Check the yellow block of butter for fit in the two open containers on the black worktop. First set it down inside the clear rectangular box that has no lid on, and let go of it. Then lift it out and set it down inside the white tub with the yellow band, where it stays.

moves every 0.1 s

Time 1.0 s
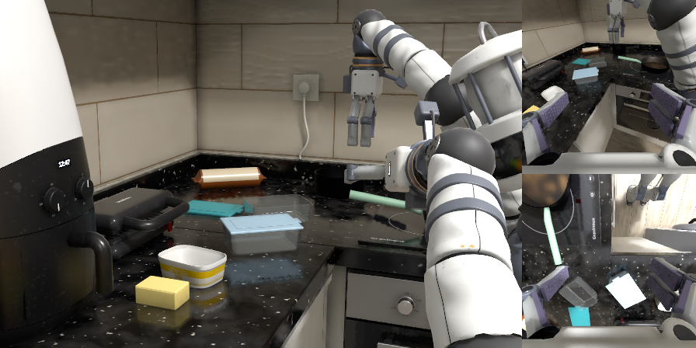C512 R554549558500600500467500406120e582523505 L548547459492530595600507506120e543561346

hold
R499501500
R495503499499499501500
R487506497498498503500
R477510494497497505500
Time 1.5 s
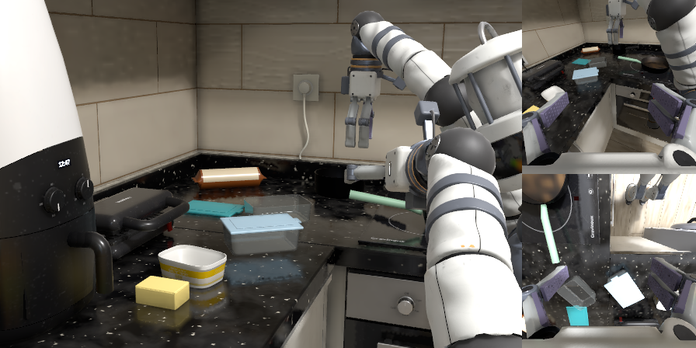C512 R552550558498600499468498405120e581523505 L548547459492530595600507506120e543561346

R467514489495496507500
R458518484493495509500
R449521477490495512500e494504502
R441523468487495514500e494505502
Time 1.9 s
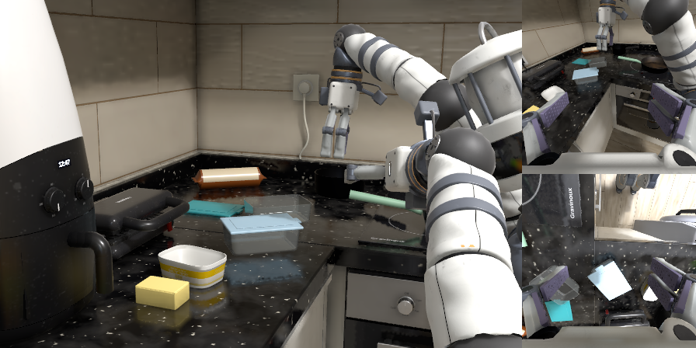C512 R537556552488599490475487404120e579525506 L548547459492530595600507506120e543561346

R436523458483495515500e493506501
R432522447479496516500e491508501
R430518436474498517500
R431512426469500517500
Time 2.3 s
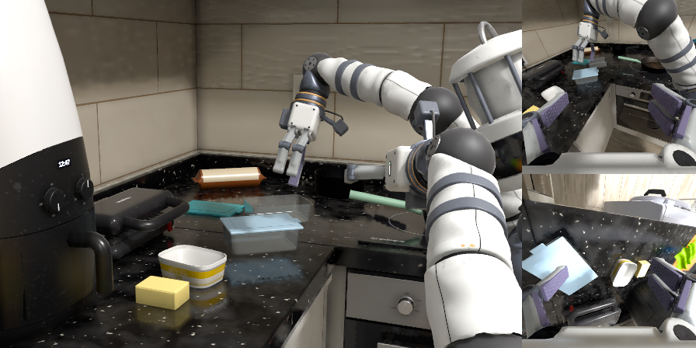C512 R511565532471588463484458411120e575529507 L548547459492531595600507506120e543561346

R434503416463502515500
R439493409457504512500
R445482406452506508500
R452469408446508503500
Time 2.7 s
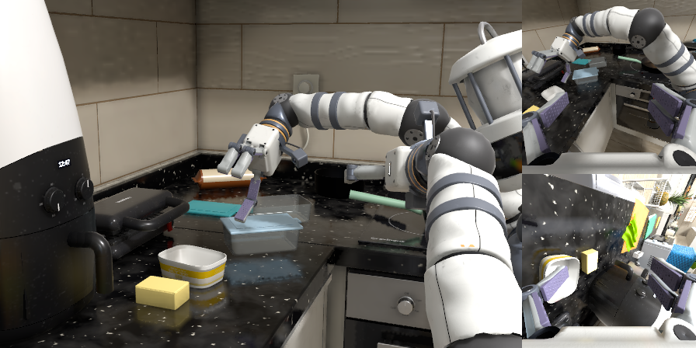C512 R487564497458552426490416447120e570534506 L548547459492530595600507506120e543561346

R459461417442509496500
R464468435445512485500e493509504
R469496459458517470500e498503511
R476523474471519458500e504497517
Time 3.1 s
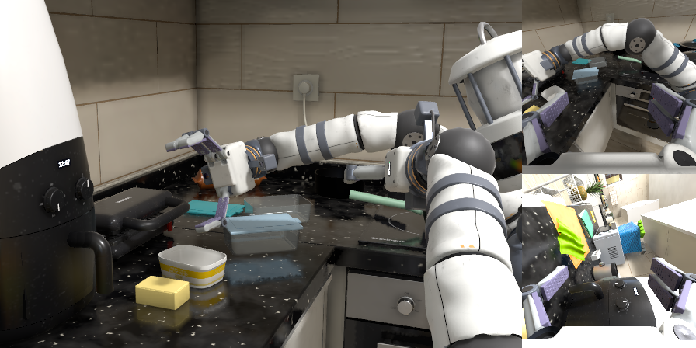C512 R472554471448505415467407514120e566538507 L548547459492530595600507506120e543561346

R485534477480519455500e507494519
R494527474484518458500e509492520
R501513472485518464500e511491520
R506496473486519471500e512491520
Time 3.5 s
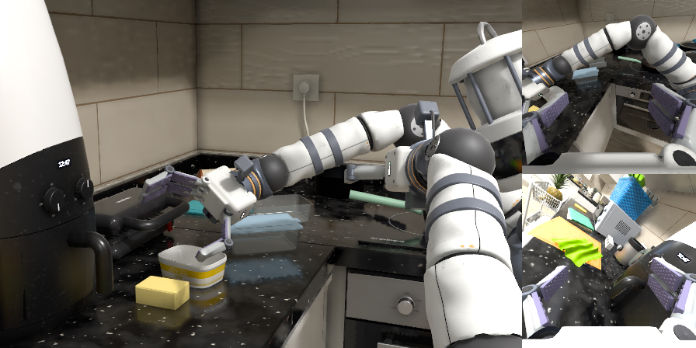C512 R468565461435518426431445547120e569536515 L548547459492530595600507506120e543561346

R507485478486521478500e511493518
R505476486486523485500e510494515
R506469493486523490500e509495512
R505464502487524494500e508496510
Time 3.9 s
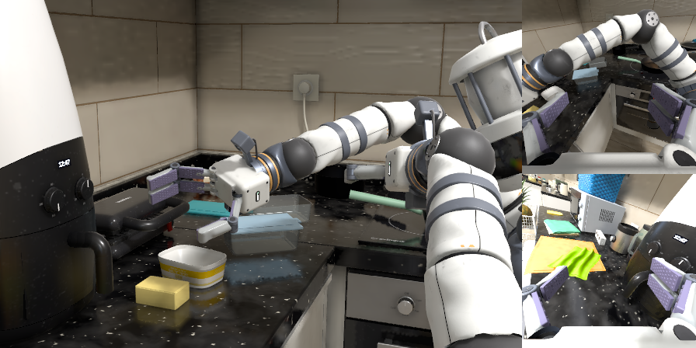C512 R470557454421523444439473575120e573533521 L548547459492530595600507506120e543561346

R497462518491527498500e505498506
R489473536500529497500e501499500
R487491548508528491500e497501496
R494508549512525484500e496502494
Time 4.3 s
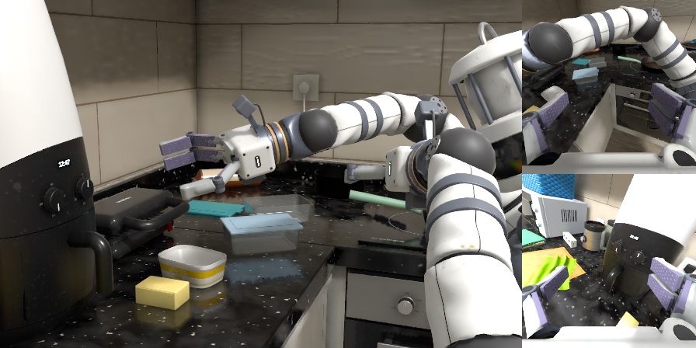C512 R468546466407526476470478593120e574533522 L548547459492530595600507506120e543561346

R506516545508523479500e497501494
R515518543499524477500e499499495
R520516544490528479500e501498497
R523513542487530482500e501497497
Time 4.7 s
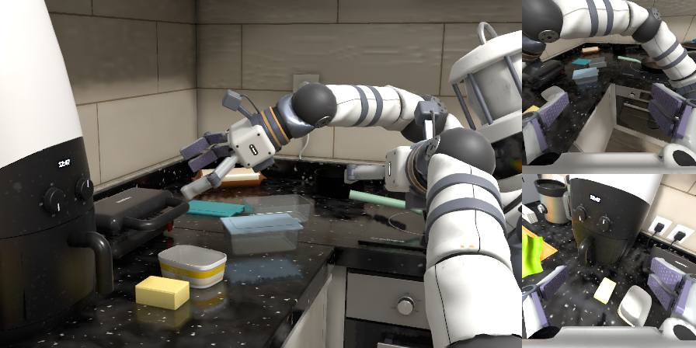C512 R472552483415552505496483598120e574532521 L548547459492530595600507506120e543561346

R526512537487530485500e501498498
R526509530489527487500e501498497
R525509525491524488500e500499497
R523506521492521490500e500498497
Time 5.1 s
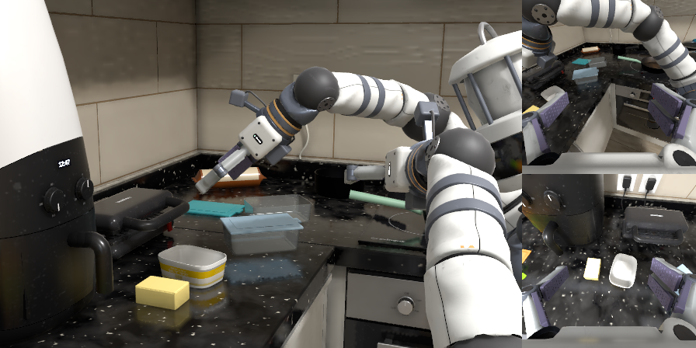C512 R482555496431568524530497595120e575532521 L548547459492530595600507506120e543561346

R520505516494517492500e501498498
R516504512496513494500e500500498
R511503508497509495500e499500497
R506502505
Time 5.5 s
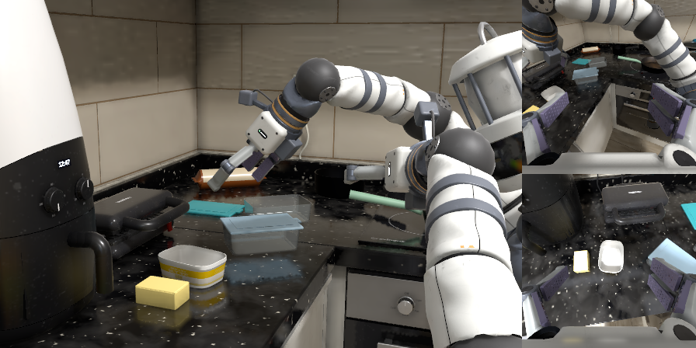C512 R489557501442576531547501588120e575531521 L548547459492530595600507506120e543561346

R502501502500502498500
hold
hold
hold
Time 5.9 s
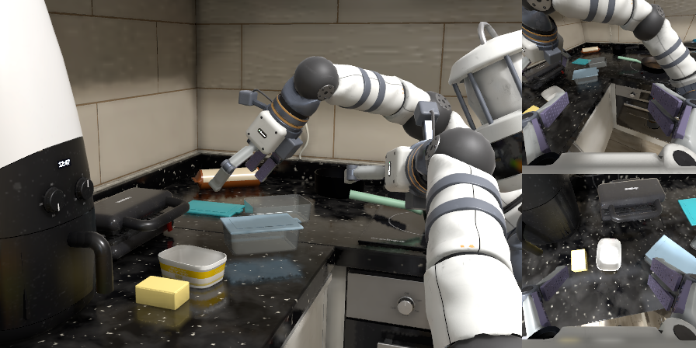C512 R490557502444577532549500587120e575531521 L548547459492530595600507506120e543561346

R499501500500500500460 L501500498
R495509502500500500460 L503500490500497500500
R490519505500501500460 L506500479500494500500
R484531509 L509500466500490500500
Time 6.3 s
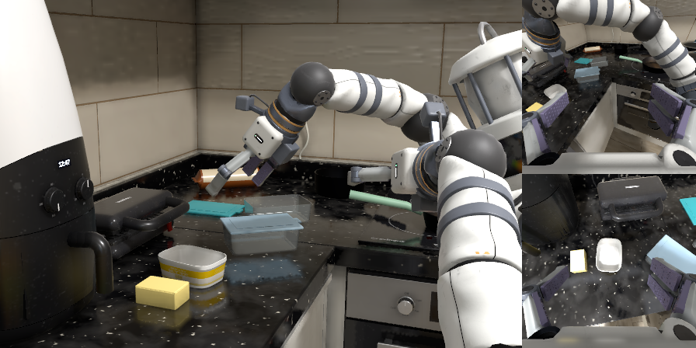C512 R488560502444577532549500587115e574532521 L550547456488530595599507510120e546562343

R479540511500502500460 L512500459500488500500
R478545512500502500460 L511500463500489500500
R480545511500502501460 L508500473499492500500
R485536508500501501460 L504500486
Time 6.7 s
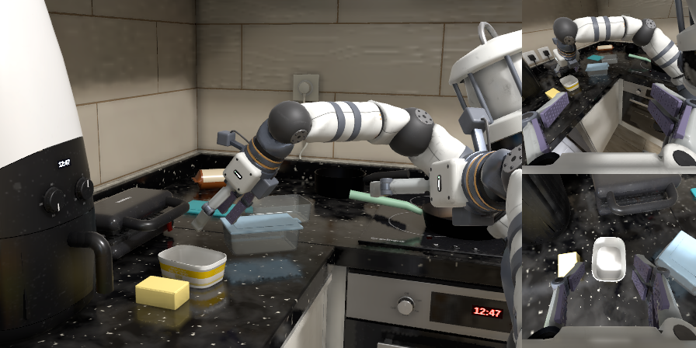C512 R480577507445577533552500586071e568540523 L554547442475529592597507524120e556569335

R490526506500501501465
R495513503 L500500499
R498507501
L500500500500499500500
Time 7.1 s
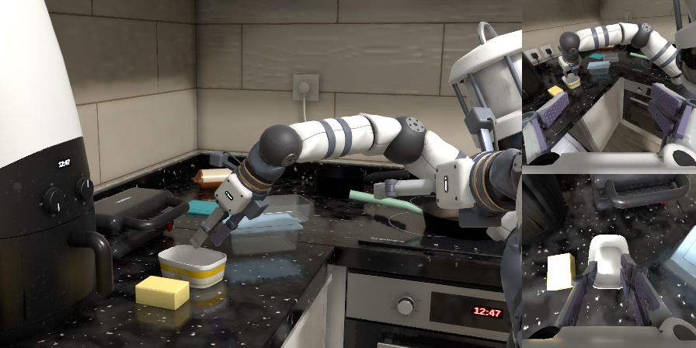C512 R477584508445576534553500585036e566543524 L554547440474530592597507525120e557569335

hold
hold
hold
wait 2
R496507503
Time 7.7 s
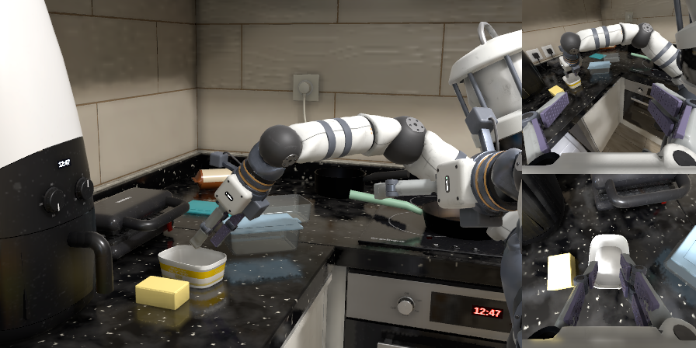C512 R477584508445576534553500585036e566543524 L554547440473530592596507526120e556569335

R491515506
R488523508
R487524508
R489522507500501500500
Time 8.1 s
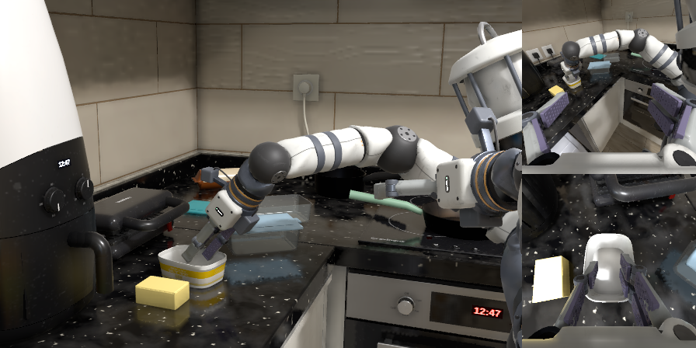C512 R472592511445577534553500585036e563547524 L554547440473530591596507526120e556569335

R491518506500501500517
R495510503
hold
R500500500
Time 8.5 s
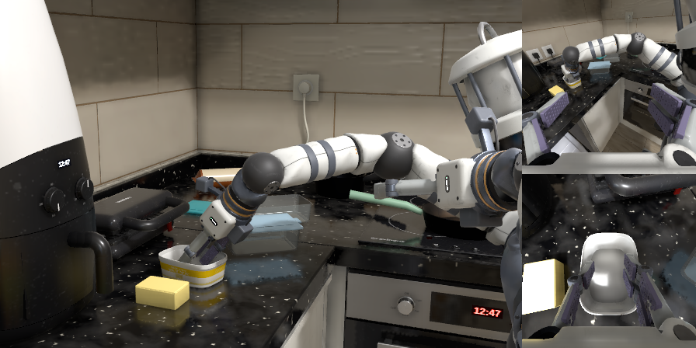C512 R470596512446577534553500585050e562550524 L554547440473530592596507526120e556569335

hold
hold
hold
hold
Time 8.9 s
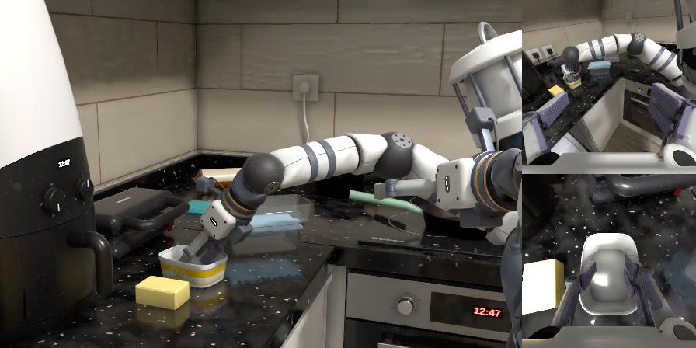C512 R470596512446577534553500585050e562550524 L554547440473530592596507526120e556569335

hold
hold
hold
R504500502500504500500
R508500503500509500500
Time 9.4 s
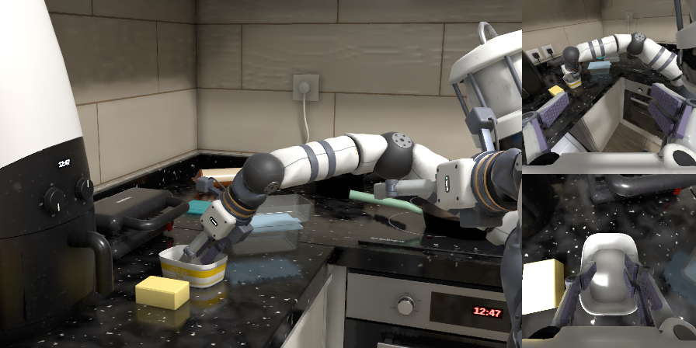C512 R471596513446577535555500584050e562550524 L554547440473530592596507526120e556569335

R513500505500514500500
R515500505500517500500
R513499505500516500500
R510500504500512500500
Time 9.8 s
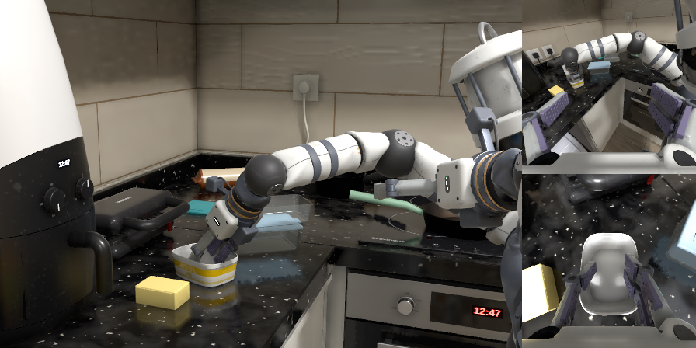C512 R476596515454577545570501571050e562548521 L554547440473530592596507526120e556569335

R505500503500507499500
R502500501
hold
R500500500500500500490
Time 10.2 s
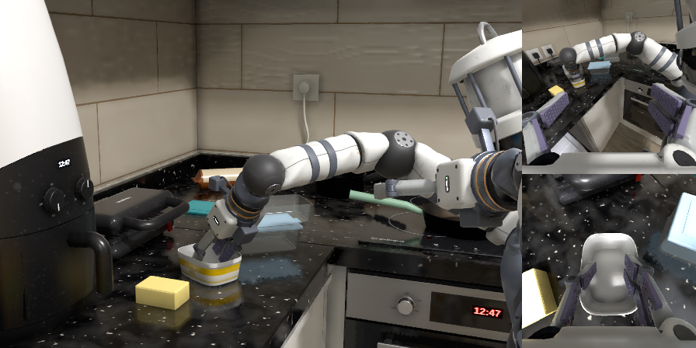C512 R477596515457577548575500567050e561548520 L554547440473530592596507526120e556569335

R500500500500500500490
R500500500500500500490
hold
R500500500500499500493
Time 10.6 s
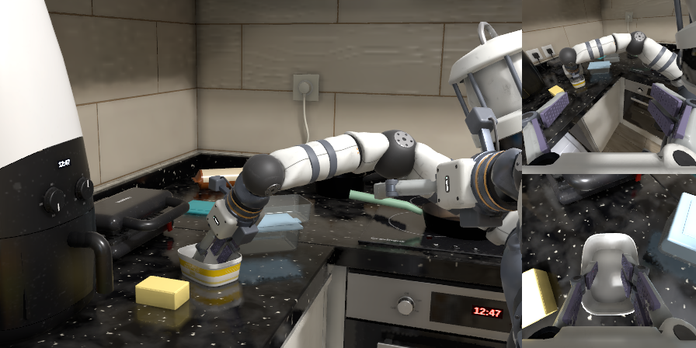C512 R477596515457577548575500566042e561548520 L554547440473530592596507526120e556569335

hold
hold
hold
R500499500
R503492497
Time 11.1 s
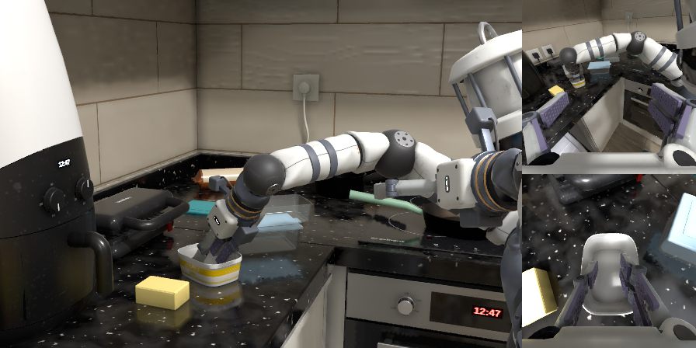C512 R477596515457577547574500567036e561548520 L554547440473530592596507526120e556569335

R506481494
R510470489
R510464486
R502473482500497500500
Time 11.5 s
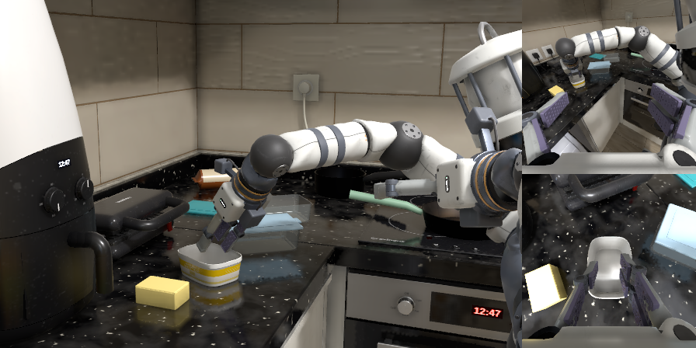C512 R480586512457577547574500567036e564543518 L554547440473530592596507526120e556569335

R491485479501494501536
R479494473501489501500
R473496467502485502500
R472499465502483503500
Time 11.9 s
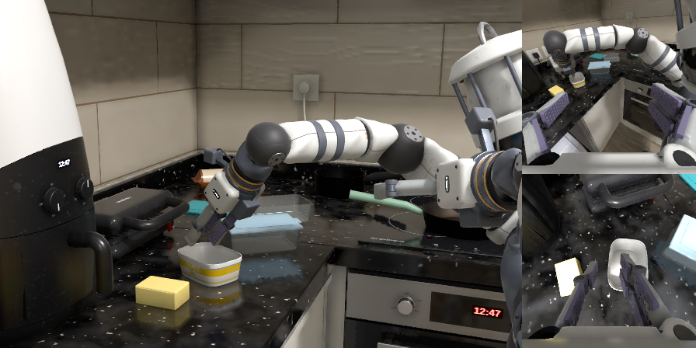C512 R474581501450576542565500576037e561545510 L554547440473530591596507526120e556569335

R474502466502482503500
R477506470501482503500
R479509474501483503500
R485510481501486503500
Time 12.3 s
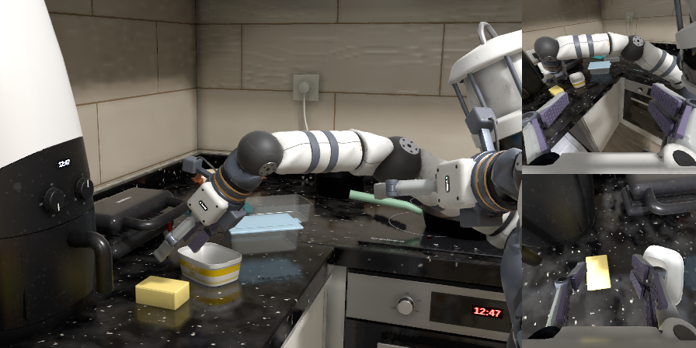C512 R465583489440574531546500589072e559550504 L554547440473530591596507526120e556569335

R490508487500490502500
R495505494500494502500
R497502498
hold
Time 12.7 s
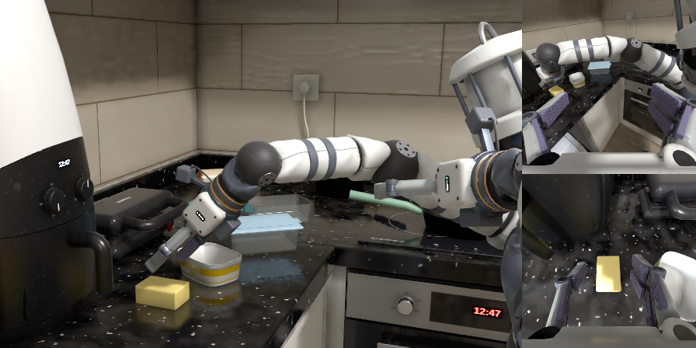C512 R463585486435572526537500593072e558551505 L554547440473530592596507526120e556569335

hold
hold
R497509501
R495518501500499500500
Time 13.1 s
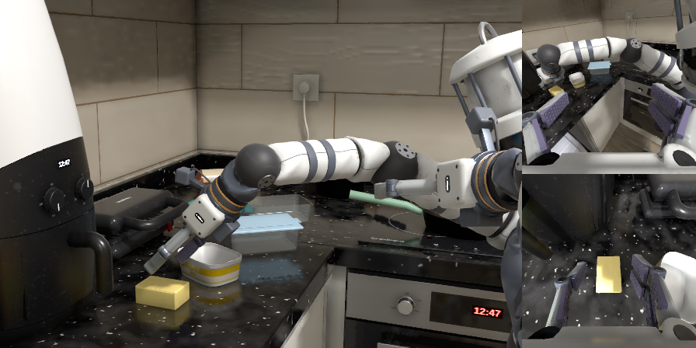C512 R462587486435572525537500593072e558551505 L554547440473530592596507526120e556569335

R493525501
R493525502500499500500
R496522501
R498517500
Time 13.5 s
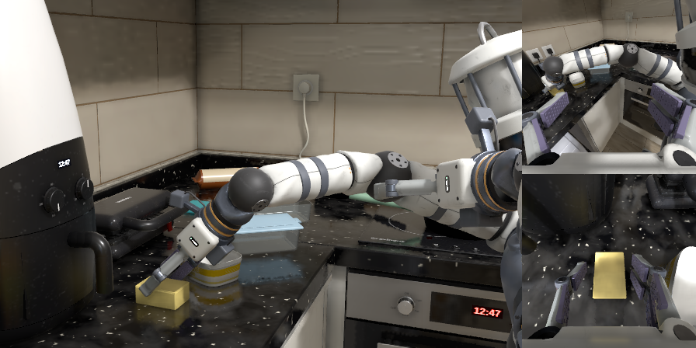C512 R460596487435572525536500593072e556556506 L554547440473530592596507526120e556569335

R500510500
R500506500
hold
hold
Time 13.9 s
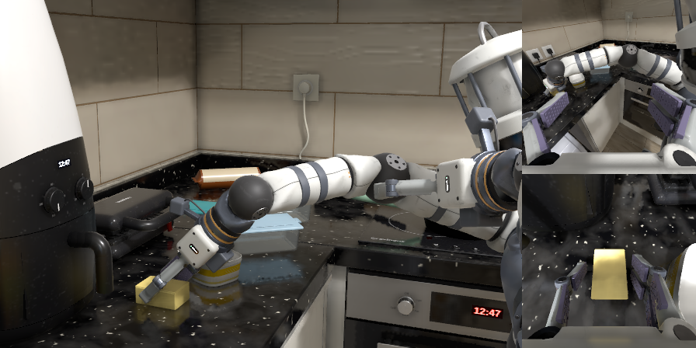C512 R460599487435572525536500593072e555557506 L554547440473530592596507526120e556569335

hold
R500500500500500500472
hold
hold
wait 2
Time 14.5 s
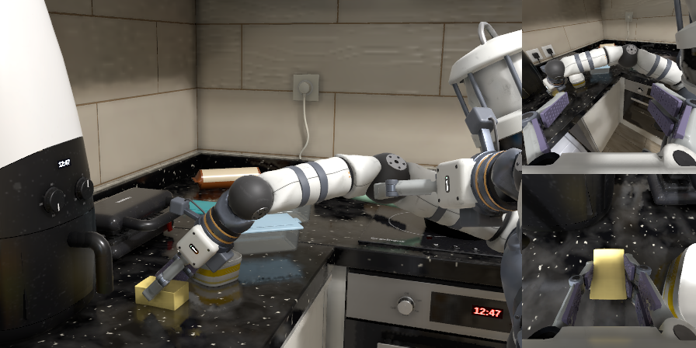C512 R460599487435572525536500593045e555557506 L554547440473530592596507526120e556569335

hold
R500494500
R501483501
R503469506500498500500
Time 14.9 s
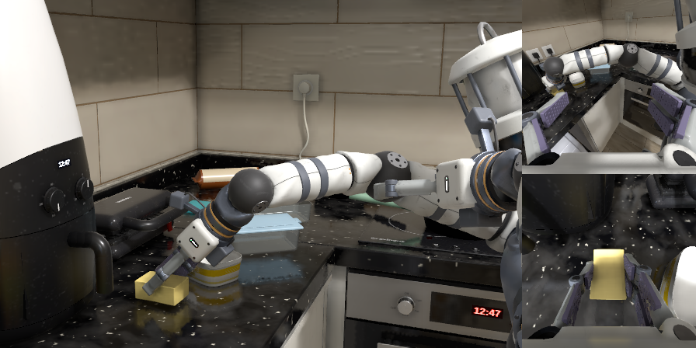C512 R460595487435572524536500593046e556556506 L554547440473530592596507526120e556569335

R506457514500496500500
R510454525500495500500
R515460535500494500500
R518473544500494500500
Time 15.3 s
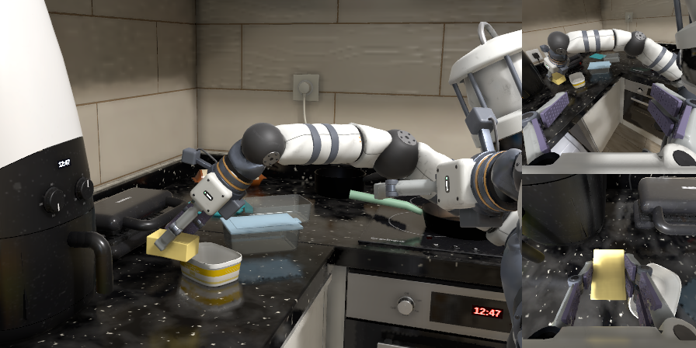C512 R464578497433572520529500596048e561548515 L554547440473530592596507526120e557569335

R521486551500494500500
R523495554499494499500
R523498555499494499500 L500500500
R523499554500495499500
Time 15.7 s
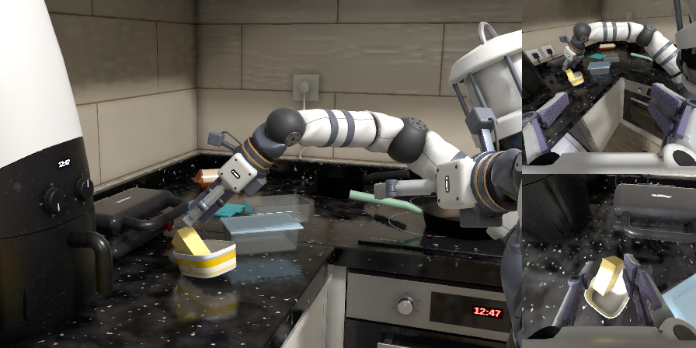C512 R473576518431571514521501598046e571545537 L554547440473530592596507526120e557569334

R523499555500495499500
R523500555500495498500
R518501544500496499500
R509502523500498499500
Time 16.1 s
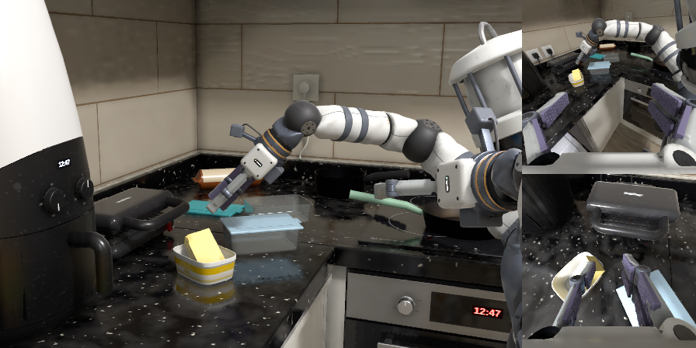C512 R481575537431572509514501599044e582547552 L554547440473530592596507526120e557569334

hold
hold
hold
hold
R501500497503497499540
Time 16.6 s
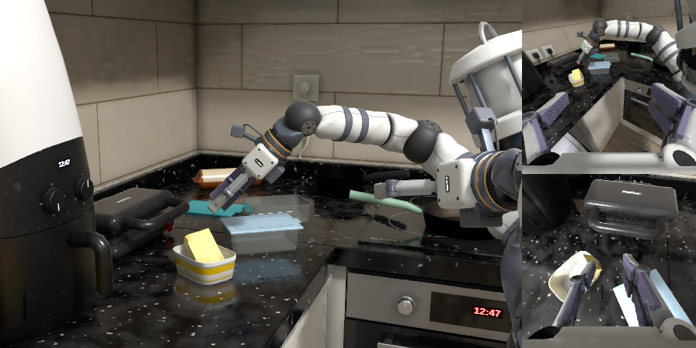C512 R481575537431572509514501599044e583548553 L554547440473530592596507526120e557569335

R502500494506495498540
R502501490509492497540
R503502488512489496540
R502503487513488495540
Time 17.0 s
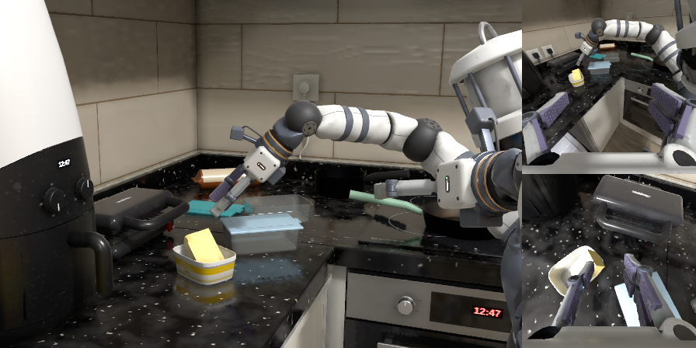C512 R482576534433573511504489599057e582547551 L554547440473530592596507526120e557569335

R502502487514488495531
R502503486514488495500
R502503486514487495500
R501504487513488495500
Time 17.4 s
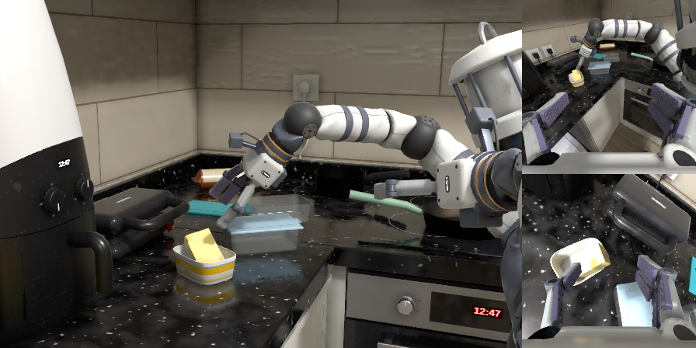C512 R482577529436575514486471595088e580545548 L554547440473530592596507526120e557569335

R500505488513488494500
R499505487513488495500
R499505487514487495500
R499506488514488495500
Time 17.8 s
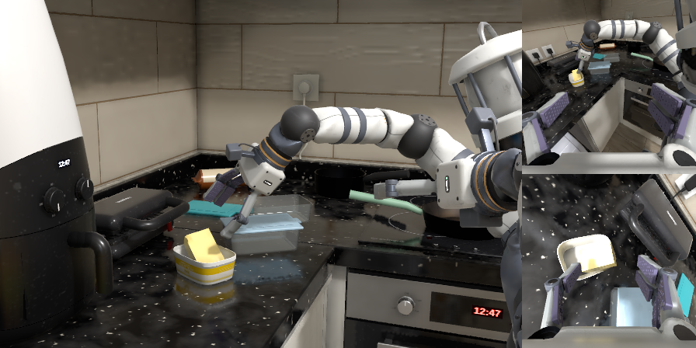C512 R482579524438577518468455584088e577544544 L554547440473530592596507526120e557569335

R499506489513489495500
R498505491510491496500
R499503494507493497500
R499502497
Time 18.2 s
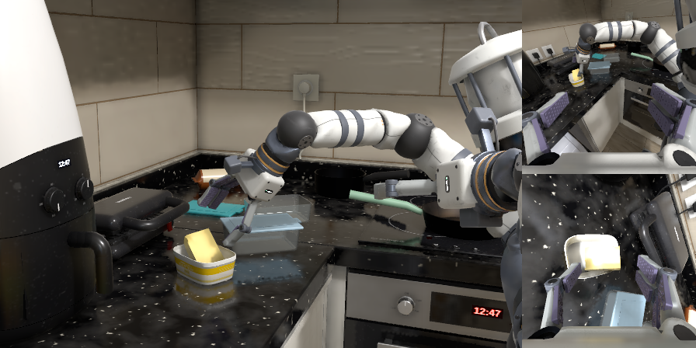C512 R482581520440577521455446571088e575543541 L554547440473530592596507526120e557569335

hold
R500500500500500500500
hold
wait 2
R496509501500499501500
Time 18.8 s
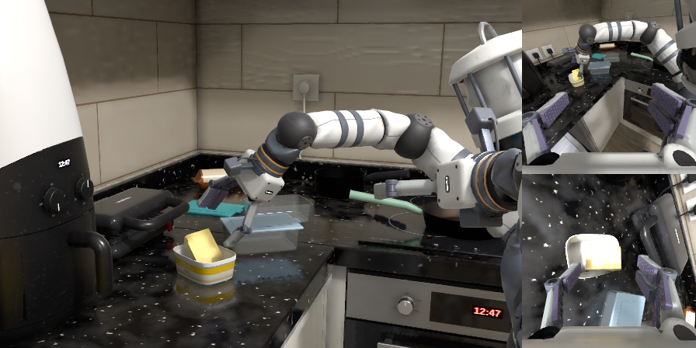C512 R482581520440577521454446570088e575543540 L554547440473530592596507526120e557569335

R492517502499497502500
R489522502499497503500
R490519502499498503500
R491516502
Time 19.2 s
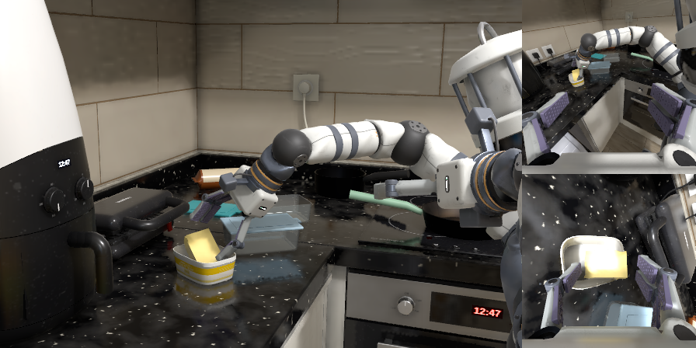C512 R478589520437576518454445569088e573547542 L554547440473530592596507526120e557569335

R492514503
R492512502
R493510501
R495507501
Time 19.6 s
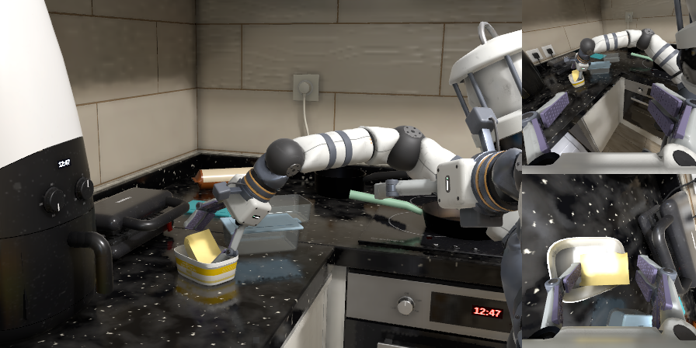C512 R475593521437576518454445570088e571549542 L554547440473530592596507526120e557569335

R497505500
R498504500
hold
hold
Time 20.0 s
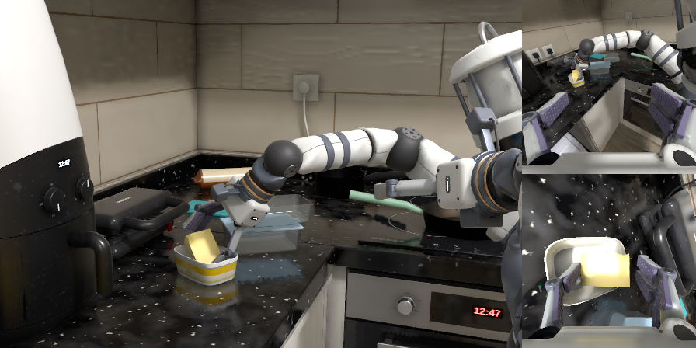C512 R474593521437576518454446570088e571550542 L554547440473530592596507526120e557569335

R499502500501499500482
hold
R500502500501500501500
hold
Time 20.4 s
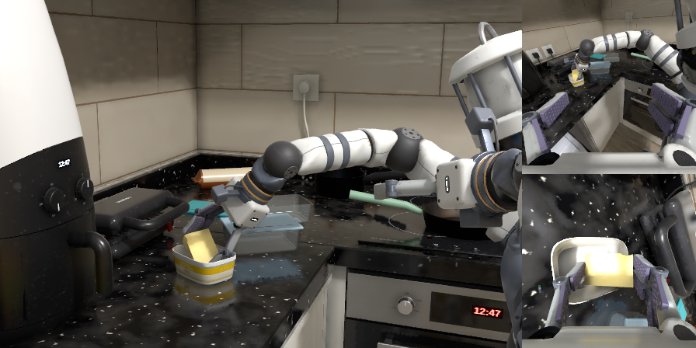C512 R474594522437576518454445569071e571550542 L554547440473530592596507526120e557569335

R500500500
hold
R500495500
R500486500
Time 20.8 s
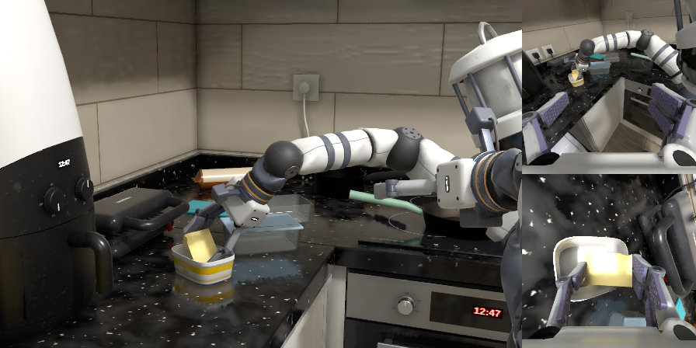C512 R474593522437575518454445569070e571550542 L554547440473530592596507526120e557569335

R500479500498500500500
R501478500495502499500
R503482502491503498500
R504485502486505498500
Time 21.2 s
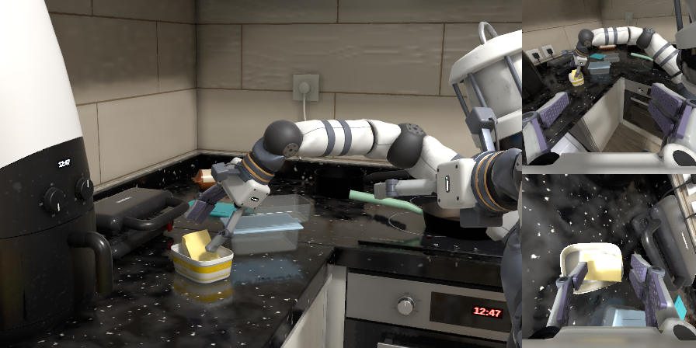C512 R475585522439578513455452575070e572548541 L554547440473530592596507526120e557569335

R505487503483506498500
R505488502482506498500
R505488503482506497500
R505488503481506497500
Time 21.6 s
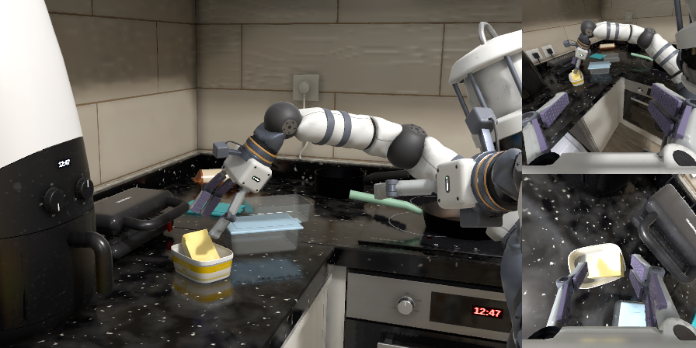C512 R477580523442581498460474588070e573549543 L554547440473530592596507526120e557569335

R505487503481506497500
R505488503482506498500
R504490502485505498500
R503493502489504498500
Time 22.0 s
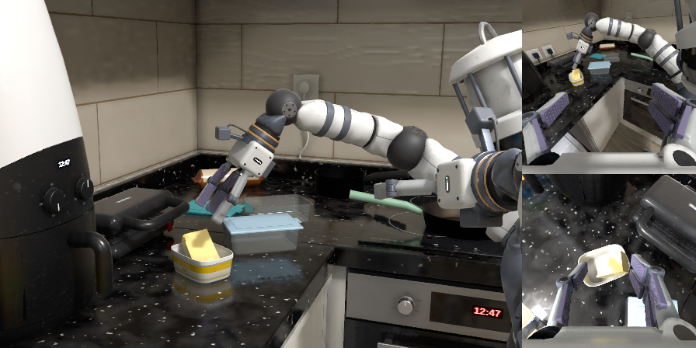C512 R479575524444581484467496594070e574550546 L554547440473530592596507526120e557569335

R502495501493503499500
hold
R500500500499500500500
R500500500
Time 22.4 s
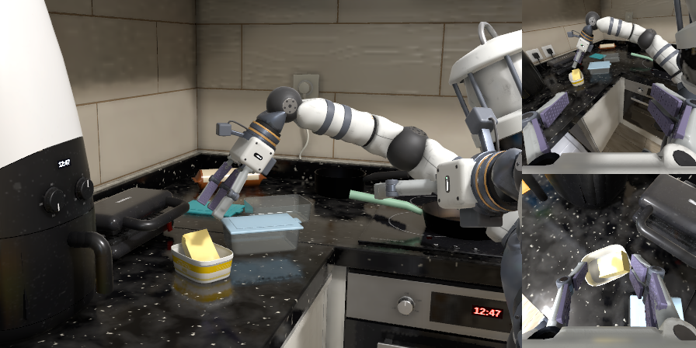C512 R479574524444581481468500595070e574550546 L554547440473530592596507526120e557569335

hold
hold
hold
R500501499504500499517
R500503498509499499500
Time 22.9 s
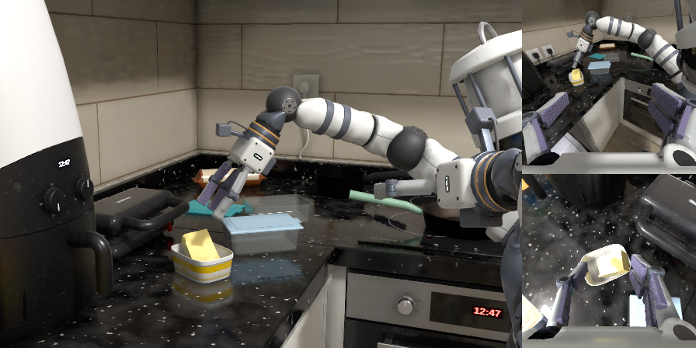C512 R479574524445582484468497595070e574550546 L554547440473530592596507526120e557569335

R500504496514498498500
R499505496517498498500
R499506495519498498500
R499507495520498498500
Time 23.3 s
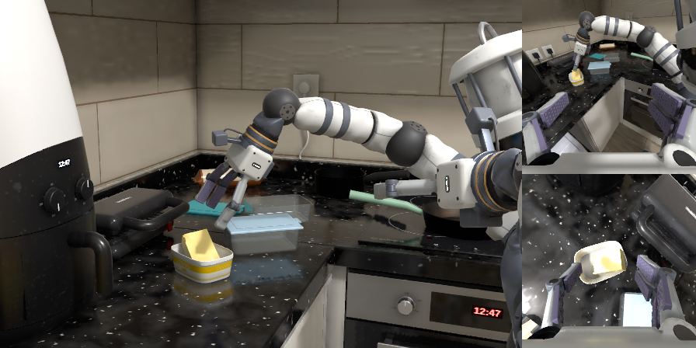C512 R479577522447585501465477591087e572547541 L554547440473530592596507526120e557569335

R499508495520498497500
R499508496520498497500
R498509496520498498500
R498508496519498498500
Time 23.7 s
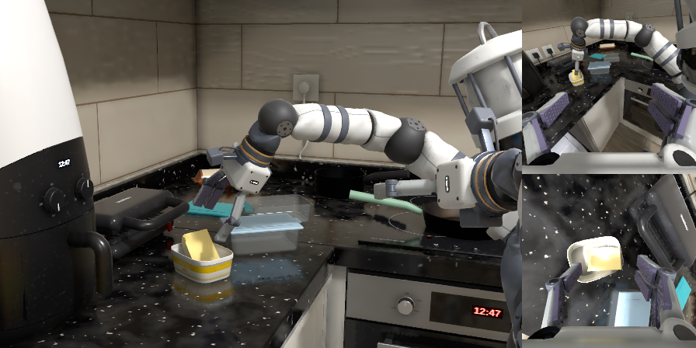C512 R478580521449583523462454580087e570544534 L554547440473530592596507526120e556569335

R499507496515498498500
R499505497510498498500
R500503499505499499500
R500501500502500500500
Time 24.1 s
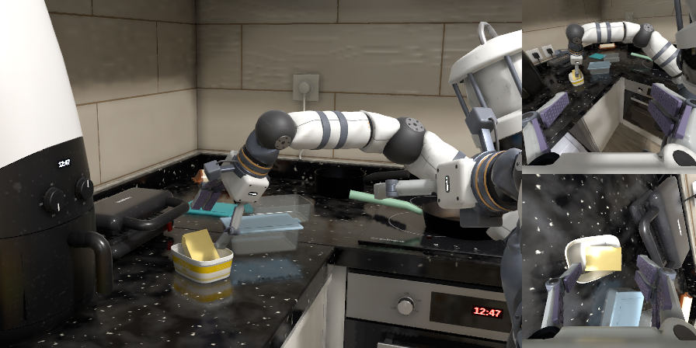C512 R478582520450580532459445573087e568544529 L554547440473530592596507526120e557569335

R500501500
hold
hold
R497508501500500500497
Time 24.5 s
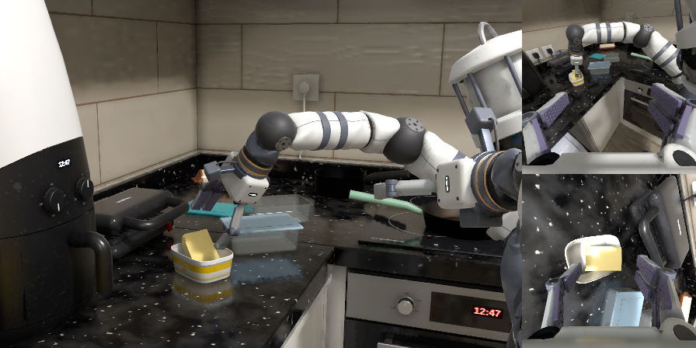C512 R478582520450580533460445573087e568544529 L554547440473530592596507526120e557569335

R494515502499499500500
R493520503
R493517504499499501500
R494515504
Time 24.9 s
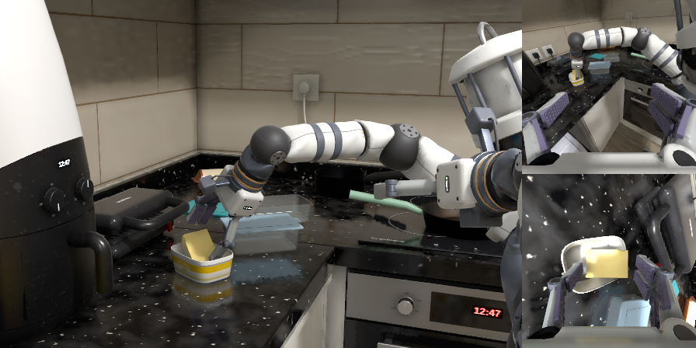C512 R475589521449580531459446573084e566547530 L554547440473530592596507526120e557569335

R493512504
R493511504
R494511503
R494510503
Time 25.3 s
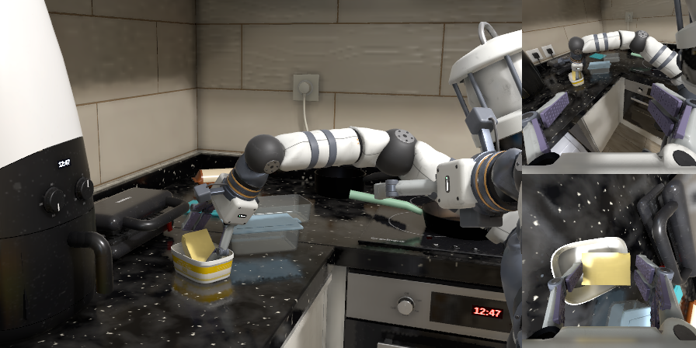C512 R473593522449581531459446574083e565549530 L554547440473530592596507526120e557569335

R495509502
R496508502
R497506501501500501485
hold
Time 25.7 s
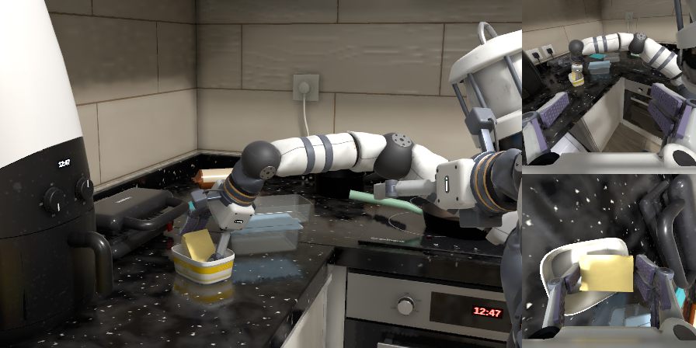C512 R471595523449580531459446574084e563551530 L554547440473530592596507526120e557569335

hold
R500500500500500500500
hold
hold
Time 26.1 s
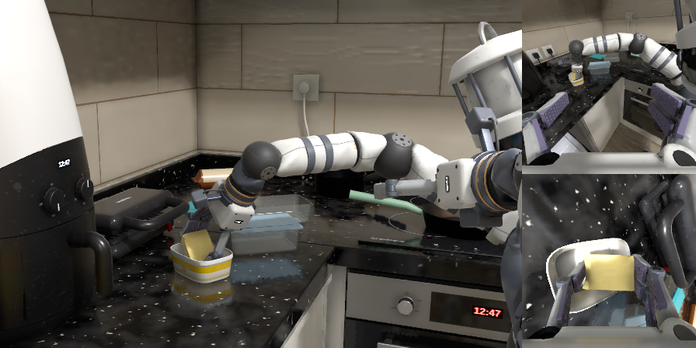C512 R472595523449580531459446574070e564551530 L554547440473530592596507526120e557569335

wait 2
R501491499
R503481497
R505474496499501501500
R507472497497504501500
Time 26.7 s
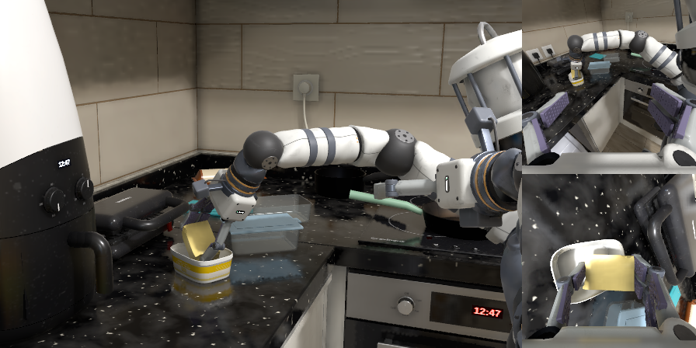C512 R473589522449580531460446574070e565549530 L554547440473530592596507526120e557569335

R509469500493509503500
R512467504491513504500
R515471510489515505500
R516478517489516505500
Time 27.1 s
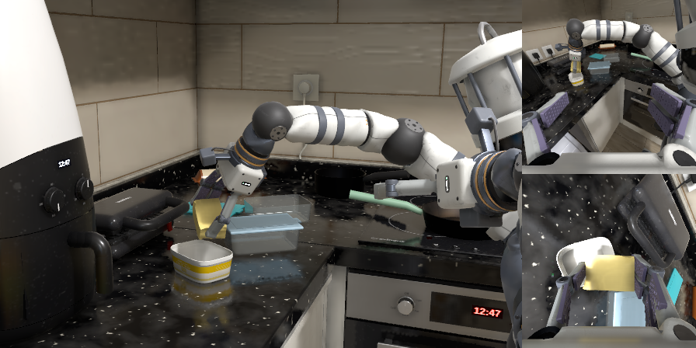C512 R477577524449581529474453585070e568544530 L554547440473530592596507526120e557569335

R517487525488516504500
R518493531488516504500
R519497535488516504500
R518499536489516505500
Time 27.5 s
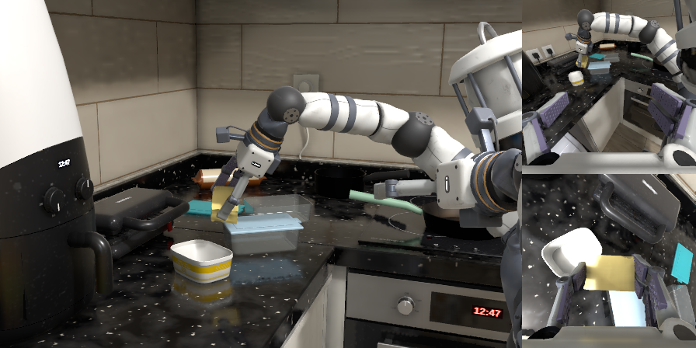C512 R484574535450583527497467594070e575542540 L554547440473530592596507526120e557569334

R518499537489516505500
R519499539489516504500
R519499539488516504500
R518500539488516504500
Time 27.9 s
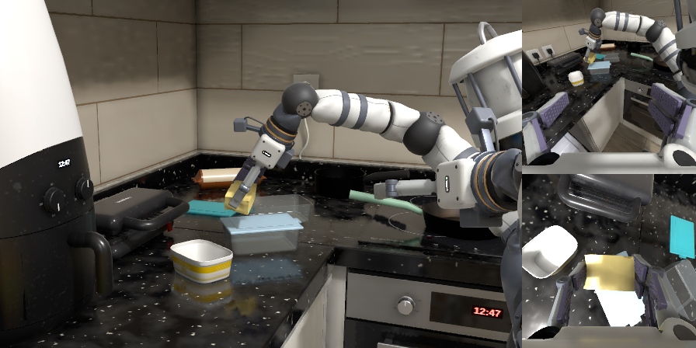C512 R491573550450583525519483597070e583543550 L554547440473530592596507526120e557569334

R517500539489516505500
R516501539490517504500
R515501537492517503500
R514502536495518502500
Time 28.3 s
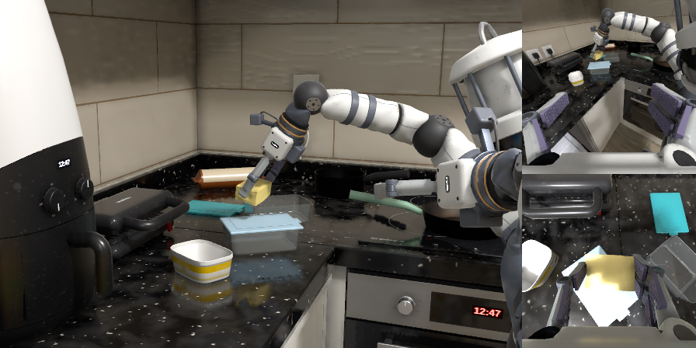C512 R497574565451584524541498591070e590546556 L554547440473530592596507526120e557569334

R513503536498520501500
R512504537500521500500
R510505536500520499500
R510505537500520499500
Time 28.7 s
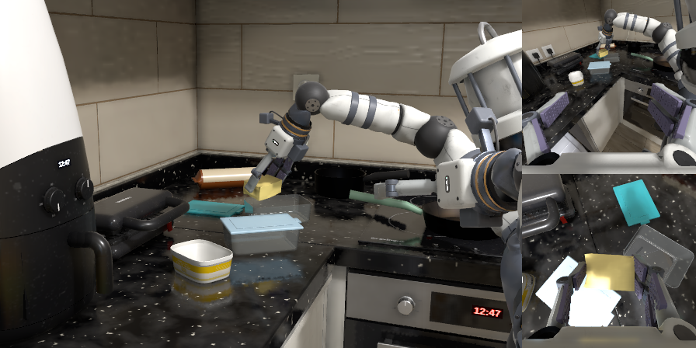C512 R502575579458584534564501577070e591546557 L554547440473530592596507526120e557569335

R510506537500521500500
R510506538501521500500
R510507538501520499500
R510509538500520499500
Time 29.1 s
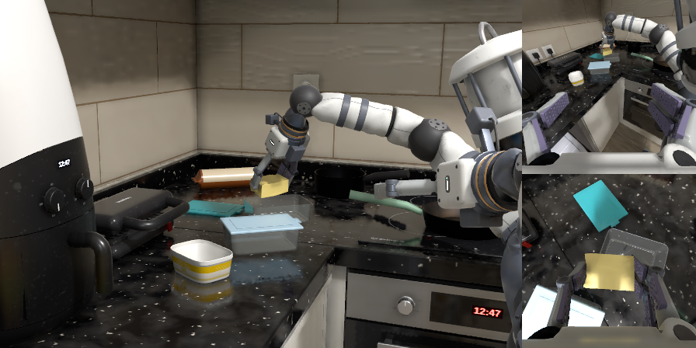C512 R506578595470585544583501556070e587548556 L554547440473530591596507526120e557569335

R510512536501520500500
R510514533501519500500
R507512524501515500500
R505508516501510500500
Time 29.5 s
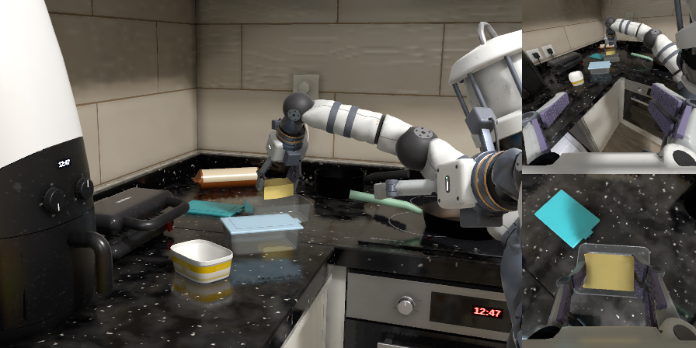C512 R510583607482585549594501534070e581552554 L554547440473530591596507526120e557569335

R502504508501505500500
hold
hold
hold
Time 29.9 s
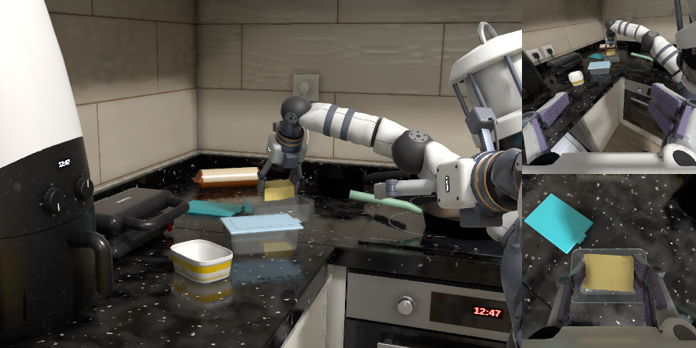C512 R511584610484585551596500530070e579553553 L554547440473530592596507526120e557569335

hold
R500505499498498499500
R500510498496496498500
R501517498494495498500
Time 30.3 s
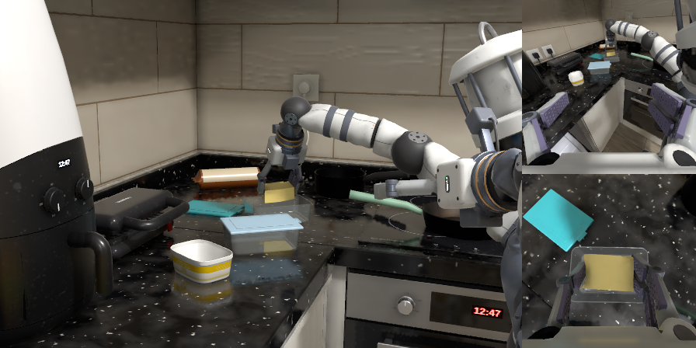C512 R510586609484586548595500532070e579554553 L554547440473530592596507526120e557569335

R501520498494494498500
R501524499494494498500
R500523499495495498500
R500519499497497498500
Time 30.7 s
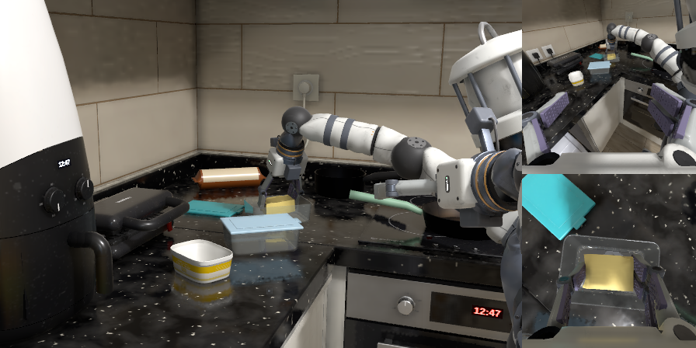C512 R511595609483590540592500539070e579558556 L554547440473530592596507526120e557569335

R500513500
R500508500
R500504500500500500518
hold
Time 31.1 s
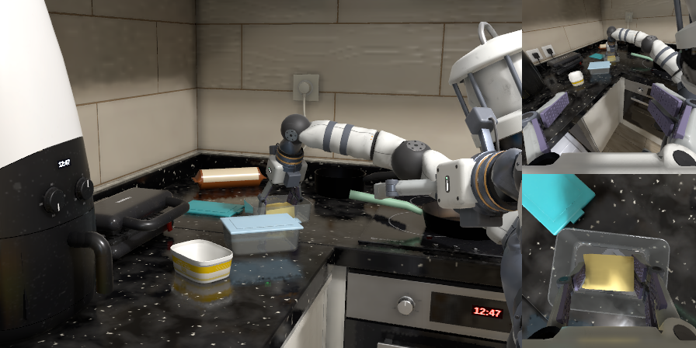C512 R511598609483591539592500540070e580559557 L554547440473530592596507526120e557569335

hold
hold
hold
R500500500
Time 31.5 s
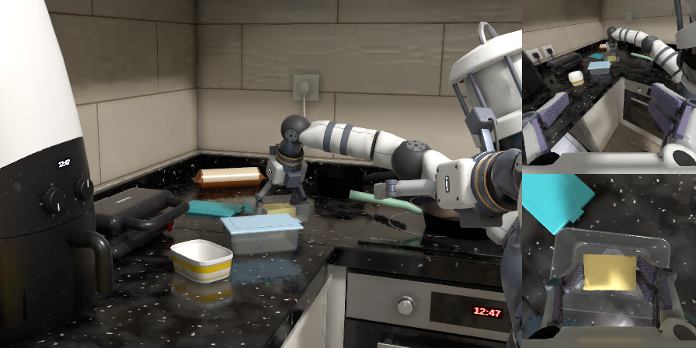C512 R511599609483591539592500540088e580559557 L554547440473530592596507526120e557569335

R500499500
R500492500501500501500
R500483500503501502500
R500479501507503503500
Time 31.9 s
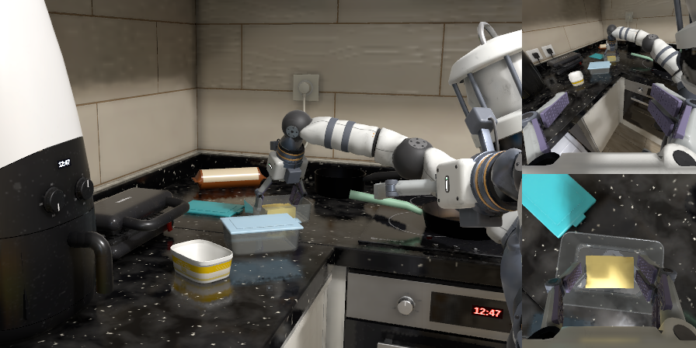C512 R511595609482589542592500539088e581558557 L554547440473530592596507526120e557569335

R500480501511505504503
R500485501512504505500
R500489501509503504500
R500494500505501502500
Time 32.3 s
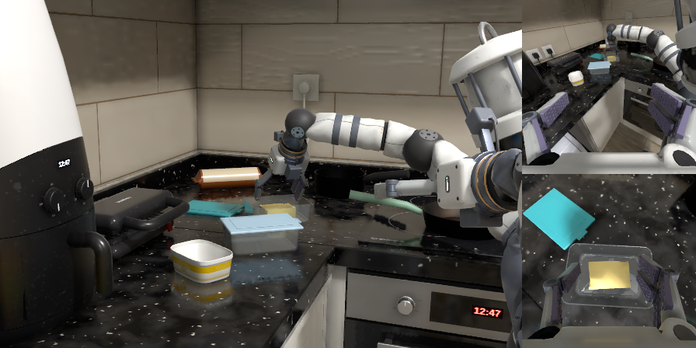C512 R511589609480582554594500534091e586553559 L554547440473530592596507526120e557569335

R499497500502501501500
hold
hold
hold
R501511499499498500500
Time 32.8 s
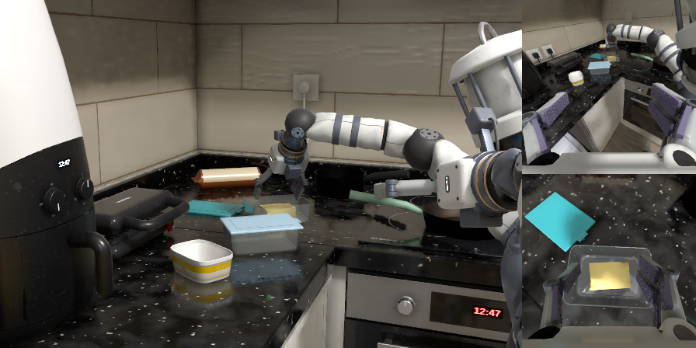C512 R511588609480581555594500534091e586553558 L554547440473530592596507526120e557569335

R501521499499496500500
R501525500
R500520501
R500513500
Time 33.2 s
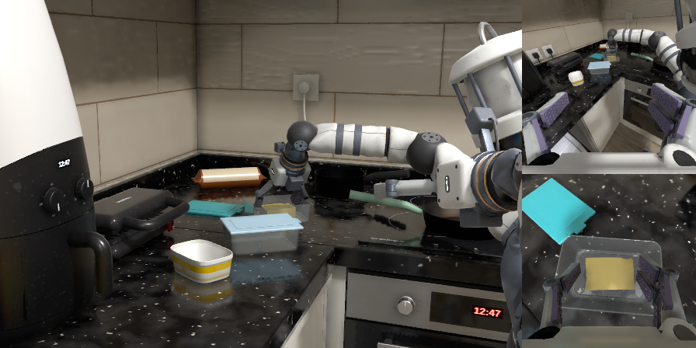C512 R511597609478581554593500537091e589555561 L554547440473530592596507526120e557569335

R500507500
hold
hold
R500500499500500500476
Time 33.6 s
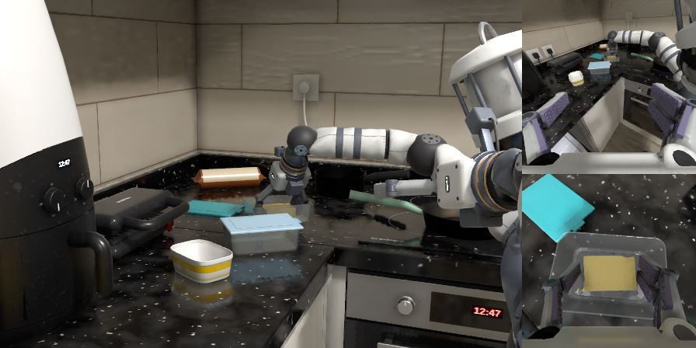C512 R511598609478581554593500537091e589556562 L554547440473530592596507526120e557569335

hold
hold
hold
hold
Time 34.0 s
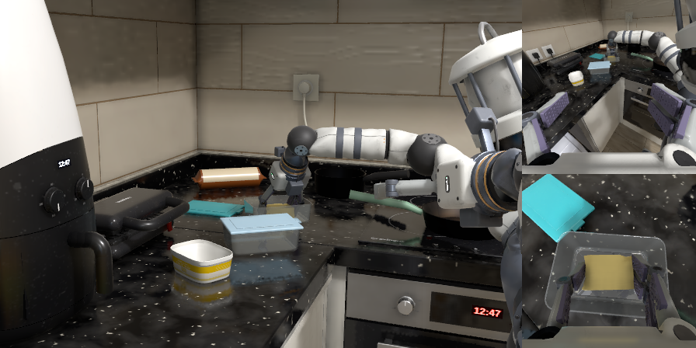C512 R511598609478581554593500537068e589556562 L554547440473530592596507526120e557569335

hold
R500499500
R500489500
R500476500500499500500
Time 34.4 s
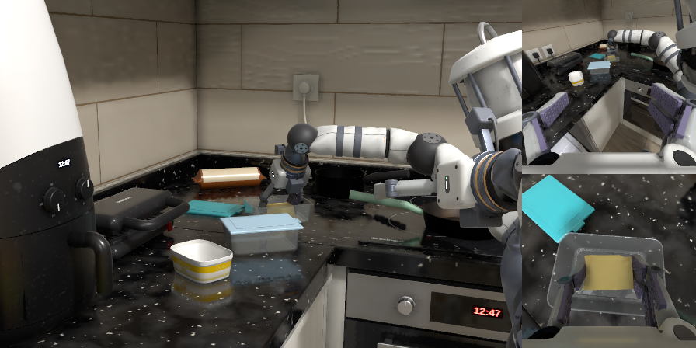C512 R511596609478581554593500537068e589556562 L554547440473530592596507526120e557569335

R499463499500498500500
R498458496500496500500
R495460490500490500500
R493464485501484500500
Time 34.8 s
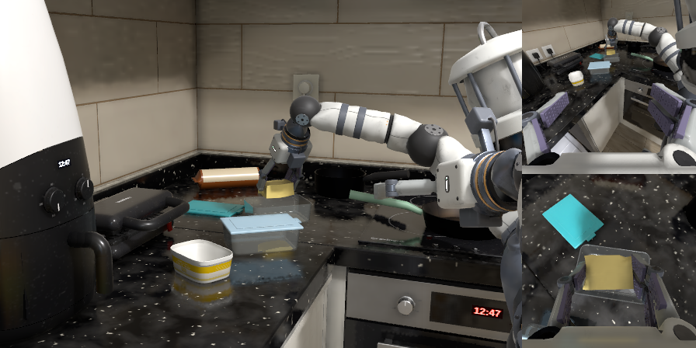C512 R510581606473581551589500546068e588551558 L554547440473530592596507526120e557569335

R491472480501480500500
R489478476500479500500
R487484471500480500500
R485489467500480500500
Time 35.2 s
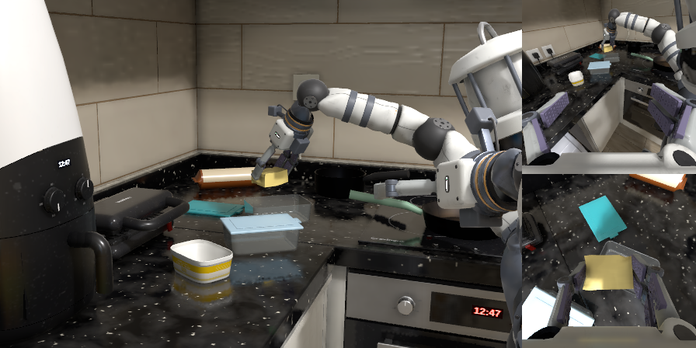C512 R505572596460581543573500569068e591547558 L554547440473530592596507526120e557569335

R485494464500480500500
R484497463499479500500
R484498462499479500500
R484498462499479500500
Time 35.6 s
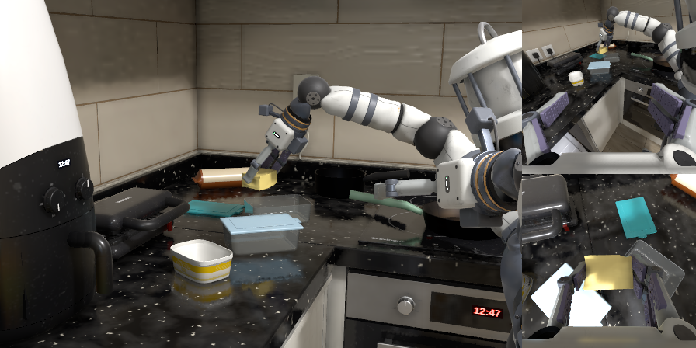C512 R499571581450581530551500586068e591547558 L554547440473530592596507526120e557569335

R484498461500480501500
R484499462499480500500
R484500462499480500500
R484500463499479500500
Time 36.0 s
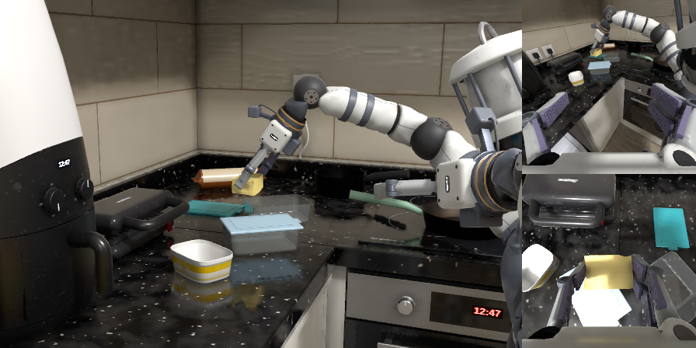C512 R493571566444581515526500597068e589547557 L554547440473530592596507526120e557569335

R484500463500479501500
R485500464500479500500
R486501464500480500500
R486502464499480500500
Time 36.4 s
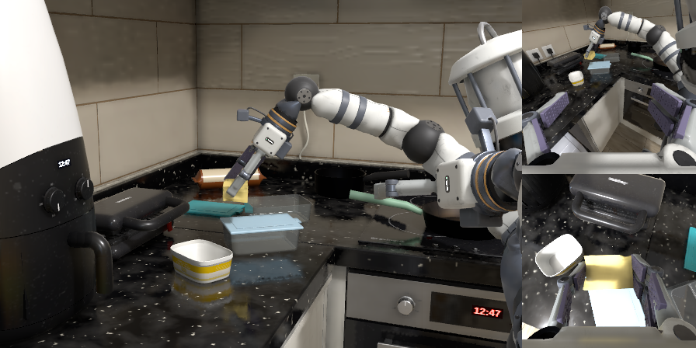C512 R487571552442581499498499600068e584548554 L554547440473530591596507526120e557569335

R486502464499480500500
R485503464499479500500
R485505465500480501500
R486509466500480501500
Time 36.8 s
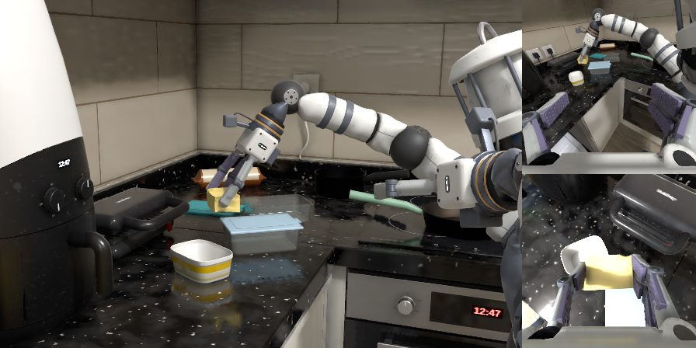C512 R481572538444581483470500595068e577550549 L554547440473530591596507526120e556569335

R488513468500480501500
R488518470500480500500
R489522472500480500500
R490524474499481500500
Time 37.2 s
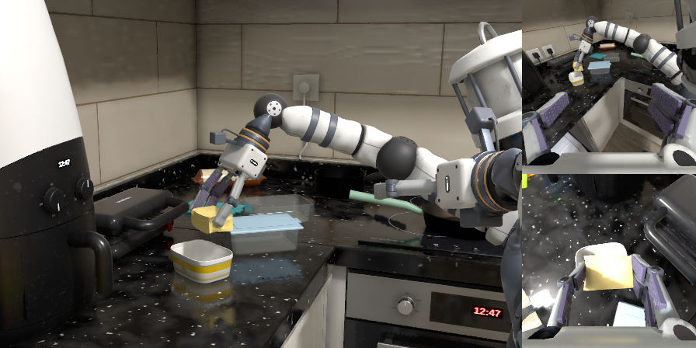C512 R477580526452581468445500583068e569555543 L554547440473530591596507526120e556569335

R493519481499486501500
R495513488500491501500
R498506494500495500500
hold
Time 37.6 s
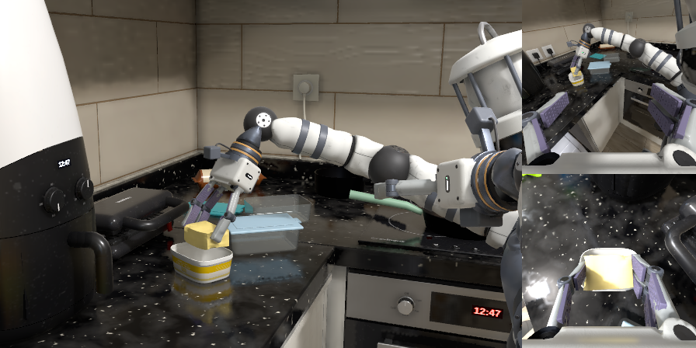C512 R475585521456581462435500576068e565559539 L554547440473530592596507526120e557569335

R500500500500500500500
hold
hold
hold
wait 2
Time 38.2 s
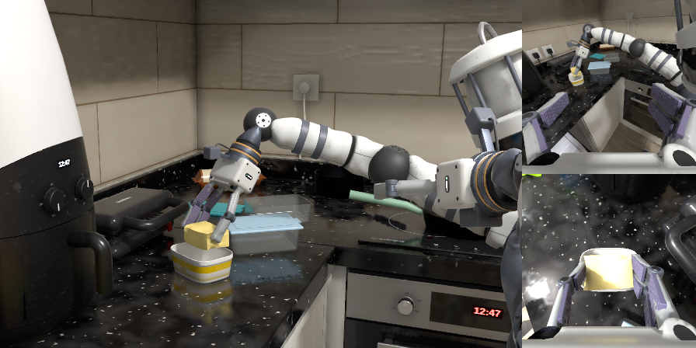C512 R475585521456581462435500576068e565559540 L554547440473530592596507526120e557569335

R495507496
R490515492501500499500
R491524492
R495526496
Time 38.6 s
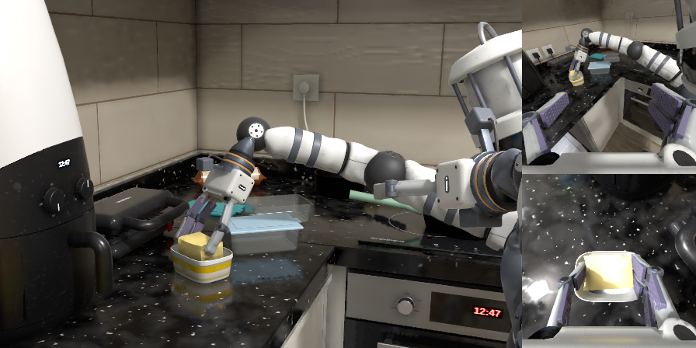C512 R472591519457582463435500576068e562561537 L554547440473530592596507526120e556569335

R499523500
R500516501
R500509500
R500505500500500500508
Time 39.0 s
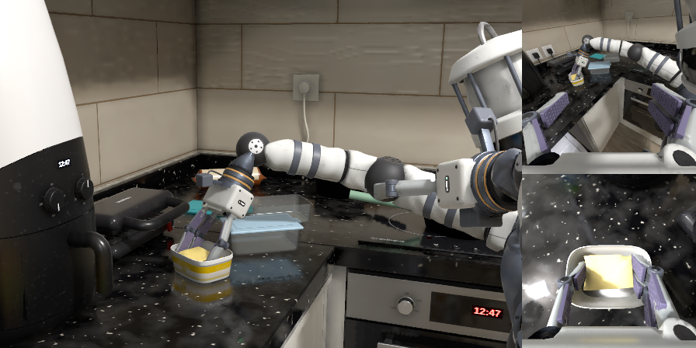C512 R472597519456582463435500576068e563565540 L554547440473530592596507526120e557569335

hold
hold
hold
hold
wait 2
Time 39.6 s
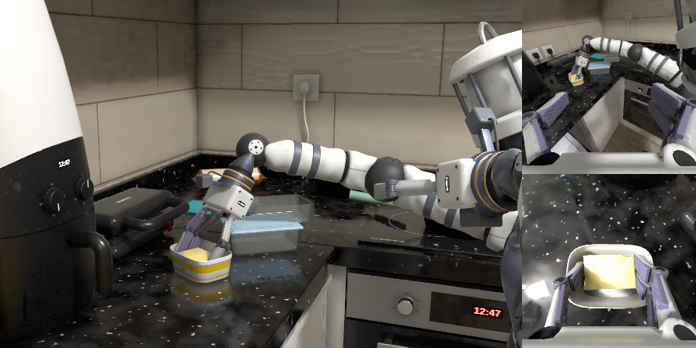C512 R472598519456582463435500576076e563565540 L554547440473530592596507526120e557569335

R501493499
R502485499
R505472499500501500500
R509464499499503501500
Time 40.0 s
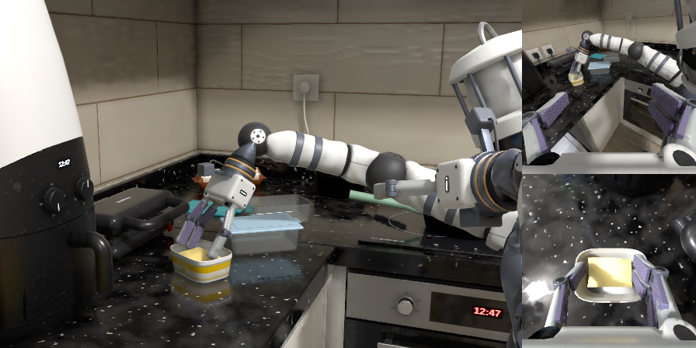C512 R473590519456582463436500577076e563562539 L554547440473530592596507526120e557569335

R521463498499507502500
R533467497498510503540
R542470496498512503540
R545470495497513503540
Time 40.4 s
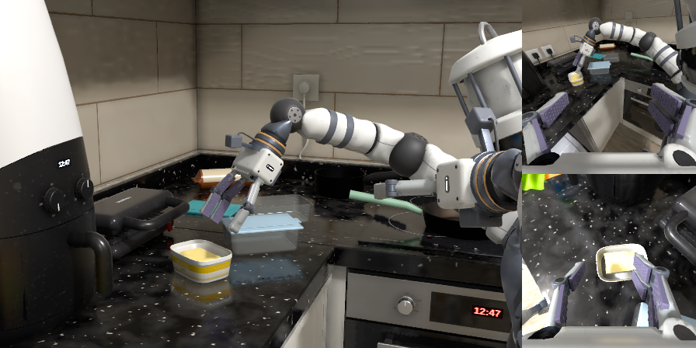C512 R486577518447579469448499585083e576554551 L554547440474530592596507526120e557569334

R540474495497511503540
R531480496497508502527
R518489498498505500500
R507495499
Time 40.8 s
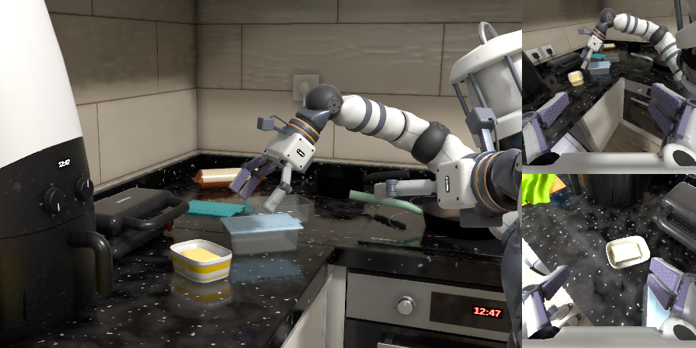C512 R497570516441576473458500591120e588549558 L554547440473530592596507526120e557569334

hold
hold
hold
hold
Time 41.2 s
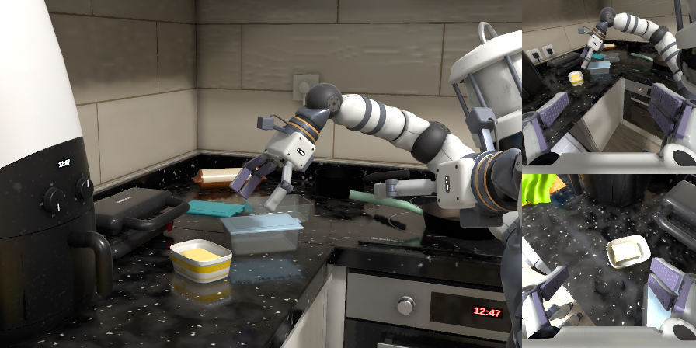C512 R497570516442577473458500591120e588549558 L554547440473530592596507526120e557569335

hold
hold
hold
hold
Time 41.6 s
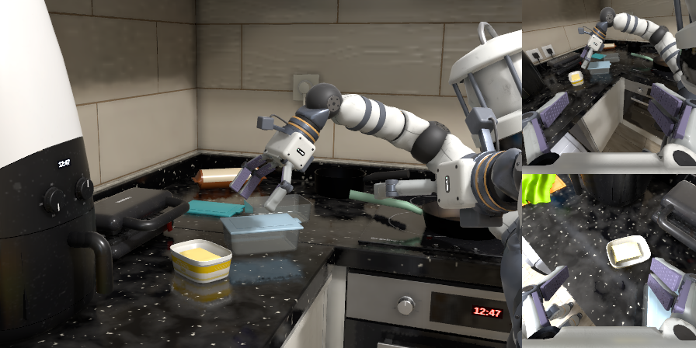C512 R497570516442577472457500591120e588549558 L554547440473530592596507526120e557569335

hold
hold
hold
hold
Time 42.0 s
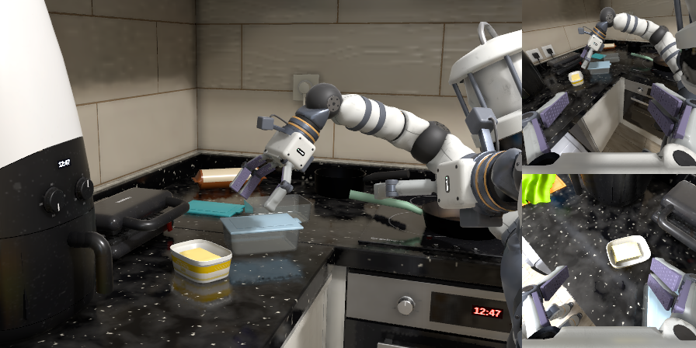C512 R497570516442577472457500591120e588549558 L554547440473530592596507526120e557569335

done
